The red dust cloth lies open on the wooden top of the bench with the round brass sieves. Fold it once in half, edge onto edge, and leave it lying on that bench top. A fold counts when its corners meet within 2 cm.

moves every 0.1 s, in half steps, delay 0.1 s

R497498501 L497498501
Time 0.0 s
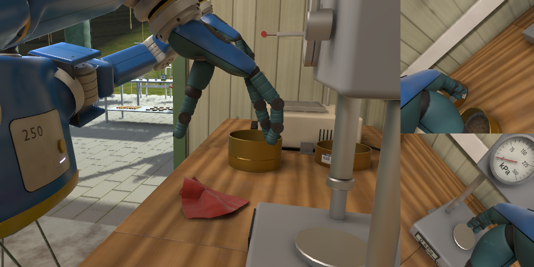C513 R507521351500600500600500490096t515488623i521606624m504606625e450500280 L514505445500600500400500510096t515512623i521394624m504394625e465492519

B495500500
B482500500
B465500500
L484490501 B454500500
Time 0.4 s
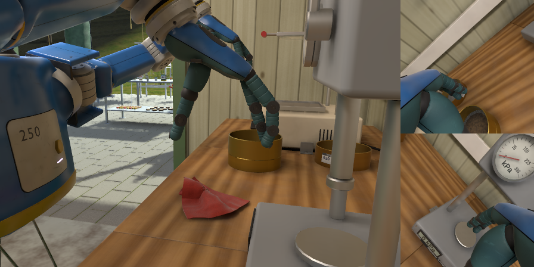C513 R502522351499600500599501490096t515488623i521606624m504606625e443500281 L509506445499600500401499510096t515512623i521394624m504394625e457492520

R482488500 B453500500
B461500500
B477500500
hold
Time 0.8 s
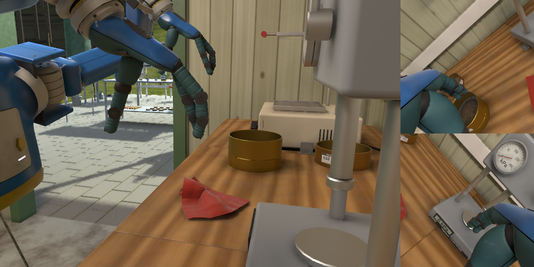C513 R482520353501600500599499490096t515488623i521606624m504606625e427500283 L489504447501600500400501510096t515512623i521394624m504394625e442492522

hold
hold
hold
hold
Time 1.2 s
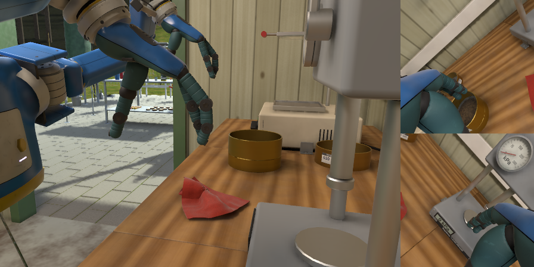C513 R485522353499600500599501490096t515488623i521606624m504606625e428500283 L492505447499600500400499510096t515512623i521394624m504394625e442492521

hold
hold
hold
hold
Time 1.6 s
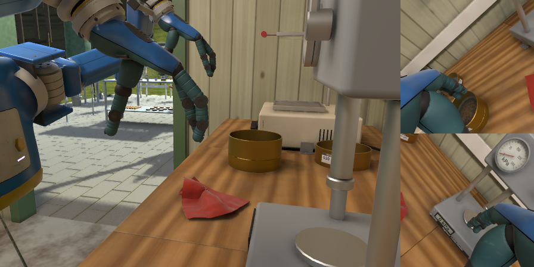C513 R484521353500600500600500490096t515488623i521606624m504606625e427500283 L491505447500600500400500510096t515512623i521394624m504394625e442492521

hold
R495500509502500501500t500505501i500495501m500494500 L499502493498504499500t500496501i500504501m500505500
R498506521504502500500t500512501i500488501m500488500 L507512483497510501500t500490503i500506502m500504501
R502516539506502501500t500512501i500486501m500488500 L516528470494518503500t500497501i500503501m500503500
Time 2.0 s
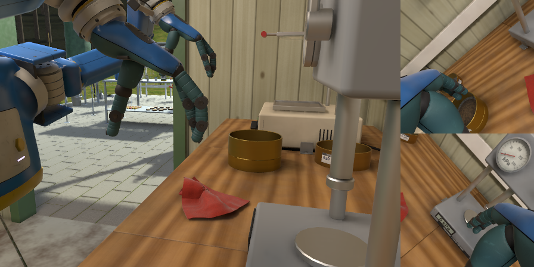C513 R484522355499600501599501490091t515494624i521599626m504600625e429500283 L491506445500600499401500513095t515508624i521398625m504397626e442492521

R503524554508504502500t500512500i500489500m500488500 L524540458491524504500m500501500
R504530565512504504500t500512500i500489500m500488500 L529548450487528502500
R503534572514504503500t500512500i500489500m500488500 L529554445487530502500
R503536572514504503500t500507500i500494500 L527560444486532504500
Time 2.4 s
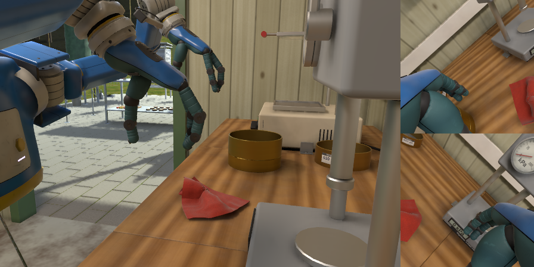C513 R485528367497600509599504487060t515509624i521583626m504584625e438504289 L497516436496600492405499531094t515508624i521399626m504398626e447499519

R501540571514506503500t500510499i500495499m500497499 L527566444486532504500
R501544566512506502500t500502500i500496500m500496500 L527570449487530502500
R501546566512504502500t500503500m500496500 L527574449487530502500
R500548564512504502500t501513498i500491499m500494499 L526578450487528502500
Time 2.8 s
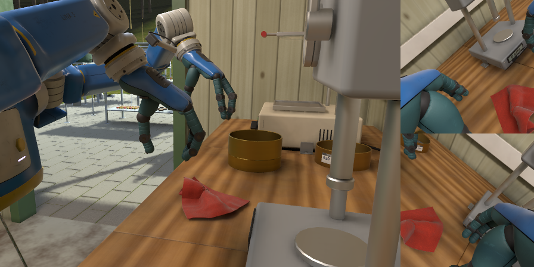C513 R486537382496598518598507484048t515515624i521578625m504579625e447510298 L503530424491598485414499551094t515508624i521399626m504398626e453510516

R501550559512504502500t500501500i500499500m500499500 L525578452490528502500
R501548555511504501500 L521576457490526502500
R501540546511504501500 L518564462490522502500
R499528531 L512546473493514501500
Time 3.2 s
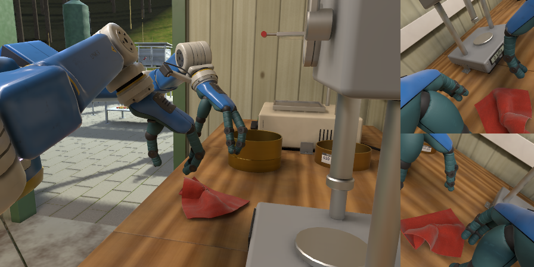C513 R487547393495597525598509482044t515517624i521576625m504577625e452517305 L508546416486597481425502566094t515508624i521399626m504398626e457522511

R498518521504502500500i500501500 L506530480496510500500e509516487
R497506510e504502505 L500512491e502506496
R496502503502500501500 L499502497
L498496499500500500500
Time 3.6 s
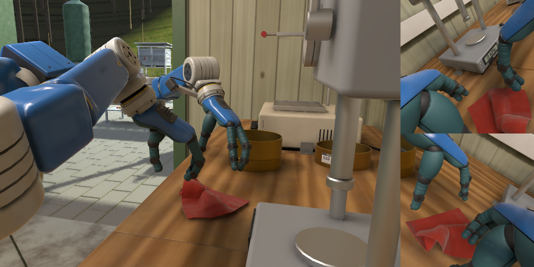C513 R487550396495596527598510481046t515516624i521577625m504577625e453518306 L509550413485597479428503569094t515508624i521399626m504398626e458524510

hold
hold
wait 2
R496494498 L496494500
hold
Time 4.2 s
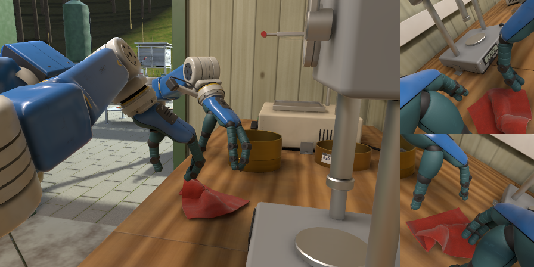C513 R487550396495596527598511481046t515516624i521577625m504577625e453518306 L509550413484597479428503569094t515508624i521399626m504398626e458524510

hold
hold
R496500503493502501500t500489500i500511500m500511500 L500508496500502500500t500499500i500499500
R496506507485504503500t500488500i500512500m500512500 L501522494500506500500t500491502i500503501m500503500
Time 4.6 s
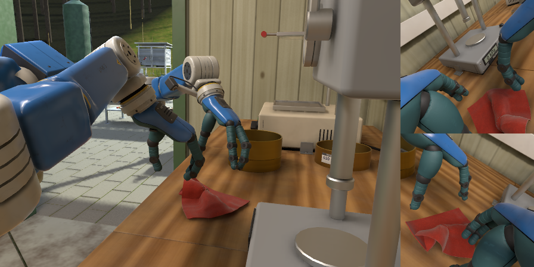C513 R487550396495596526598511481051t515514624i521580626m504580625e454518307 L509550413484597480428503569094t515508624i521399626m504398626e458524510

R495514513477508506500t500490500 L505538491500510500500t500499500i500501500m500502500
R496524516472510506500m500504500e531470557 L505546491500512500500t500493501i500503501m500503500
R496540516472510506500e527454557 L502550492500510500500t500483502i500509502m500505500
R496554512475510505500i500501500e520454547 L500550496t500501500i500496499m500501500
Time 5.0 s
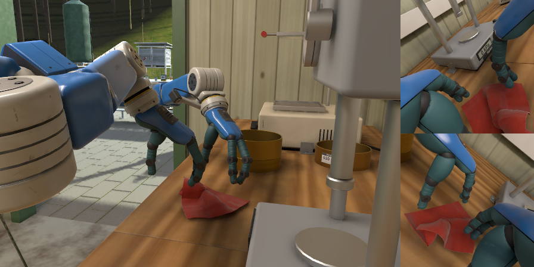C513 R486555398492599509596510473070t515504624i521589625m504589625e459512317 L510559411483597481433503574079t515498626i521405627m504402625e459529508

R495558504e511484531 L499540497t500495500i500501500m500503500
R497548501495502502500 L498528499t500512498i500495498m500497500
R496530498 L496514498
L497502496
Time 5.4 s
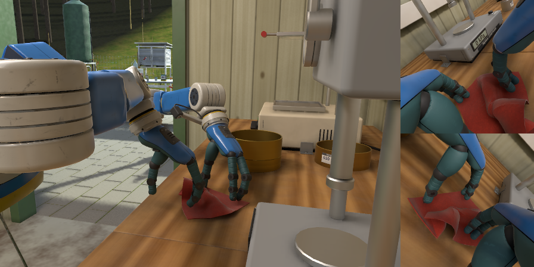C513 R486565399490599503595510470071t515504624i521590626m504590625e461511321 L510566411483597481433503575086t515503625i521402626m504401626e458533508

hold
R498496499
hold
hold
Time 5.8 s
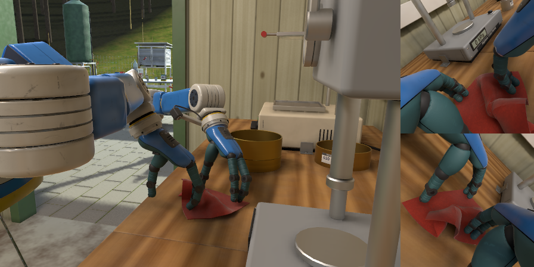C513 R486565399490599503595510470071t515504624i521590626m504590625e461511321 L510566411483597481433503575090t515506625i521400625m504400626e458533508

L498498499
R498500499 L498500499
R498502499 L498502499500502500500
R498502499 L498502499
R497502496 L496502498i500501500
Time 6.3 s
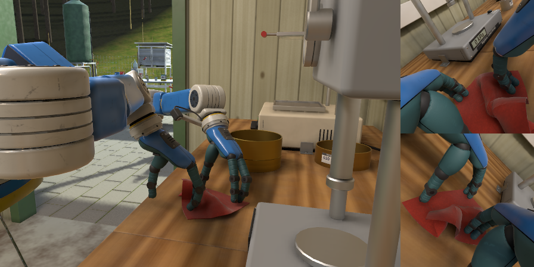C513 R486566399490599503595510470071t515504624i521590626m504589625e461512321 L510567411483597481434503575091t515507625i521400625m504400625e458533508

R496504498 L497504496t500495501i500504501m500502500
R497504496 L496504498502500501500t500489502i500507501m500504500
R499504493500494500500 L497502501502498501500t500488502i500508501m500505500
R503502486502484501500 L500504504502496501500t499491501i500505500
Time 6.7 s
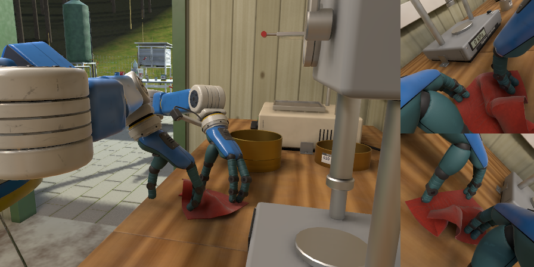C513 R486566399491600503595509471070t515504624i521590625m504589625e461512321 L509567411483597481434503575080t516500626i521407627m504403625e458533508

R505502478501474503500 L502504505500492500500t499497500i500501500
R509504471501466503500 L503504508500490500500t499500499i500498499m500501500
R510504469500462500500m500502501 L503504508500488500500t498503499i500496499m500499500
R511504467500462500500 L502506510500488500500t498506499i500494499m500497500
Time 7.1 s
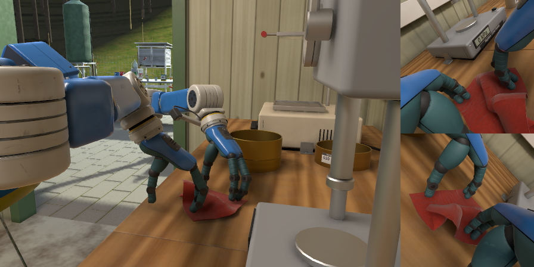C513 R487566394491600501599509492070t515504624i521590625m504589625e457512312 L510567413484597480429503571077t517498626i521407626m505404625e457533509

R511504467499462502500 L502506510500488500500t498508499i500493500m499496500
R513504466501462503500 L502506513500488500500t498508499i500494500m499496500
R515504467501462503500m499503501 L502506513500490500500t498506499m499497501
R515504467499462502500 L502506513502490501500t499504499m499497501
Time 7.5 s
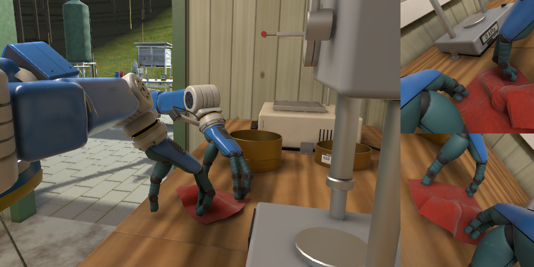C513 R490566388491600498598509518070t515504624i521590625m504589625e450512302 L511567415486597478424503565093t516508624i521399626m505399625e455533511

R514504469499462502500 L502506513502488501500t499502499
R515504472501464503500 L502506513502488501500
R513504475501472503500 L502506510502490501500t500497501i500502501m499501500
R509504482499480502500 L501506507501494503500t500491502i500506501m499504500
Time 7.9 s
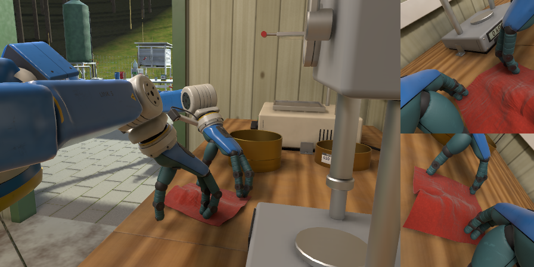C513 R493566383492600496591509541071t515504624i521590626m504590625e445512295 L511567417488597478420503559095t516509624i521399626m505397625e454532513

R506504489 Lt500488502i500508501m499506500
Lt499488503i500506501
Lt499493501i500502500
Rm500502500 Lt499497500i500499499
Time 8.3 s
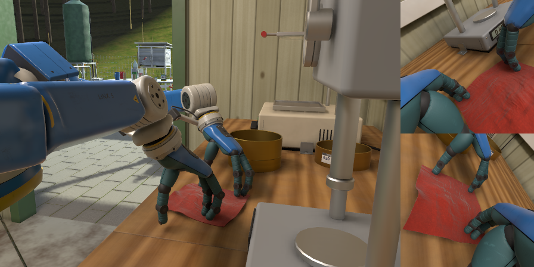C513 R493566381492600496589509545071t515504624i521590626m504590625e444512295 L511567417487597478419503559081t517500626i521407627m505400625e454532513

Lt499500499i500498499m499501500
Lt498502499i500497499
R498498499 L498504499
R498486504 L497494501m500501501
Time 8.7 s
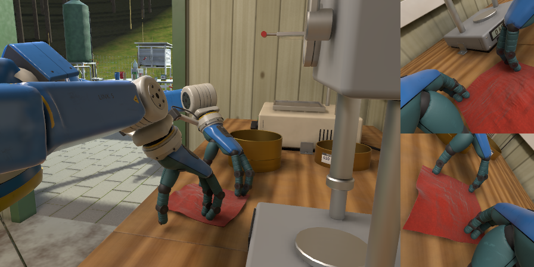C513 R493566381492600496589509545071t515504624i521590626m504591625e444512294 L511567417487597478419503559083t516501625i521405626m504401625e454532513

R495468509 L495480502t499502500
R494450515500504500500m500499500 L490466502m500501500
R490438519501512498500t500512500i500489500m500488500 L484456501502502496500t500491501i500506501m500504500
R486438522500524496500 L481454501505506494500t501475501i500515501m500509500
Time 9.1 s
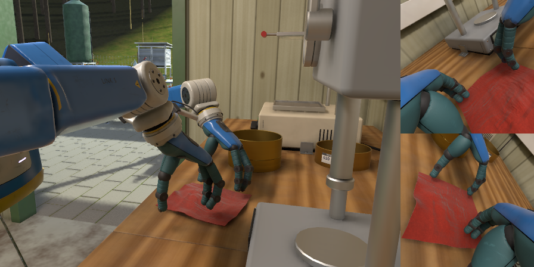C513 R493558384492600496590509542066t515507624i521587626m504588626e445508296 L510562418487597478419502559081t515501626i521406626m504403625e454529513

R488452519500524496500t500506500i500494500m500493500e514466521 L481462501508508493500t500495499i500508500m500509500
Rt501511499i500493499m500496499e509480514 Lt500500498i500505499m500512500
R499494502500504500500t500503500i500497500m500496500 Lt499502498i500505499m500512500
R498500499t501513498i500490499m500494499 Lt500494499i500507499m500510500
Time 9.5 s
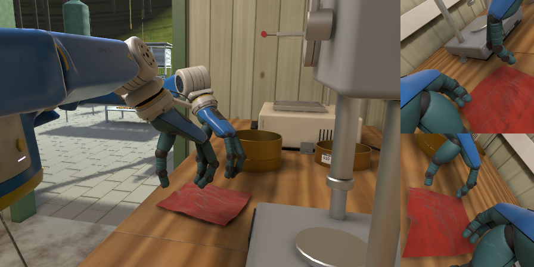C513 R491552387493600497594508532044t515519624i521577625m504579625e447503299 L508557418490598482421503562059t515491625i521417626m504417626e454526514

Rt500498500i500501500m500499500 Lt500497500i500504500
Lt500496500i500503500
Lt500498500m500502500
R497496501500502500500 L496496500t500499500m500501500
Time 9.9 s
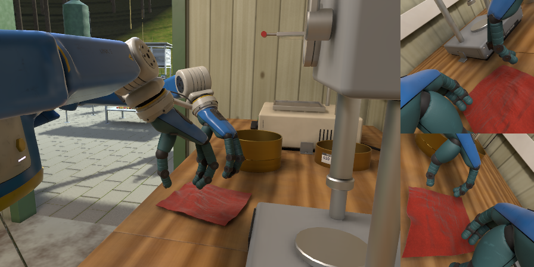C513 R491552387493600497594508532044t515518624i521577625m504577625e447503299 L508557418489598482421503562048t515486625i521422626m504423626e454526514

R495496504501506498500 L491496500504502497500t500493499i500505499m500503499
R492494511502514496500 L486494501505506496500t500498500i500500499m499500500
R487492520500522496500 L476492503508510493500i500499500m500499500
R485494528501528494500 L470492505509512491500
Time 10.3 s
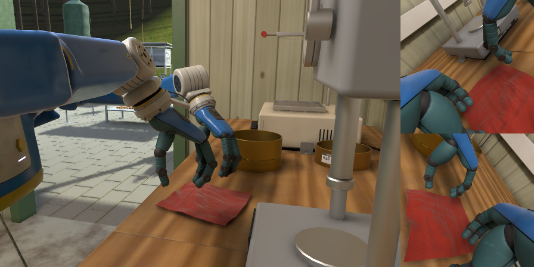C513 R490551389494600498597506523045t515517624i521577625m504578625e449503302 L506557418491599486424503564044t515483624i521424625m504424625e454525514

R484498530501532494500 L466496505512512490500m500499500
R484508530501532494500 L468502506512512490500
R484520530499534493500 L469510504513514489500
R484534530499532493500 L473520504512512490500
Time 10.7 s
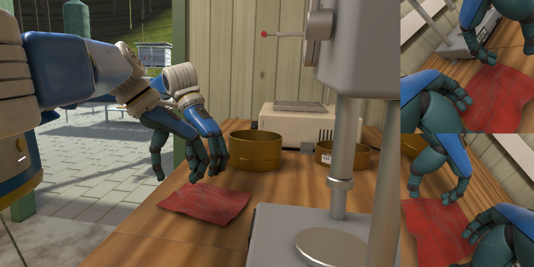C513 R488553395499600499600501501045t515517624i521577625m504578625e455503311 L500558420498600494430503571046t515484625i521423625m504423625e452524516

R483548527501528494500 L477530501508510493500
R487554525503520495500 L481536501505506496500
R489550517502512496500e515528528 L487532500
R493534510e508512515 L491520500
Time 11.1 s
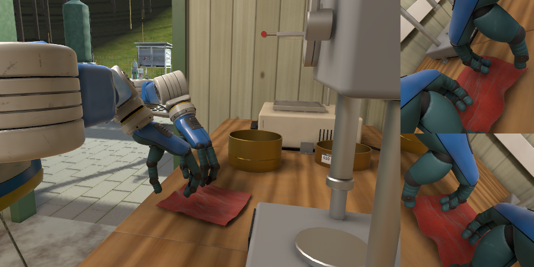C513 R486564400502600500599498486045t515517624i521577625m504578625e460509320 L496565421501600498433502575046t515484625i521423625m504423625e451526517

R496516503500500500500e503506504 L495508497
hold
hold
hold
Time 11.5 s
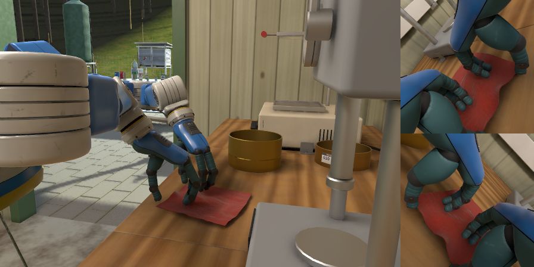C513 R485566401502600500599498486045t515517624i521577625m504578625e461509321 L496566421501600498433502575046t515484625i521423625m504423625e451527517

hold
R496498498 L498498499
R496500498 L498500499
R498504499 L498502499
R498504499 L498504499
R498504499 L498504499
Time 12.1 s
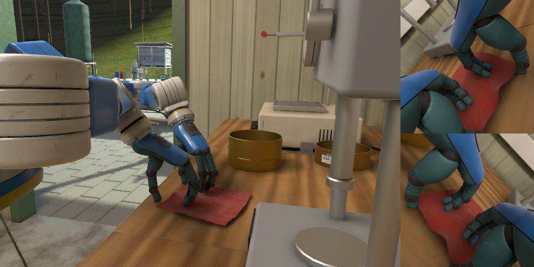C513 R485567401502600500599498486045t515517624i521577625m504578625e461510321 L496567421501600498433502575046t515484625i521423625m504423625e450527518

R498504499t500502500i500498500m500498500 L496504498t500497500i500502500m500503500
Rt500504500i500496500m500495500 Lt500495500i500505500m500505500
Ri500496500 L498504499t500495500m500505500
Rt500504500i500496500m500495500 Lt501495500i500505500m500505500
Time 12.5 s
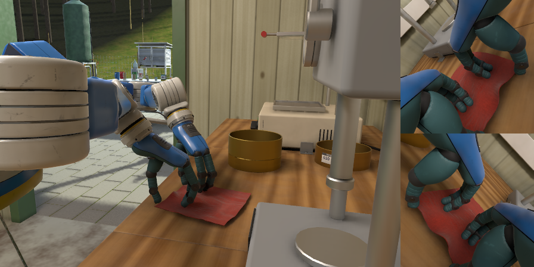C513 R485567401502600500599498486040t515519624i521574625m504574625e461510321 L496567421501600498433502575040t514482625i521427625m504427625e450527517

Rt500504500i500496500m500496500 Lt501495500i500505500m500505500
Rt500504500i500496500m500496500 Lt501495500i500505500m500505500
R501504498t500499500i500496500m500496500 Lt500494500i500505500m500505500
Ri500496500m500496500 Lt500494500i500505500m500505500
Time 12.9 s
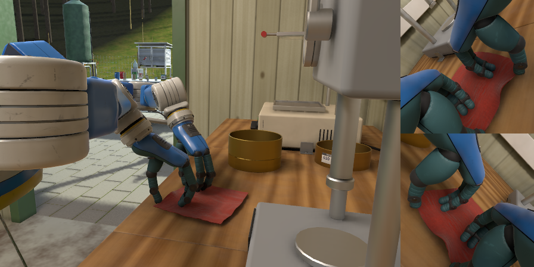C513 R485567401502600500599498486034t515520624i521569625m504569625e461510321 L496567421501600499433502575031t515480625i521433625m504433625e451527517

Ri500496500m500496500 Lt500493500i500505500m500505500
Ri500496500m500496500 L501502498t500493500i500505500m500505500
Ri500496500m500496500 Lt500492499i500505500m500505500
Ri500496500m500496500 Lt500492499i500505500m500505500
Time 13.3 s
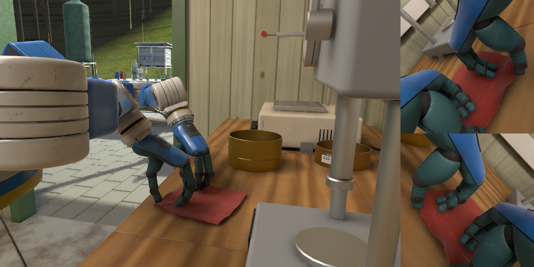C513 R485567401502600500599498486030t514519624i521564625m504564625e461510321 L496567421501600499433502575020t515474625i521439625m504439626e451527517

Ri500496500m500496500 Lt500493499i500505500m500506500
Ri500496500m500496500 L498504499t500494500i500505500m500505500
Ri500495500m500496500 Lt500495500i500505500m500505500
R497504496i500495500m500496500 Lt501495500i500506500m500505500
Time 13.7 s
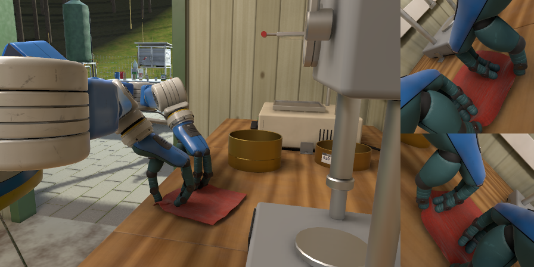C513 R485567401502600500599498486025t514519624i521560625m504559625e461510321 L496567421501600498434502575008t514468625i521445626m504445626e450528517

Ri500495500m500496500 L500504500t501494500i500506500m500505500
Ri500494500m500495500 Lt501493500i500507499m500506500
Ri500494500m500495500 Lt500492499i500506498m500506499
Ri500493499m500495500 Lt501488497i499509497m500504498
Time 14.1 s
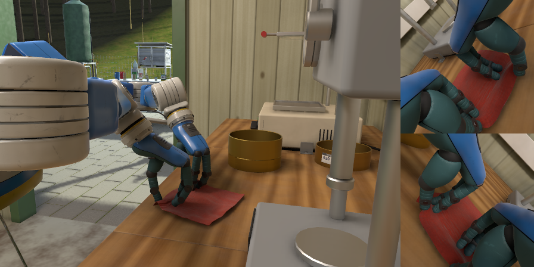C513 R485567401503600500599498486020t515518624i522555626m504553625e461510321 L496567420502600498434503575002t515466626i521450626m504449627e451528517

Ri500493498m500495500 Lt501478492i498514494m501508496
Ri499494498m500495500 L499504502t503469487i497519491m501511494
Rt501510499m500499499 Li498520491
Rt502520497i499491497m500497498 L501504503
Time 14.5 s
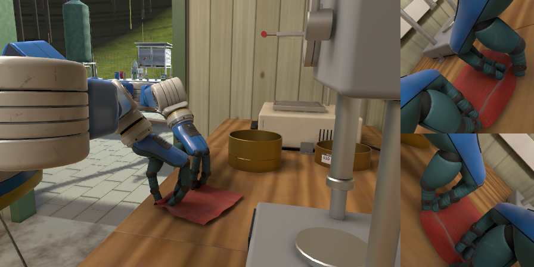C513 R485567401502600500599498486013t515520624i521548624m504548625e461510321 L496567420502600498434503575000t517464625i521451625m504451626e451528517

Rt502529492i498486493m501494496
R499502497t502525493i498485493m501493497 L499504502t501470487
Rt502522493i497486493m500493498
hold
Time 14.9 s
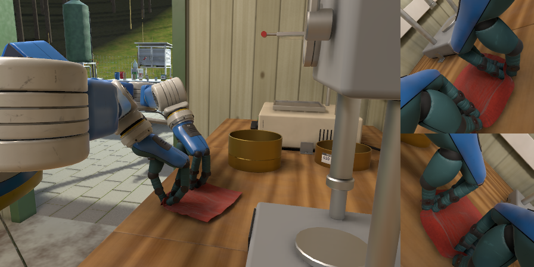C513 R485567401502600500599498486000t515531623i521544624m505544623e461510321 L496567420501600498434503575000t517464625i522451625m504452625e450528517

Rt502523492m500494497
Rt502524491
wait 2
R504494497501500503500 L504494500504500502500
R507484495502500505500 L508484497504500505500
R514474491503500506500 L513474493505500507500
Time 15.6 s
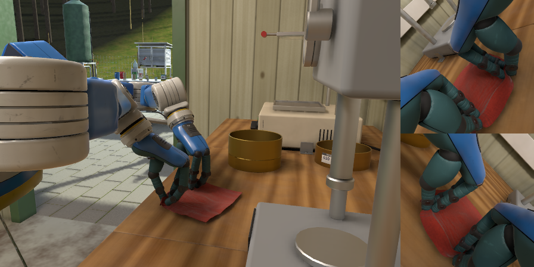C513 R486567401501600501599499486000t515532623i521544624m503543623e460510320 L496566420500600499434501575000t517464625i522451625m504452625e452527516

R512468490505500507500 L512468490504500509500
R509470491505500507500 L509470491504500509500
R506476492503500506500 L506476492503500506500
R505484496 L502486496
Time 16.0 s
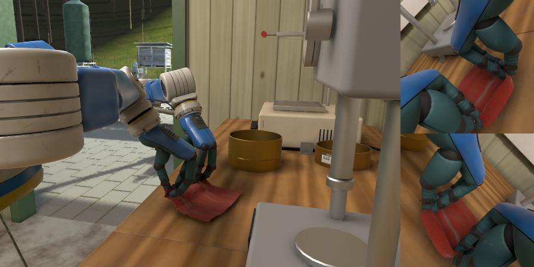C513 R488561400496600503599505486000t515532623i521544624m503543623e459508317 L499561419494600502434495575000t516463625i522452625m504453624e456524513

R501492498 L499492497
hold
hold
hold
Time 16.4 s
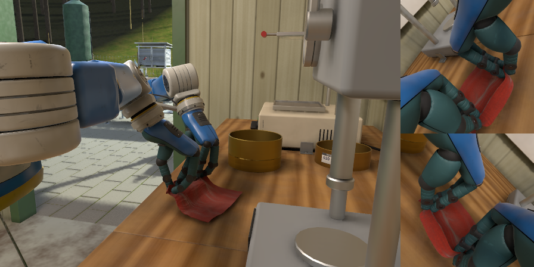C513 R489560399495600504599506486000t515532623i521544624m503543623e459508317 L499560419494600503434494575000t516463625i522452625m504453624e456524512

hold
hold
R498500499 L498500499
hold
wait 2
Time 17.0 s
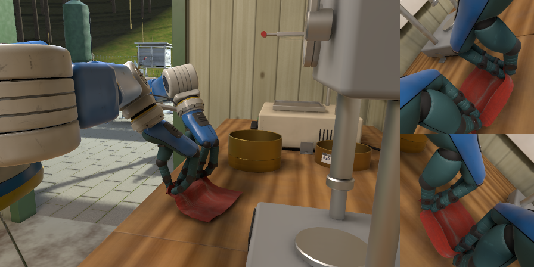C513 R489561399495600504599506486000t515532623i521544624m503543623e459508317 L499560419494600503434494575000t516463625i522452625m504453624e456524512

R506490492505500507500 L511492492503500506500
R519484485508498515500 L522486484509498514500
R530482477513498523500 L532484478511498522500
R535486476515498524500 L535488476514498525500
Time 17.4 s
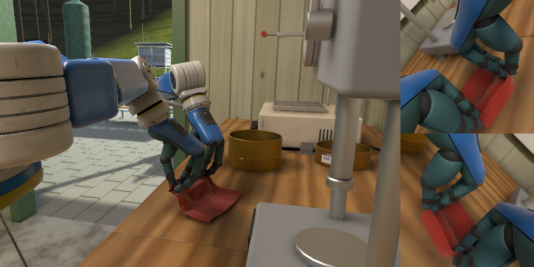C513 R492559397485599508598516487000t515532623i521544624m503543623e457508314 L503559417485599507434485574000t517463625i522452625m504453624e461523506

R533492477516500526500 L533494477513500527500
R529502479515500528500 L529502479514500525500
R527514483516500526500 L527514483514500525500
R526524484514500525500 L524522484514500525500
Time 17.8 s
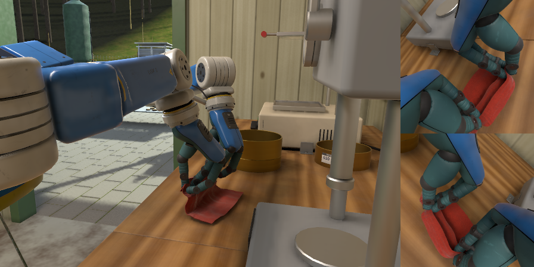C513 R498559394467593519593535490000t515532623i521545624m503543623e456512310 L509559413467593516439466571000t517463625i522452625m504453624e469521493

R520524488512500520500 L518524487512500520500
R512520490508500515500 L511518492509500514500
R505508496 L504508497
R498500499
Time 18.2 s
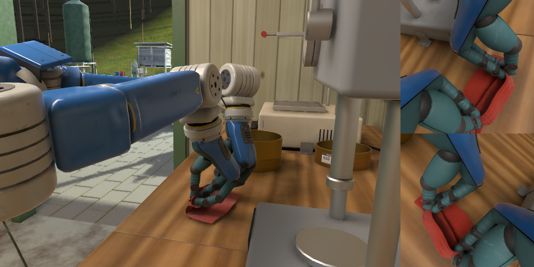C513 R501563392457587524589546492000t515533623i521545624m503543623e456516310 L511563411457587522443455569000t516462625i522451625m504453624e472522485

hold
hold
hold
Rt503520493i498490494m501498498 Lt502476490i497515493m500504497
R498496499499500497500t501506498i500508502m500511502 L499496502498498499500t500494496i499496500m500490500
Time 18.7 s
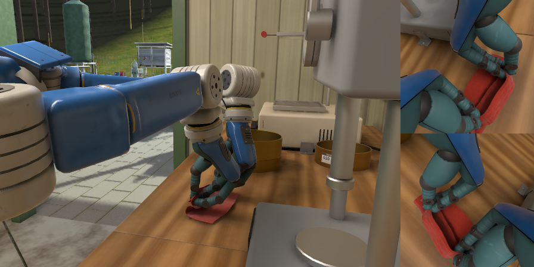C513 R501563392457587524589546492000t515533623i521545624m503543623e456516310 L511563411457588522443455569000t516462625i522451625m504453624e472522485

R498494499498500495500t501489501i501522503m500529504 L498494504497498496500t499514500i500481502m500477502
R496494498497500494500t501482502i500527502m500526502 L498494504496500495500t499522500i500474500m500473502
R496494498t500482502i499521500m501516499 L498494504498500495500t500523501i499477499m500482500
R495494497497500496500i499513499m501510499 L500494504498500495500t500512500m500489499
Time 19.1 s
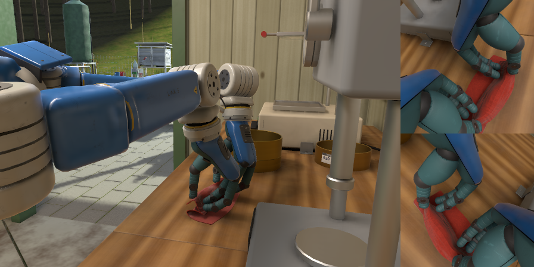C513 R501563391460589522590543491032t515522624i521568627m503570626e455515310 L511563412459589520442458569032t515477624i522430626m504429626e471522487

R495494497498500495500i500506499 L500492504498500495500t500504500i499496500m500495500
R495492497497500494500t500499500 L499492502497500494500i500499500
R500490496494500490500 L502490501494500490500
R504486493492500485500e497478496 L506486501491500486500t500499500
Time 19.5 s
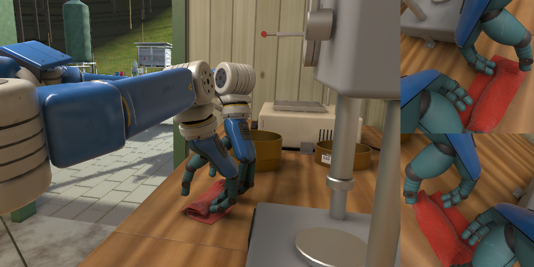C513 R500562391463591521591539491046t515516624i521577625m504577626e455514309 L512562412463591518440461570046t515484624i521423625m504422625e470522489

R505480491489500478500e497476496 L508480502489500478500
R503474490485500472500e498474499 L508476502487500473500
R497470494485500469500 L504470505485500469500
R492470498486500470500 L497472505484500471500
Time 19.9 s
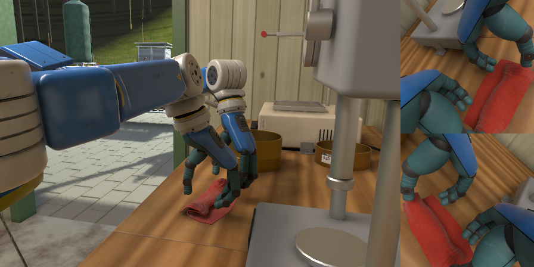C513 R502558389478597513597523488046t515516624i521577625m504577626e454508308 L515558412477597511435477573046t515483624i521423625m504422626e467522496

R489474499488500476500 L492474507486500475500
R490480502489500483500 L490480506491500482500
R493488501494500490500 L494488503496500491500
hold
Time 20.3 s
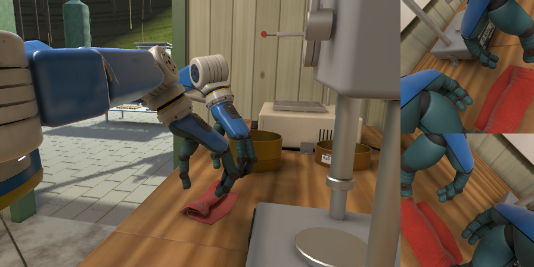C513 R501554389494600505599507487046t515516624i521577625m504577626e454505309 L514554413493600502433493574046t515483624i521423625m504422626e464522502

hold
hold
R497496501505500498500t500506500i500495500m500494500 L495494497495498502500t500490500i500511500m500511500
R496494503509502496500 L493492496489494503500t500494499i500504499m500503499
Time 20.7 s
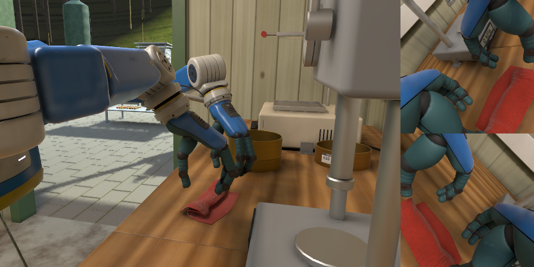C513 R501554389495600505599506487045t515516624i521577625m504577626e454505308 L514554413493600502433494574045t515483624i521423625m504423626e463523503

R495496502516502491500t500506500i500495500m500494500 L491492495485492508500t500497500i500503500m500504500
R496498503521504486500t500504500i500495500m500496500 L489494494479490509500t500497500i500504500m500505500
R495508502524504485500t500502500i500498500m500498500 L489504494476488512500i500503500m500505500
R496518503523504487500t500510498i500493499m500496499 L489516494476486512500t500496500i500504500m500504500e484522518
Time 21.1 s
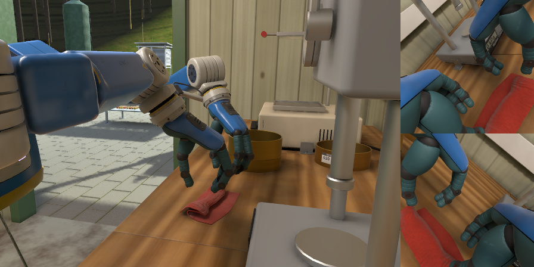C513 R501554390502599516599501485031t515523624i521570625m504569626e451509304 L513553412488599489429499570030t515476624i521431625m504431626e461526506

R496536503520504488500t500504499i500497499m500498499e485536476 L491536495479488509500t500494499i500504499m500502499e482530518
R496548503515504490500t501510498i500493499m500496499 L491550495483492507500t501485496i500510498m500506498
R495548502509502496500t500496501i500502501m500501500 L493550496489496503500t500497500i500501500m500502500
R497538501 L495540497t501493498i500504499m500503499
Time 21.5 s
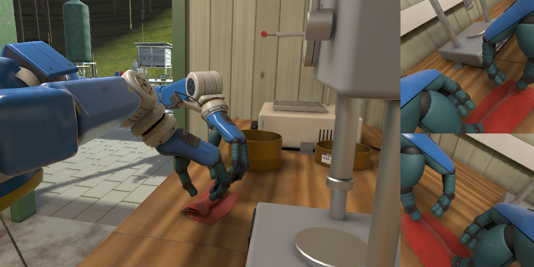C513 R501562391510595528598495482019t516531623i521564624m504566625e449517300 L511561411483595475424504564014t516466622i521438624m504436624e457533509

R498518499 L496520498t499508502i500495501m500497501
R498506499
hold
Li500499501
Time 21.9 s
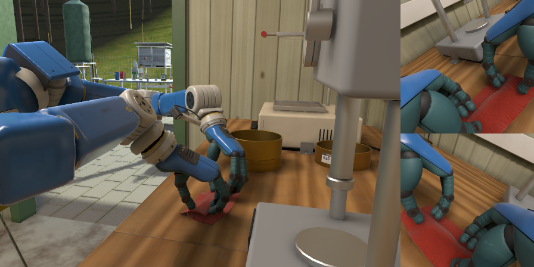C513 R501566391510595529598496482027t515525624i521568626m504568625e449518300 L511565410483595474423504564022t515472624i521434625m504434625e457534509

hold
hold
hold
R497496501
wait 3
R498498499499500497500 L498498499
L497500501
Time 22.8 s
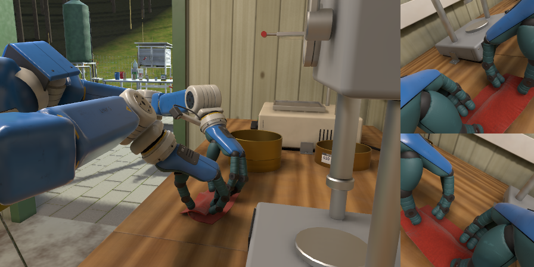C513 R501566391510595529598495482028t515525624i521568626m504568625e449518300 L511565410483595474423504564024t515473624i521433626m504434625e457534509

R499500502499498497500 L496502500
R499502502 L496502498
R498502504t500495500i500505500m500505500 L496502498500496500500t500505500i500495500m500494500
R498502504500502500500 L496502503500490500500
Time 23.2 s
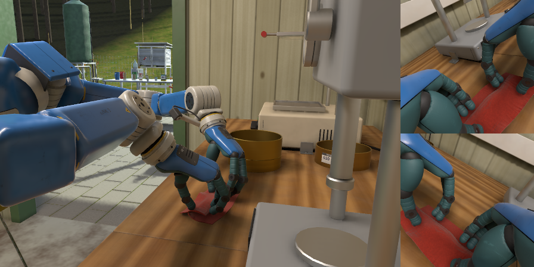C513 R501566391511595529598494483028t515525624i521568626m504568625e449519300 L510566410483595474423504564025t515473624i521433626m504433625e457534509

R498502504t500493500i500507500m500507500 L495502504500488500500t500507500i500493500m500492500
R497502505500502500500t500494500 L495502504500488500500
Rt500492500i500505500m500505500 L495504504500490500500t500506500i500495500m500492501
R498502504500502500500t499492500 L495502504501490498500m500493501
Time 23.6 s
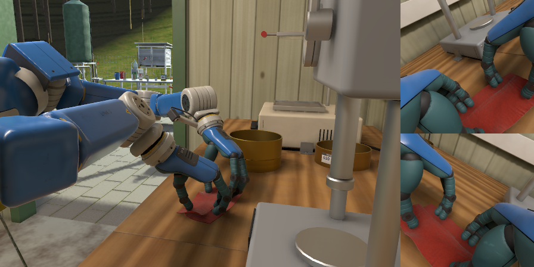C513 R501567392511595529598494482041t516519624i521576626m504576625e450519302 L510567411486595472418504558039t515480624i521426626m504426625e456535510

R498502504t499490500i500505499m500505500 L496504507501492498500t500507500i500495500m500491501
R497502505t499490500i500503500 L496504507500492500500t500507500m500492500
Rt499489500i500505500m500505500 L496504507500492500500t500510500i500495500m500491500
R498500504500502500500t498491500 L497504505500494500500t499509500
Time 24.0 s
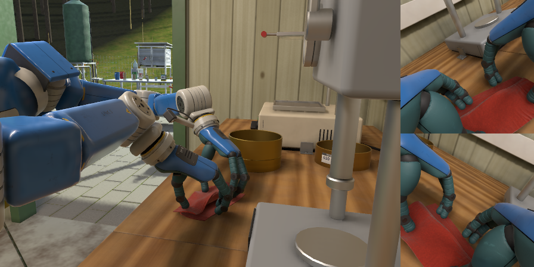C513 R500567393511595529598494481055t516511624i521581625m504581625e450520302 L509567412488595471415505553052t516486624i521421626m504417625e454535512

R498500504t498490500i500505500m500505501 L497504505500494500500t499510500i500495500m500493500
R497502505 L496504507501494503500t498509500
R498502504500500500500t498492499i500505500m500505500 L496504507t498510500i500495500
R498502504i500503500 L496502507500496500500m499499500
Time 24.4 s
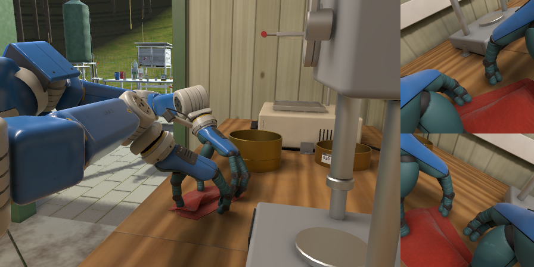C513 R500566394511595529598494480068t516503624i521586625m504586626e451520303 L509567413488595471413504549068t516495624i521415626m505409625e454534512

R498500504t498493499i500504500m500505500 L497504505500496500500t498507499i500495500m499497500
R497500505500500500500i500503500m500503500 L499504506502496501500
R497500505i500505500m500504500 L498504508502496501500t497506499i500495500m499495500
R498500504502500501500m500504500 L496502507t498503500
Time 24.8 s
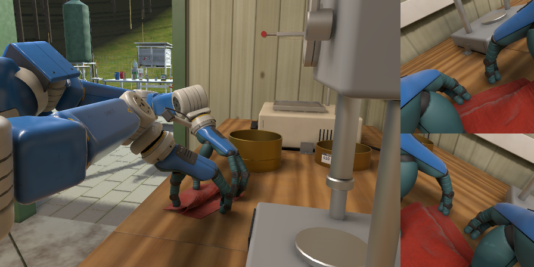C513 R500567395511595529598495480080t514496623i521591626m504591625e451520304 L509567414489595471412504547079t516503624i521410626m505407625e453534513

R498500504t500497501i500505500m500507500 L496502507500496500500t498505500i500495500m499494501
R498500504m500506500 L498504508t498503500m499495501
R497500505t500496500i500504500m500508500 L498504508502498501500t498504499i500495499m499493500
R499502506499500502500i500503500m500504500 L498504508501498503500
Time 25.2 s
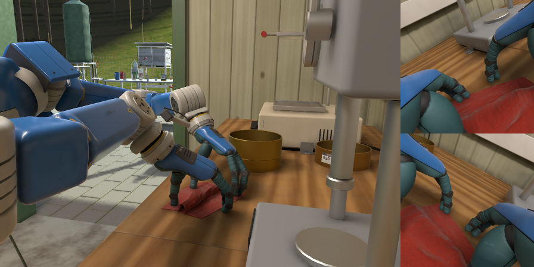C513 R500567395510595530598496480089t515493624i521596626m504598625e452520304 L508567415490595470411505545090t515508624i521404626m504401625e452534514

Rt499496499i500504500m500503500 L497504505501496503500t498504499i500495500m499494500
R498500504 L499504506
R498500504t499496498i500504499m500504500 L498504508t499504499i500496500m498494500
R498500504 L498504508502498501500t499502499m498496500
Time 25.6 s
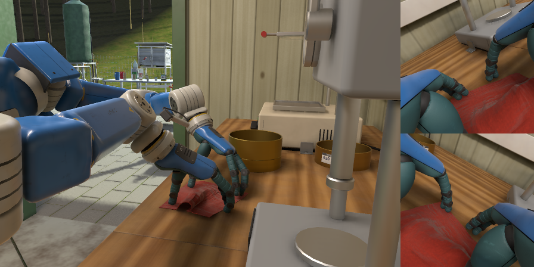C513 R500567396510595529598496480096t515489623i521601625m504602625e452521305 L508567416490595470410504544096t514512623i521398625m504394625e451534515

R500500504t499496498i500504499m500506500 L496504507t499503498i500497499m498495500
R500500504t500499500m500505500 L497504505501498503500t500502499i500498499m499498500
R500500504t500501501m500504500 L497504505501498503500
R498500504 L496504507t501500500m499501500
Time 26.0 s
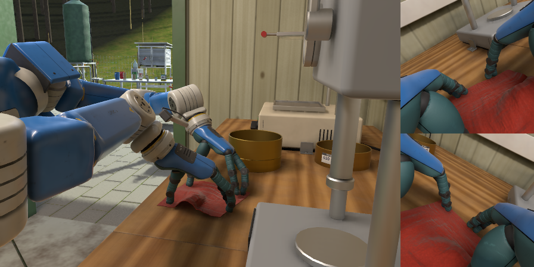C513 R500567397510595529598496480096t515486622i522606624m504608625e453521306 L508567418490595470410504543096t514515621i521397625m504389625e451534516

R498500504 Lt501498501m499503501
Rt501502501m500499500 L498504504501498503500t500498501m499504501
Lt500498501m499505502
Rm500498500 Lt500497501m499506502
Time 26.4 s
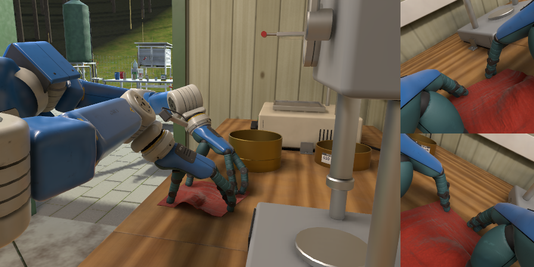C513 R499567398510595529598496480096t515487623i522606624m504609625e453521306 L507567418490595470409504542096t515514622i521399626m504388624e450534516

Rm500498500 Lt500496501m498507502
Rm500497500 Lm498508501
Lt499497501m498508501
Lt499497501m499508501
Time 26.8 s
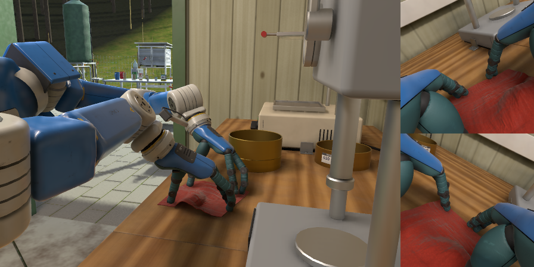C513 R499567398510595529598496480096t516487623i522606624m504607625e453521306 L508567418491595470409504542096t516511623i521399626m504391625e450534516

Rm500498501 Lt499497500m499507501
Rm500498501 Lt499497500m499507501
Lm499507501
Rt499502501 Lt499498500
Rm500498500
hold
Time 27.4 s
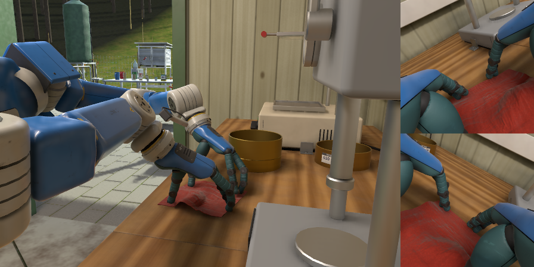C513 R499567398510595529598496480096t515488623i522606624m504606625e453521306 L508567418491595470409504541096t516508623i521398626m504394625e450534516

hold
Lm499505502
Rt499501500
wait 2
Rm500499501
Lm500504501
hold
Rt500499500
hold
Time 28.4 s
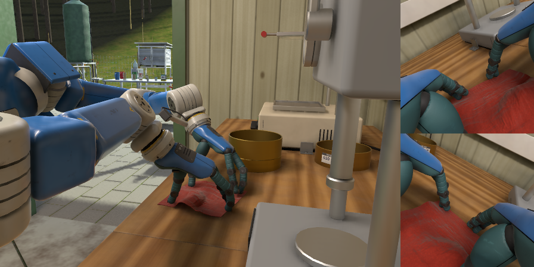C513 R499567398510595529598496480096t515488623i522606624m504606626e453521306 L508567419491595470409504541096t515507623i521398626m504394626e450534516

hold
hold
Rm499500500 Lm499503501
hold
Lt501500500
Lm499503500
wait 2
Rt500501500
Lt499500500
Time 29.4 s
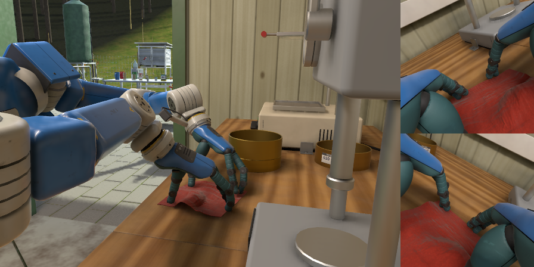C513 R499567398510595529598496480096t515488623i522606624m504606626e453521306 L508567419491595470409504541096t516508623i521398626m504394625e450534516

hold
hold
Lm499503501
hold
Rt499500500m500501499
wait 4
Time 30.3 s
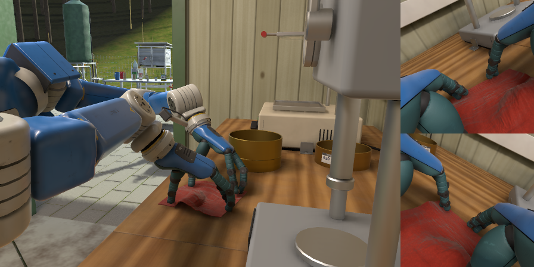C513 R499567398510595529598496480096t515488623i522606624m504607625e453521306 L508567419491595470409504541096t516508623i521398625m504394625e450534516

Rm500500501
Lm499502502
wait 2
Rt500501500m500499500 Lt499503501
Lt500504500m499502500
Lt500504500
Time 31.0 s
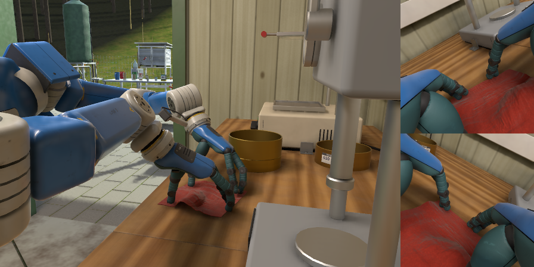C513 R499567398510595529598496480096t515488623i522606624m504607625e453521306 L508567419491595470409505541096t515509623i521398625m504394626e450534516

Rt500502500
hold
Lt499500500
Rt500502501
hold
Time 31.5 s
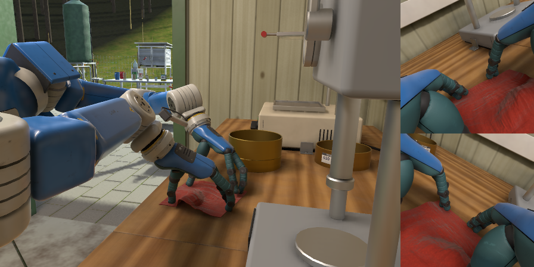C513 R499567398510595529598496480096t515490623i522606624m504607625e453521306 L508567419491595470409504541096t516513623i521398625m504394625e450534516

Rt500503501 L498506499
Rt500503500
Rt500502500
hold
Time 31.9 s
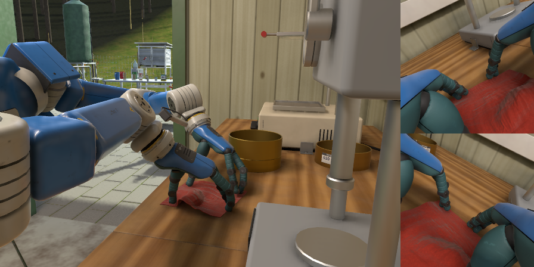C513 R499567398510595529598496480096t516492623i522606624m504606625e453521306 L508567419491595470409504541096t515513623i521398625m504394625e450534516

Rm499499501
hold
Lm499501500
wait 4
Rm500499500
hold
Lt499499500
Lm500502501
hold
hold
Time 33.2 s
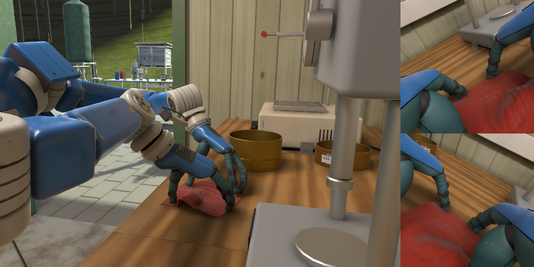C513 R499567398510595529598496480096t516492623i522606624m504606625e453521306 L508567419491595470409504541096t515512623i521398625m504394625e450534516

R500494500 L498496499
R500486500t499509503i500495501m500494500 L498486499t499489502i500503500m499507501
R498476499502502501500t499510502i500488501m500488500 L498476499502502501500t500490502i500503500m500512500
R494472499500504500500t500506501i500487501m500489500 L497470501502504501500t500492501
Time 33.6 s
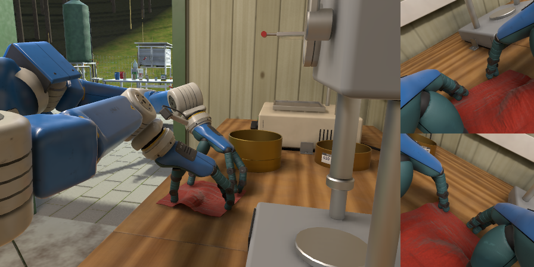C513 R500565398509595529598496480086t515499625i521599626m504600626e453520306 L508565419490595471409503542087t515504624i521403627m504401626e451532516

R488474498497506501500t500501499i500496500m500496500 L496472503503506499500m500504500
R485480499496508503500t500499499i500497500m500495500 L498478504503506499500t500499500i500496498m500501500
R486488497495510502500t500501499 L497488505505508498500i500496498
R486494497496512500500t500503500m500499500 L499496506505508498500t501495501i500495499m500502500
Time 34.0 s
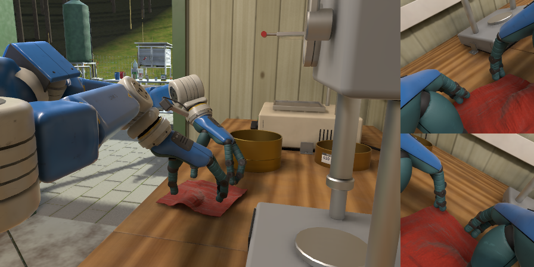C513 R497561398510596527597497475076t515501625i521592626m504592626e454517308 L507561420489596474411502546082t515502625i521405627m504405625e451530516

R486504497496510500500t500515500i499491500m500496499 L497504505505508498500t501484501i500502500m500505500
R489512499497508501500t500505500i500497500m500498499 L496512503503506499500t500501500i500497499m500499500
R491518500t500497500i500502500m500499500 L496518503503504499500i500497498m500498500
R494520499499502502500m500502501 L497518501i500494498
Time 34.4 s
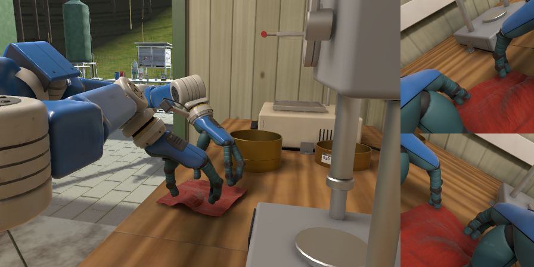C513 R496564397511596524595497469067t515507625i521588626m504590625e456519310 L507564421489597476413502550077t515498625i521406628m504406625e451530516

R496514498 L498512499t500503499i500495498
R498508499 L498506499i500495498
Lt500501500i501493498
Lt500490501i500499500m500504500
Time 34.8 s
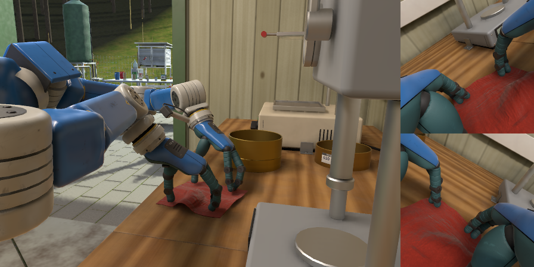C513 R495566397510597524595497469074t515503625i521591626m504591626e456520310 L507566421489597477413502550081t515501624i521405627m504405625e451531517

Lt501500500i500495498m500500499
Lt500502499i500496498m500499500
Lt500505499i500497498
R497496496 L497498496498502499500
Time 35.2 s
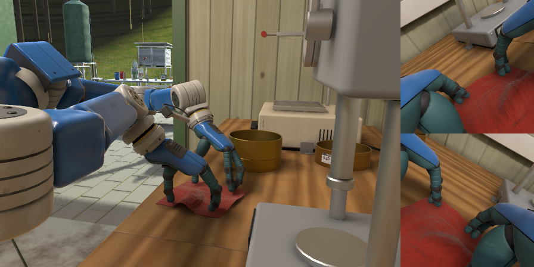C513 R495566397510597524595497469074t515502625i521591626m504591626e456520310 L507566421489597477413502550080t515501624i521404627m504405625e451531517

R497496496499500497500 L497498496499502497500
R497498496 L497500496i501496498
R498500499 L496502495t500494501i500495499m500502500
R498502499 Lt500484501i500501500m500505500
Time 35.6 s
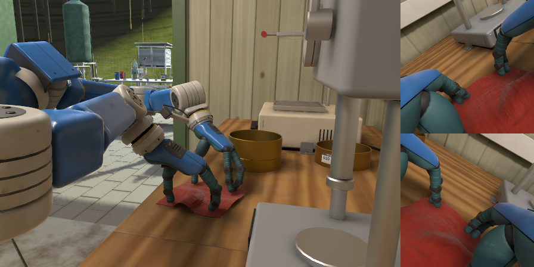C513 R495566397511597523595496469074t515502625i521591626m504591626e455520310 L507566420489597476414503550080t515500624i521404627m504405625e450532517

R499502502 L497502496t501475500i500508502m500508500
R500502500t500495500i500505500m500504500 L498502499t501483500i500508502m500506500
R501504498m500505500 L500504500500498500500t500502500i500501500m500499500
R502504496502498501500t500494500i500506500m500508500 L501504503500496500500t499522500i500492498m500490500
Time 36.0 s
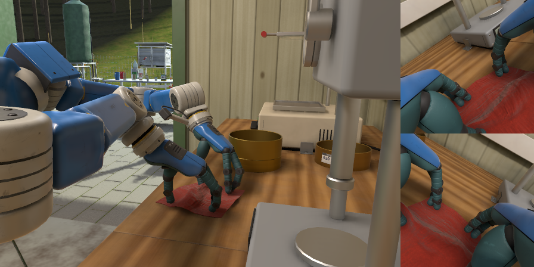C513 R496567397512597523595496469081t515499625i521595626m504594626e456521310 L507567420490597476413503550054t516480625i521411628m504411625e450532516

R503502495t500495499m500507499 L500504504500494500500t499526499i500489497m500488500
R505502496t500493499i500504500m499508499 L500506504t498521498i501490497m500493500
R505502496499498502500t499494499m499507499 L500504504500496500500t498517497i501490498m500494500
R505502496t499493498i500504499m499508499 L500504504500496500500t499515496i500491498m499493500
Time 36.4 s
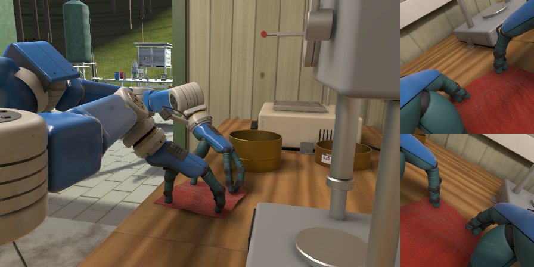C513 R496567397511596524595497470093t516493624i521600626m504601625e455521310 L507567421491597476412504547089t516507624i521404627m505402625e450532517

R505502494t499494498m500508500 L502504505502496501500t499512496m499492500
R505502494t499493497i500504499m500508500 L503504504502496501500i500494498m499491499
R505502496500498500500t499494497 L503502504501496503500t500498501
R505502496t500498499 L501502503499496502500t500495503m498496500
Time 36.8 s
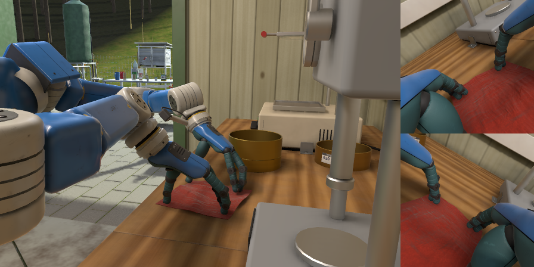C513 R497567396511597524596497471096t515486622i521605624m504611624e455521309 L508567422491597476411504545096t515518621i521395624m505392624e450532517

R505502496t500502501m499500500 L502502505499496502500t501494502
Rt500504502m499498501 L501502503502496501500m498500501
R501502498t500503502m499497501 L501504503t500496502m499502501
Rt500503501m500496501 L500504500m499503500
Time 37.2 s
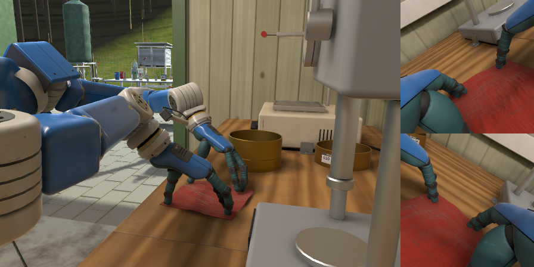C513 R498567396511597524596496472096t515487623i521605624m504611625e454521308 L508567422492597475410504543096t516513623i521395624m504390625e449532517

Rm500495501 Lt499497501m499504500
Rt500503501m500494501 Lm499505501
Rm499494501 Lm499505501
Rm499494501 Lm499505501
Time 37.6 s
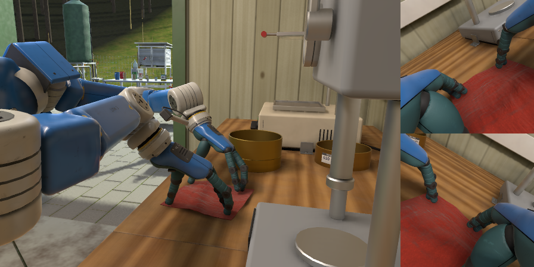C513 R498567396511597524596496472096t516488623i521605624m504608625e454521308 L508567423492597476410503543096t516512623i521395624m504391625e449532517

Rm499495501 Lm499506501
Rm499495501
hold
Lm500505501
Rt499501500m499496501 Lt498498500
Lm500505501
hold
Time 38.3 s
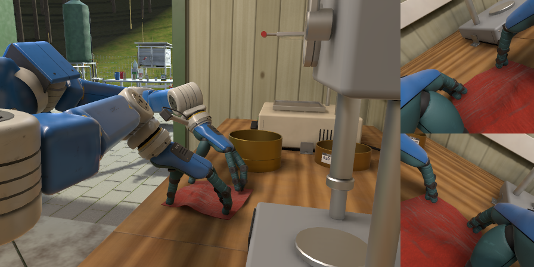C513 R498567396511597524596496472096t516489623i521605624m504605625e454521308 L508567423492597476410504543096t515510623i521395624m504394625e449532517

hold
Lm499505501
Rt499501500 Lt499500500m499505502
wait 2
Lt500499500
Rt499501500
Rt499502500 Lt500498500
hold
Lt501497500m499505500
Rt500502501m499497501
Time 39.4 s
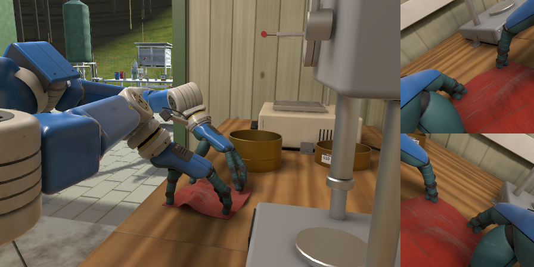C513 R498567396511597524596496472096t515490623i521605624m504605625e454521308 L508567423493597475410504543096t515508623i521395624m504395626e449532518

Rt500502501 Lt500502500
Rt500503501 Lt500503501
Rt500503500 Lt500503500
Lt500502499m500503501
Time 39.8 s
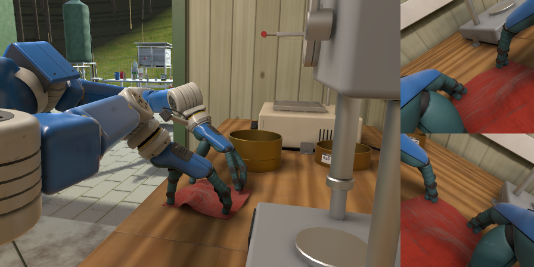C513 R498567396511597524596496472096t515492624i521605624m504605626e454521308 L508567423492597475410504543096t516510623i521395624m504396625e449532518

Rt500502500
hold
Rt501501500 Lt499501500
Lt500500501m499502501
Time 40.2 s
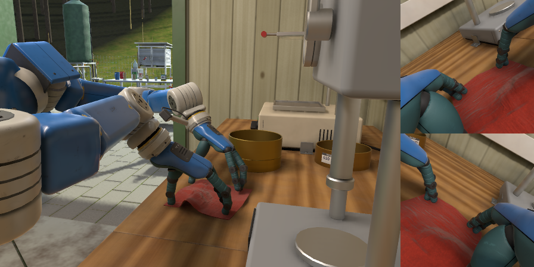C513 R498567396511597523596496472096t515493623i521605624m504605626e454521308 L508567423493597475410504543096t515512622i521395624m504396625e449532518

Lt500500501
Lm499501501
Rm499498500
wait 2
Lm499500500
Lt499499500
hold
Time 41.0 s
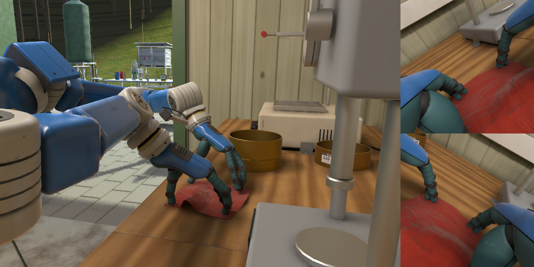C513 R498567396511597524596496472096t516493623i521605624m504606625e454521308 L508567423493597475410504543096t515512623i521395624m504395625e449532518

hold
hold
Lm499500500
hold
hold
Rt500501500
Rm499497501 Lt500499500m499499501
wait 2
Rt499501501 Lt500499500
hold
Lt500498500
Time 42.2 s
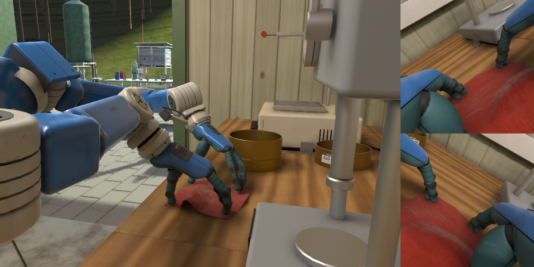C513 R498567396511597524596496472096t516494623i521605624m504606625e454521308 L508567423493597475410504543096t515511623i521395624m504395626e449532518

Rt499500500 Lt500498500
Lt500499501
Lt500502500
Lm500499500
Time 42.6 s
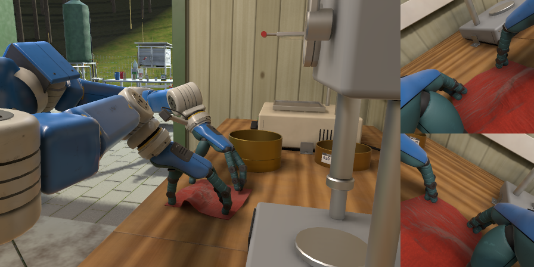C513 R498567396511597524596496472096t516494624i521605624m504605625e454521308 L508567423493597475410504543096t516509623i521395624m504395626e449532518

Lt499502499
hold
Rm500498501 Lt499502500m499499500
hold
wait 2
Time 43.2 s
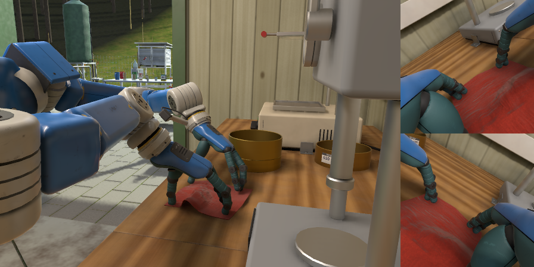C513 R498567396511597524596496472096t516494624i521605624m504605626e454521308 L508567423493597475410504543096t515513623i521395624m504394625e449532518

Rt500500499 Lt500499500m499499500
Rm499498500 Lt500498500
hold
Rt500500501 Lt500498500
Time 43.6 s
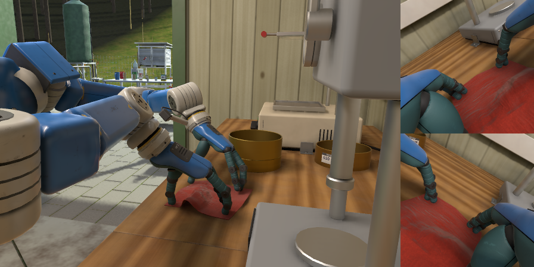C513 R498567396511597523596496472096t516494623i521605624m504605625e454521308 L508567423492597475410504543096t515511623i521395624m504394625e449532518

Lm499499500
Rt500501501 Lt500498500
Rt500500499 Lt500498500
Lt501497500
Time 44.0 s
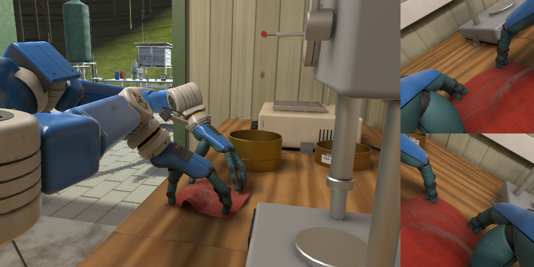C513 R498567396511597524596496472096t516494624i521605624m504605625e454521308 L508567423493597475410504543096t515509623i521395624m504394625e449532518

Lt500499501
Rt499501501m499499501 Lt500502501m499500500
hold
Lt500503499
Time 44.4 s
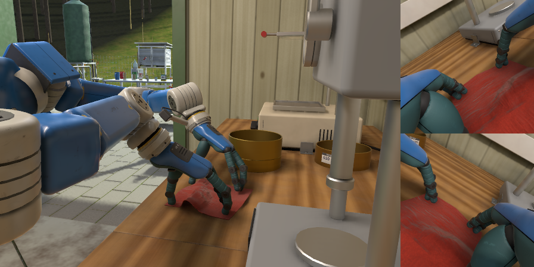C513 R498567396511597524596496472096t516494624i521605624m504605625e454521308 L508567423493597475410504543096t515510624i521395624m504394625e449532518

Rt499500500
Lt500501500m499500501
hold
hold
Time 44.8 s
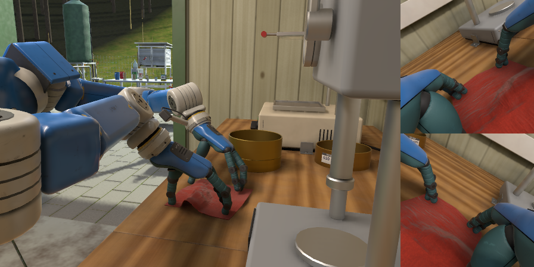C513 R498567396511597524596496472096t516494624i521605624m504606626e454521308 L508567423493597475410504543096t515512623i521395624m504394625e449532518

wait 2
Lm499501501
R498504499m500499500
R498496499 L501496498
R498488499t499507503i500495501m500494500 L500486500t500490501i500508501m500506500
R500478500t500515501i500488501m500488500 L501478498t500484501i500515501m500511500
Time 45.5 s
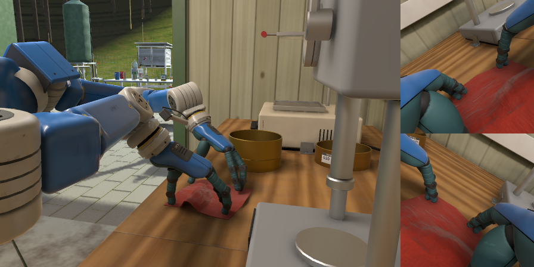C513 R498566396510597524596497472093t515495624i521603625m504604626e454520308 L508566423492597476410503543096t516509624i521397625m504396626e449532518

R498472499500498500500t500512500i500487500m500489500 L498472499i500514500m500510499
R497472501497498501500t500506499i500489500m500488500 L497474496503502499500t499489500i500511500m500511500
R497476501497498501500t500506499i500489500m500488500 L497478496504504497500t499487500i500512500m500512500
R499484502496498503500t500511500i500488500m500488500 L500484496504506497500t500486500i500513500m500512500
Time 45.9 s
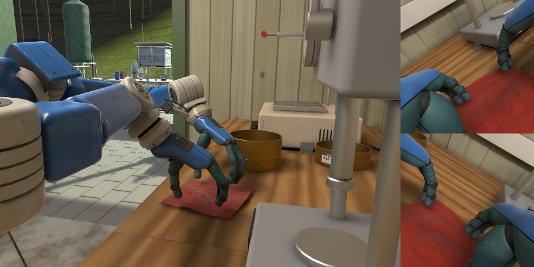C513 R498562396510597523596497473064t515508625i521587626m504588626e455517309 L508562422492597477410503544063t515491625i521415625m504411626e451530517

R499492502495498502500t500511500i500489500m500488500 L501490498504506497500t500488500i500512500m500512500
R499496502495498502500t500510500i500489500m500488500 L500494496505506498500t500497500i500505500m500512500
R498498504495498502500t500503499i500496499m500498499 L498498495506504497500t500498500i500504500m500505500
R499498502495498502500t501514497i500490498m500495498 L500498496505504496500t500498500m500505500
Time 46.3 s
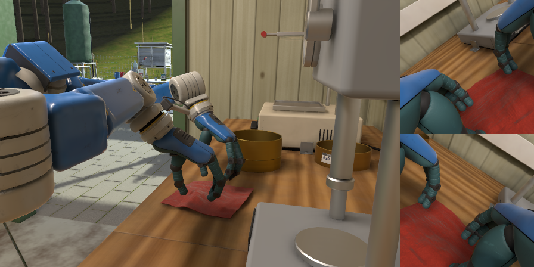C513 R498561396508598519597497474039t515520624i521574625m504575625e456516310 L509561422493598481412503548041t515482625i521426625m504425625e452529516

R499498502493496501500t500501500i500498500m500498500 L499498497505506496500t500497499i500503499m500502499
R499498502t500508499i500493500m500495500 L499498497505506498500t501486497i500510498m500506498
R500498504496498500500t499496501i500502501m500499501 L500498496505506498500t500496500i500502500m500502500
R501498503495498502500 L500500496506506497500t501491499i500505500m500504500
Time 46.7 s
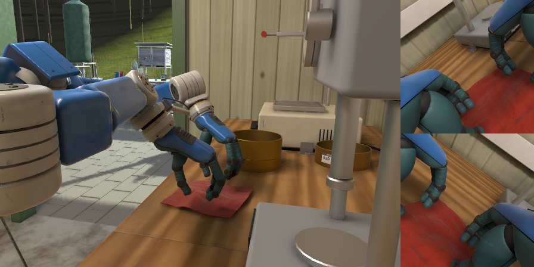C513 R499561397507599516597497476028t515526624i521568625m504571625e457515312 L509561422494599484414503551026t516473623i521433624m504429624e453528515

R499500502495498502500 L500500496505506496500t499506501i500494501m500498501
R499502502495498502500 L499502497505504496500i500495501
R497506501495498502500 L500504496504504497500
R499508502495498502500 L500506496504504497500
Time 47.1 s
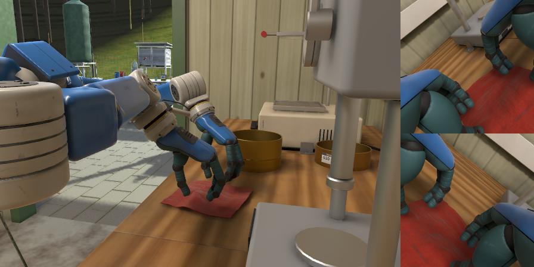C513 R499562397505599512597497478034t515522624i521571625m504572625e458515314 L510562421496599488416503554035t515478624i521428626m504428625e454528514

R499508502496498500500 L499508497504504497500
R497508501 L498508499
R498506499 L496508498
R498504499
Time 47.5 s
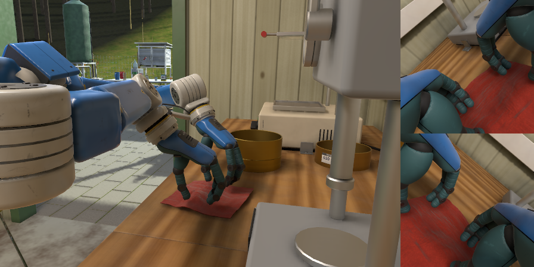C513 R499564398505599510598497479034t515522624i521571625m504572625e458516315 L510564421497599489417503556036t515479624i521428626m504427625e454529514

hold
hold
hold
R496500498t500492500i500508500m500507500 L501500498502498501500t500506500i500495500m500495500
R497504496499502502500 L501504498503492499500
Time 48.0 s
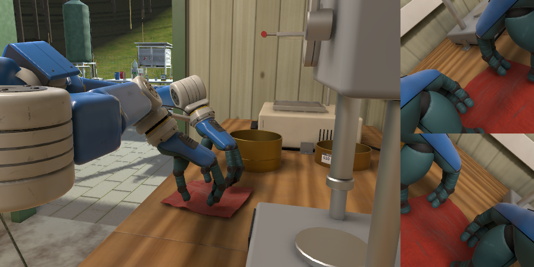C513 R499565398505599510598497479038t515521624i521573626m504574625e458516315 L510565421497599490417503556038t515480624i521426626m504426625e454529514

R497508496499504502500 L502506496503492499500m500496500
R499506497 L499506497
R498504499 L499504497500498500500
R498502499 L496502498
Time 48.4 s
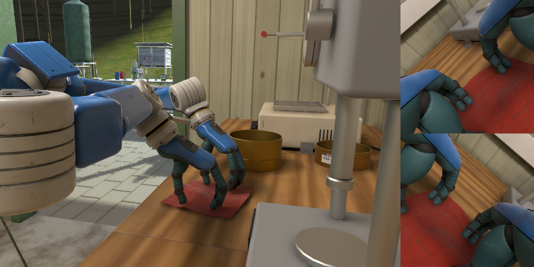C513 R499566397504599509597498477049t515515624i521579625m504579625e458517316 L511566421497600490415503552046t515484624i521423626m504422625e454530513

R497504501 L496502498
R498504499 L498504499
R498502499t500506500i500495500m500495500 L498504499t501495500i500506500m500505500
R498504499
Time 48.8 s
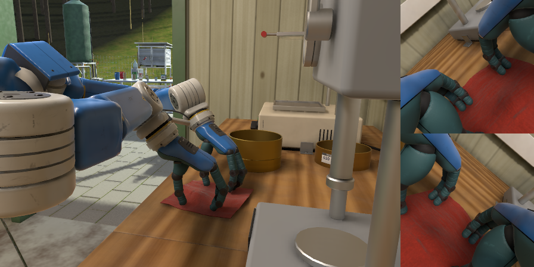C513 R499567398505599509597498477047t515515624i521578625m504578625e458517316 L510567421497599490415503552045t515484624i521424626m504423625e454531513

Ri500495500m500495500 Li500506499m500505500
Rt500504500i500495500m500495500 Lt500496500i500506499m500505500
Rt500504500i500495500m500495500 L501506498i500505500m500505500
Ri500495500m500495500 Lt500497500m500505500
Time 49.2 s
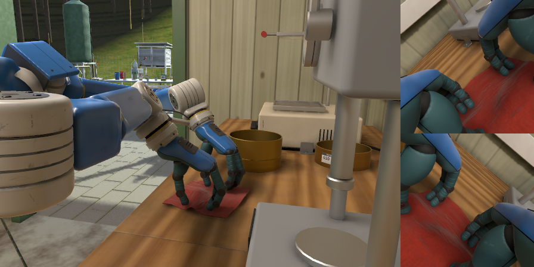C513 R499567398505599509597498477035t515521624i521571626m504571625e459517316 L510567421497599490415503552033t515479624i521432625m504430625e454531513

Rt500504500i500495500m500495500 Lt500496500i500504500m500505500
Rt500504500i500495500m500496500 L498504499i500505500m500504500
Rt500504500i500494500m500496500 Lt500496500i500505500m500504500
Rt500504500i500494500m500496500 Lt500496500i500504500m500504500
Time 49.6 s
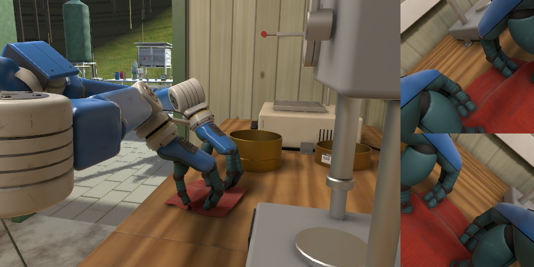C513 R499567398504599509597498477026t515524624i521565626m504565625e459518316 L510567421497600490415503552024t515476624i521437625m504436625e454531513

Rt500504500i500494500m500496500 Lt500496500i500505500m500504500
Rt500504500i500494500m500496500 Lt500496500i500505500m500504500
Rt500505500i500494500m500496501 Lt500496500i500505500m500504500
Rt499505500i500494500m500496501 Lt500496501i500505500m500504501
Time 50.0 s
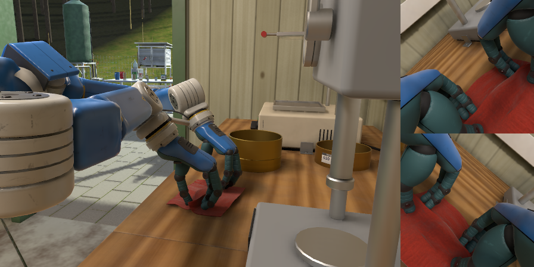C513 R499567398505599509597498477015t516529624i521557626m504560625e458518316 L510567421497599490415503552014t515472624i521443625m504441625e454531513

Rt499505500i500494499m500496500 Lt500496501i500505500m500504501
R498506499t500505500i500493499m500495500 Lt500495500i500506500m500504500
Rt500505500i500494499m500496500 L500506500t500493500i500506499m500505500
R499504497t500506500i500494499m500496500 Lt500493499i500506498m500505500
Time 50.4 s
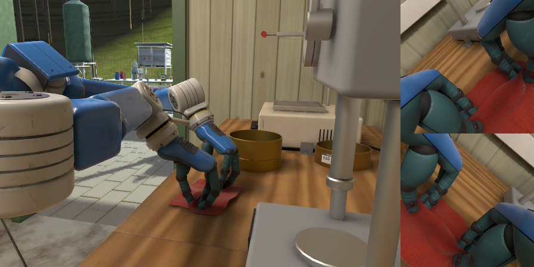C513 R499567398505599509597497477006t515532625i522552626m505555625e459518316 L510567421497599490415503552004t515467625i521450626m504446625e454531513

Rt500501499m500495500 Lt500493500i500504499m500505500
Rt500501499i499498499m500495500 L500506500t500493498m500502499
Rm500494500 Lt501482494i499511496m500505497
Rt500504499i499497499m500499500 L500504500t502473489i497518492m501508496
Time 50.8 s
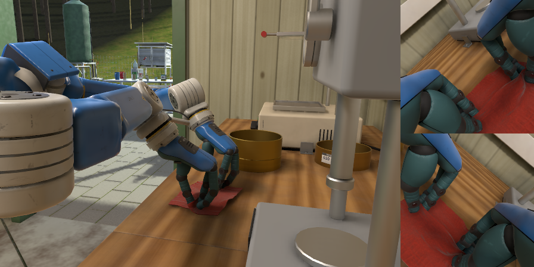C513 R499567398505599509597497477005t515530625i521550625m505550625e459517316 L510567420497599490415503552000t516465625i522451625m504449625e454531513

Rt501515496i499492497m500498498 Lt503470488i497519491m501509496
Rt502524492i498486494m500496497 L500504500
Rt503530488i498482491m500493495 Lt502470487
Rt503529489m500493496
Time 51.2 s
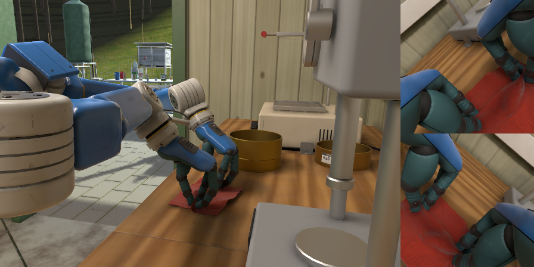C513 R499567398505599509597498477000t515533624i524546624m504550625e459517316 L510567420497599490415503552000t516464625i521451625m505450625e455531513

Ri495486493
Ri497483491
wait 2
R499494497497500496500 L502496501500500496500
R500482496494500490500 L503484499496500491500
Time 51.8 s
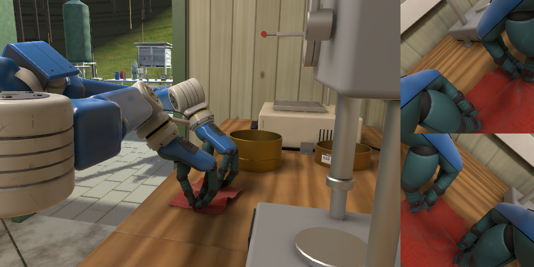C513 R499566398505599509597497477000t514535624i521548625m503550625e459517316 L510567420498599490415503552000t516464625i521451625m505450625e454531513

R502466496491500482500t504527489 L503468499493500483500
R502456496490500477500i498482491 L503456499490500477500
R503454495487500473500 L505454498487500473500
R504458493485500472500 L509458496486500470500
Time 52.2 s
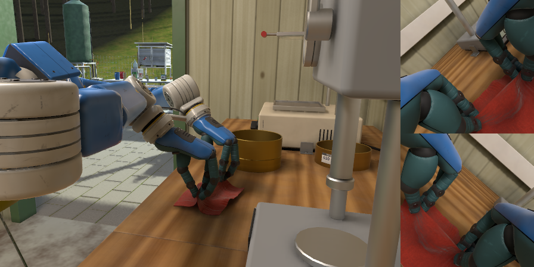C513 R501559397520598502596481478000t514535624i521548625m503550625e460513318 L512560420512598483416519552000t516464625i521451625m505450625e452530516

R508466493486500470500 L512468495486500470500
R511472492486498470500 L514474494486500470500
R514480491486500470500e504480514 L514480494486500470500
R515484490485500472500 L515482492486500470500
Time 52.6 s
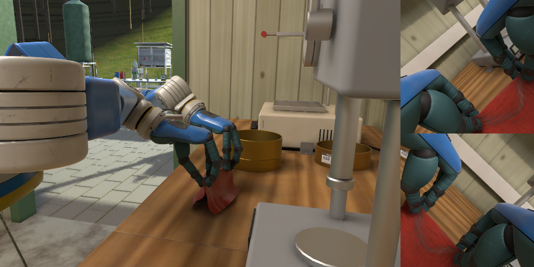C513 R504554395539592493590460481000t514535624i521548625m503550625e460509320 L516554418531591474423540549000t516465625i521451625m505450625e448534518

R513488489487500473500 L513488493488500471500
R512492490488500476500 L513492493489500474500
R509496491491500482500 L510494494490500481500
R505496494493500487500 L508496497493500487500
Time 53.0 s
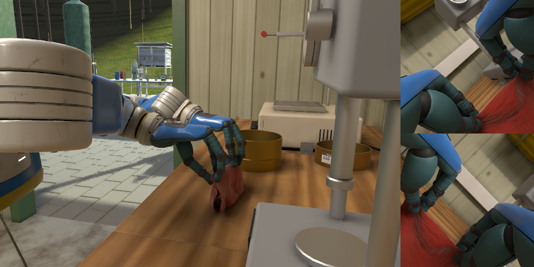C513 R507552394554583486582445485000t514535624i521548625m503550625e461508323 L519552416546583467431556545000t516465625i521451625m505450625e445542518

L504496497
R499498497499500497500
hold
L498498499501500498500
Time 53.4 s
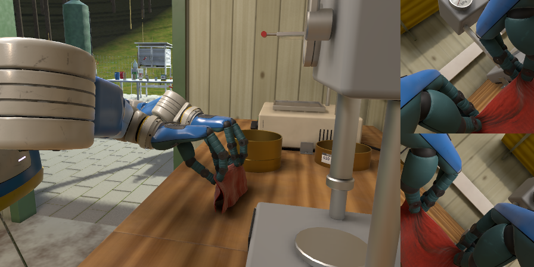C513 R508552394556581484580442486000t514535624i521548625m503550625e461508323 L519552416548581465432559544000t516465625i521451625m505451625e444543518

hold
hold
hold
hold
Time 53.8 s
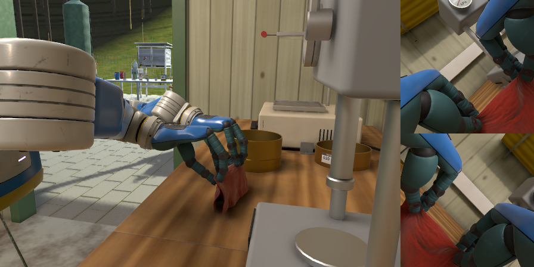C513 R508552394556581484580442486000t514535624i521548625m503550625e461508323 L519552416548581466433559544000t516465625i521451625m505451625e444544518

hold
R497496496
hold
R495498497 L497498501
R491498500 L492498503
R485500503 L486498506
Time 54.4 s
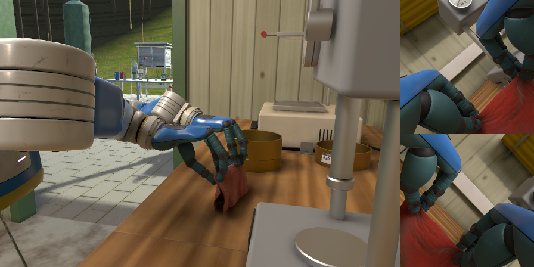C513 R508552393556581484580442486000t514535624i521548625m503550625e461508323 L519552416548581466433559544000t516465625i521451625m505451625e444544518

R476500508 L477500508500498500500
R469502511 L471502512
R464504513 L465504515
R463508514502500501500e507504517 L464506517500500500500
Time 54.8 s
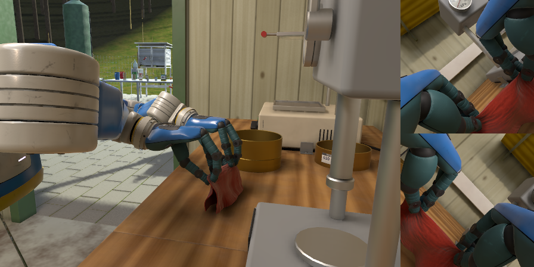C513 R504553396556581484580442486000t514535624i521548625m503550625e462510326 L515553418548581466432559544000t516465625i521451625m505451625e440544521

R463512514 L465510515
R464514513501500503500 L465514515501500503500
R465518511501500503500 L466518514503500504500e476494519
R469520511502500505500 L468520513503500504500e479492518
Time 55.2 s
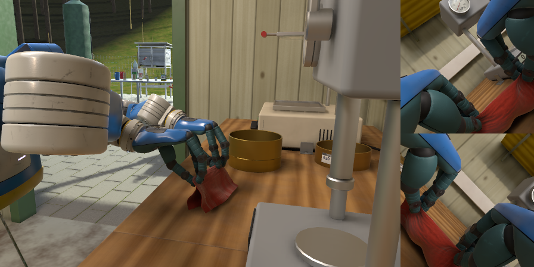C513 R497555399555582485581443485000t514535624i521548625m503550625e464512330 L508556422547581466432558544000t516465625i521451625m505451625e434544525

R472524510503500506500 L471524512503500506500e481494515
R473524508503500506500 L474522511503500506500
R477522506503500506500e501510514 L477520508503500506500
R479520505502500505500e502504513 L480518508503500506500
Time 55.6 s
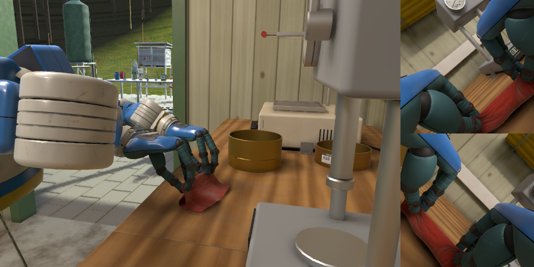C513 R491561401552585487583447484000t514535624i521548625m503550625e464516333 L503561424544584467429555545000t516465625i521451625m505451625e431543527

R486512504503500504500e502500510 L486514506
R490508502501500503500 L492508503
hold
L498498499
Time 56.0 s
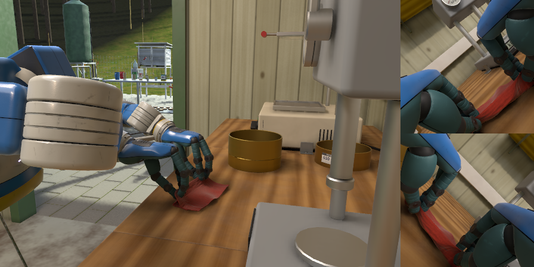C513 R489564402550586488584449483000t514535624i521548625m503550625e465516334 L500564425542585468428553545000t516465625i521451625m505451625e429543528

hold
hold
R499494497501500503500e500490496 L500494500503500504500
R499492497503500506500e500480491 L500492500503500506500
R502486496507500513500 L501486498505500512500
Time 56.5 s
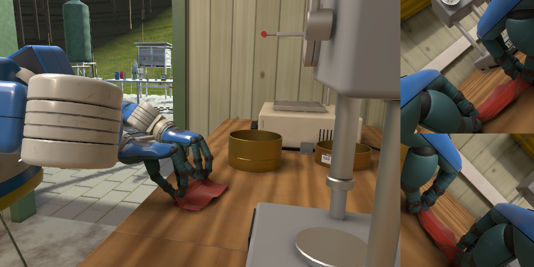C513 R489563402548587488585451483000t514535624i521548625m503550625e464514334 L500563425540586469427551546000t516465625i521451625m505450625e430541528

R503480495509500516500 L502482496509500516500
R505476494511500522500e492442477 L505476496513500523500
R505474494513498527500e488436471 L507472495513500527500
R505468494514500530500 L506470497514500530500
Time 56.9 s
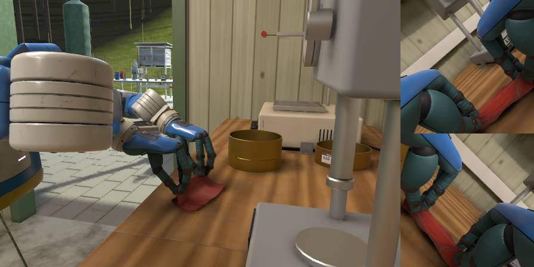C513 R490560402535594495591465480000t514535624i521548625m503550625e463506329 L501560425527593475421536549000t516465625i521451625m505450625e438533526

R505470496516500533500 L505470498516500533500
R505470494516500533500 L506470497518500534500
R505474494518500534500 L505472494518500534500
R505474494518500534500 L505474496516502533500
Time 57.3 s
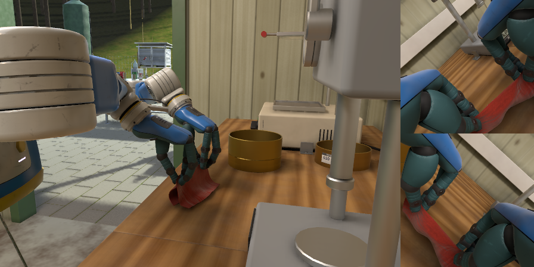C513 R490555402513599505597489477000t514535624i521548625m503550625e460505321 L502555425505599486415512551000t516464625i521451625m505450625e448526520

R505478494518498534500 L504476497516502533500
R505480496515498535500 L504480497517500536500
R503484495515500535500 L505484496517500536500
R503488495516500533500e493508483 L503488495518500534500
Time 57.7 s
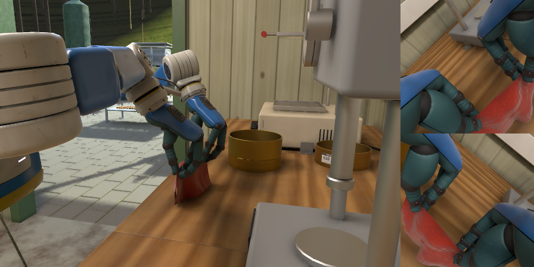C513 R491552402489598516596515478000t515535624i521548625m503550625e459506317 L502552425481598497416485552000t516464625i521451625m505450625e456521512

R503490495518500534500 L502490496518500534500
R503488495518500534500 L501490498516500533500
R502492496518500534500 L501492498516500533500
R502494496516500533500 L501494498517500532500
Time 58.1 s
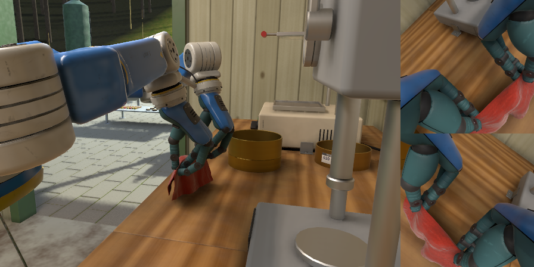C513 R491550402466590528590539481000t515535624i521548625m503550625e458509314 L502550425458591508422460548000t516464625i521451625m505450625e464518503

R499498497515500533500 L499496497515500531500
R499498497515500528500 L499498497514500530500
R499498497514500525500 L499498497513502527500
R499498497511500522500 L498498499511502522500e519484465
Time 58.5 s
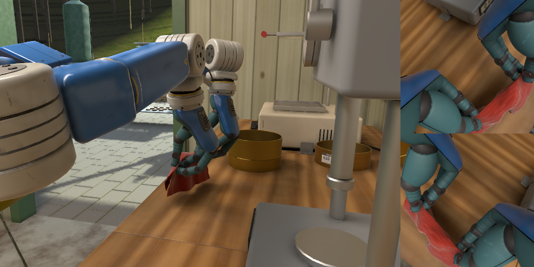C513 R490550402449578536580559486000t515535624i521548625m503550625e458513314 L501550425440578517433440543000t516464625i521451625m505450625e469517494

R499498497509500518500 L498498499509500516500
R498498499507500513500 L500498500506500510500i498519491e508484484
R497498501504500509500 L497500501503500506500
Re503504504 L499498502503500504500e503488495
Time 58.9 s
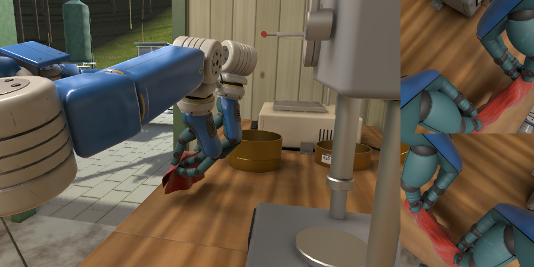C513 R490550402441570540573567489000t515535624i521548625m503550625e458515314 L501550425434572521439432541000t516464625i521451625m505450625e470514491

L497498501
hold
hold
hold
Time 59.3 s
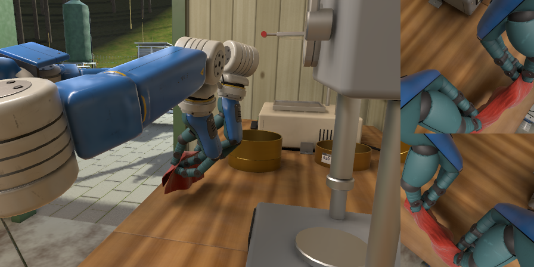C513 R490550402441570540573568489000t515535624i521548625m503550625e458516315 L501550425433571521440431540000t516464625i521451625m505450625e471513490

hold
R502500496 L501500498
R505504494 L506504497
R515510490 L514510491498500499500
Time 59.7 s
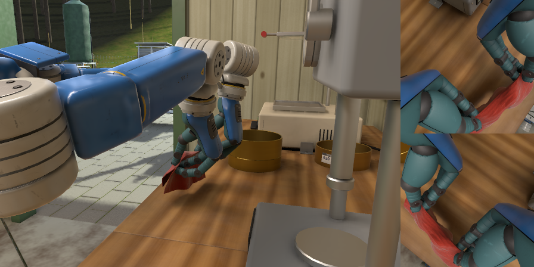C513 R491550402441570540573568489000t515535624i521548625m503550625e458516314 L502550425433571521440431540000t516464625i521451625m505450625e471513490

R520514488 L520514488
R526516484 L525516486
R529516484m502491496 L530516486
R529516484 L531516485
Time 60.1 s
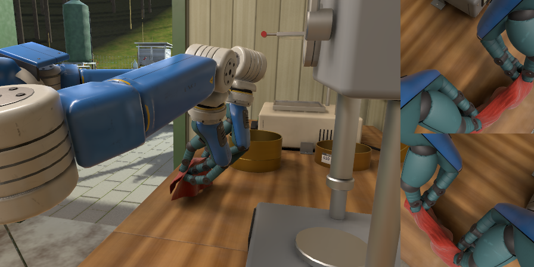C513 R496554399441570540573568489000t515535624i521548625m503550625e458518315 L507554422433571521439432541000t516464625i521451625m505450625e472515485

R529516484499500497500 L531516485
R529516484 L528516485499500497500
R529518484499500497500m500491495 L528518485
R528520485497500496500 L527520487498500495500
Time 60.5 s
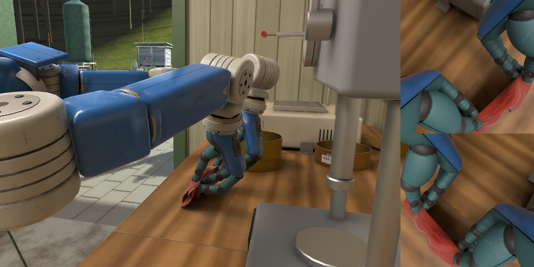C513 R502558396441571540573567489000t515535624i521548625m505550625e458519316 L513558419434572520439432541000t516464625i521451625m505450625e474516479

R525520486498500495500 L527520487498500495500
R522520489498500495500 L523520490498500495500
R517518489498500495500 L518518491498500495500
R512512490 L512512495497500496500
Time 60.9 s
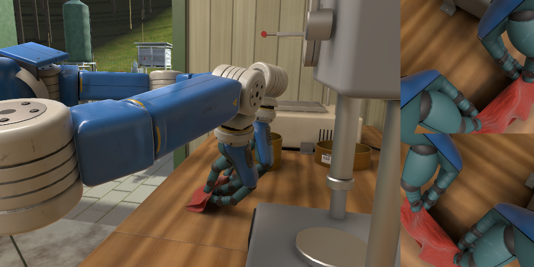C513 R508562394444573539575565488000t515535624i521548625m504550625e459521317 L519562416436574520437435542000t516464625i521451625m505450625e475518475

R507506495499500497500 L506506497497500496500
L503502499
hold
hold
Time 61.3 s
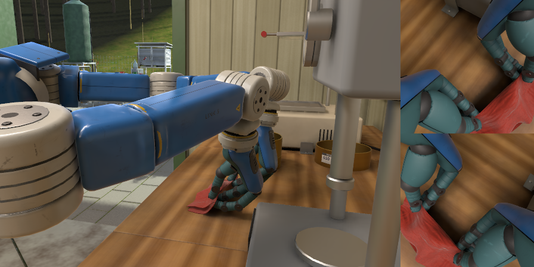C513 R509564393444574538576564488000t515535624i521548625m504550625e459521317 L520564416437575519436436542000t516464625i521451625m505450625e475518474

hold
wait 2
R498498499499502497500t503525490i498484492m500493496 Lt502473489i498517492m499507496
R496496498497502496500t502513495i499497498m500503498 L499496502501500498500t501486494i500503498m499497498
R496496498498500495500t501495499i500516501m500514500 L499494502500500496500t500505499i500485501m499483501
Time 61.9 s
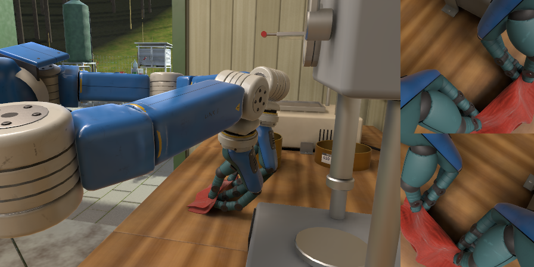C513 R509564393445575538577563487000t515535624i521548625m504550625e459521316 L520564416437575519436436542000t516464625i521451625m504450625e475518475

R497494496497500494500t501486500i500521501m501518500 L499492502498500495500t499515499i500478500m500479500
R497494496497500492500t500482501i500523500m500518501 L499492502497500494500t499519500i499478499m500482500
R499492497496500491500t500489501i500513499 L502494501496500491500t499512501i500487500
R500490496493500487500e498484495 L502492501494500486500i500496500m500497500
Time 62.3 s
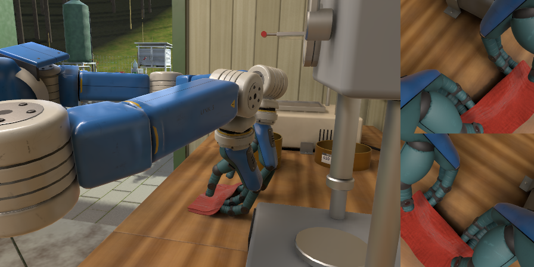C513 R509563392449578537579559486033t515522624i521571626m504570625e458520315 L521563416440578518433439543034t515478624i521428625m504428625e475518477

R500486496491500482500e497478492 L502488501491500482500
R500484496490500477500i500500501 L504482502488500476500
R500482496487500473500 L504482502485500472500
R497482496486500470500i500499500 L499482502485500469500
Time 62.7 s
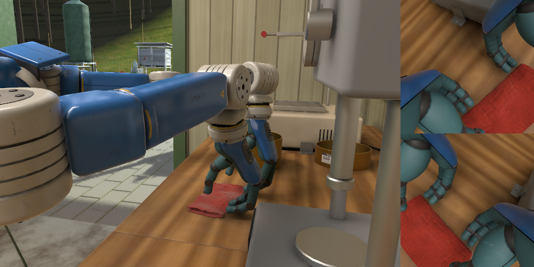C513 R510561391460586532586547482038t515520624i521574625m504573625e457516313 L522561416452587512426452546038t515480625i521427625m504427625e472518485

R494482499485500469500 L496482503486500470500e481498549
R489480503485500469500 L493482505486500470500
R486482504486500470500 L487480507486500470500
R484482505488500471500 L484482509485500472500
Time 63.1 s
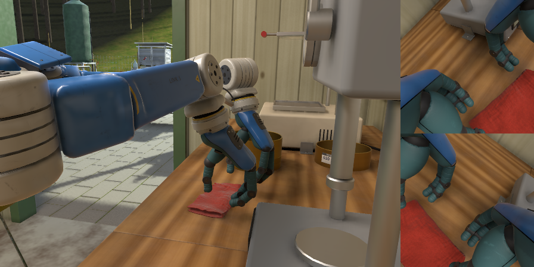C513 R510558391479595522594526478038t515520624i521573625m504573625e456512311 L523559416471596503418473550038t515480625i521427625m504427625e468518496

R484484505487500473500 L485484508486500475500
R485488503488500480500 L486488506490500481500
R489492503493500487500 L489490503494502486500
R495494502497500494500
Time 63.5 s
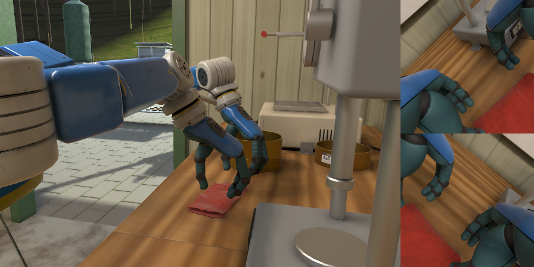C513 R508556391495599514597508477038t515520624i521573625m504573625e456510311 L521556418487599495415492552038t515480625i521427625m504427625e463519504

L498498499499500497500
L498498499
hold
hold
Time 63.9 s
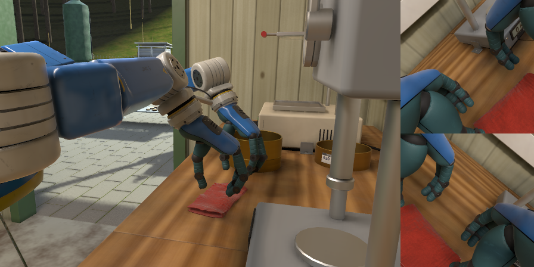C513 R508556392497599513597506477038t515520624i521573625m504573625e456509312 L520556418489599494415494552038t515480625i521427625m504427625e463519505

hold
R483480493t500494500i500507500m500506500 L493480512t500505500i500495500m500495501
R470460489t500483500i500518500m500517500 L489460526t500516500i500483500m500483501
R457440484m500516500 L484440539t500516500m500483500
R450434483t500489500e483464477 L480434546
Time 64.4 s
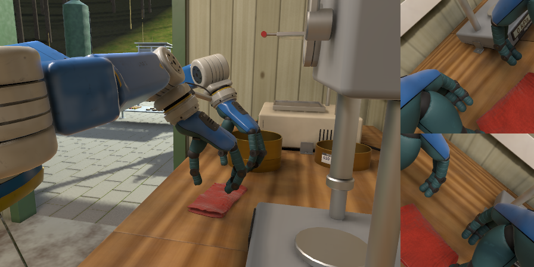C513 R504551390497599513597506477060t515510625i521585625m504584626e455506309 L519551421489599494415494552058t515489625i521416626m504416626e460516508

R454438485e483464480 L482438543
R464452488e487472486 L485450533
R480472492 L492470516
L497488505
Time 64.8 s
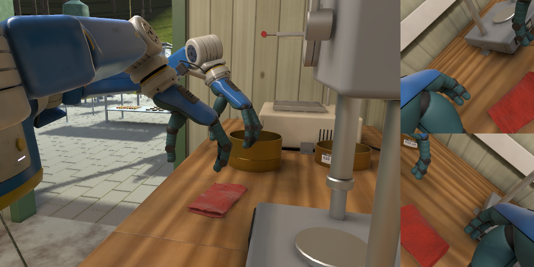C513 R496540388498599513597505477073t515503625i521591625m504591625e452500306 L516540429490599494415494552072t515497625i521410626m504409625e456511513

hold
L498498499
hold
hold
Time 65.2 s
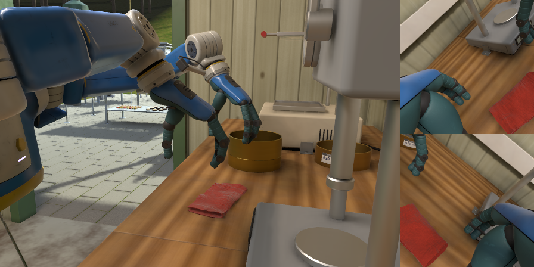C513 R496540387497599513597506477073t515503625i521591625m504591625e452500306 L516540430489599494415494552072t515497625i521410626m504409625e456511513

hold
hold
hold
hold
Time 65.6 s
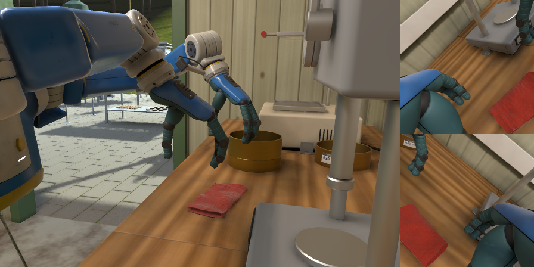C513 R496540387497599513597506477073t515503625i521591625m504591625e452500306 L516540430489599494415494552072t515497625i521410626m504409625e456511513

hold
hold
hold
hold
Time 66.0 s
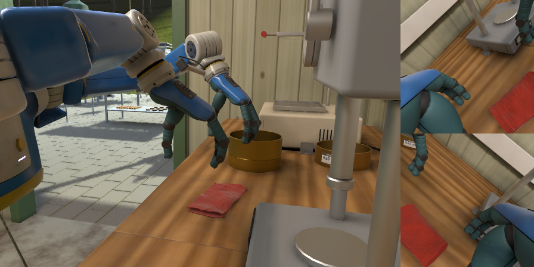C513 R496540387497599513597506477073t515503625i521591625m504591625e452500306 L516540430489599494415494552072t515497625i521410626m504409625e456511513

done
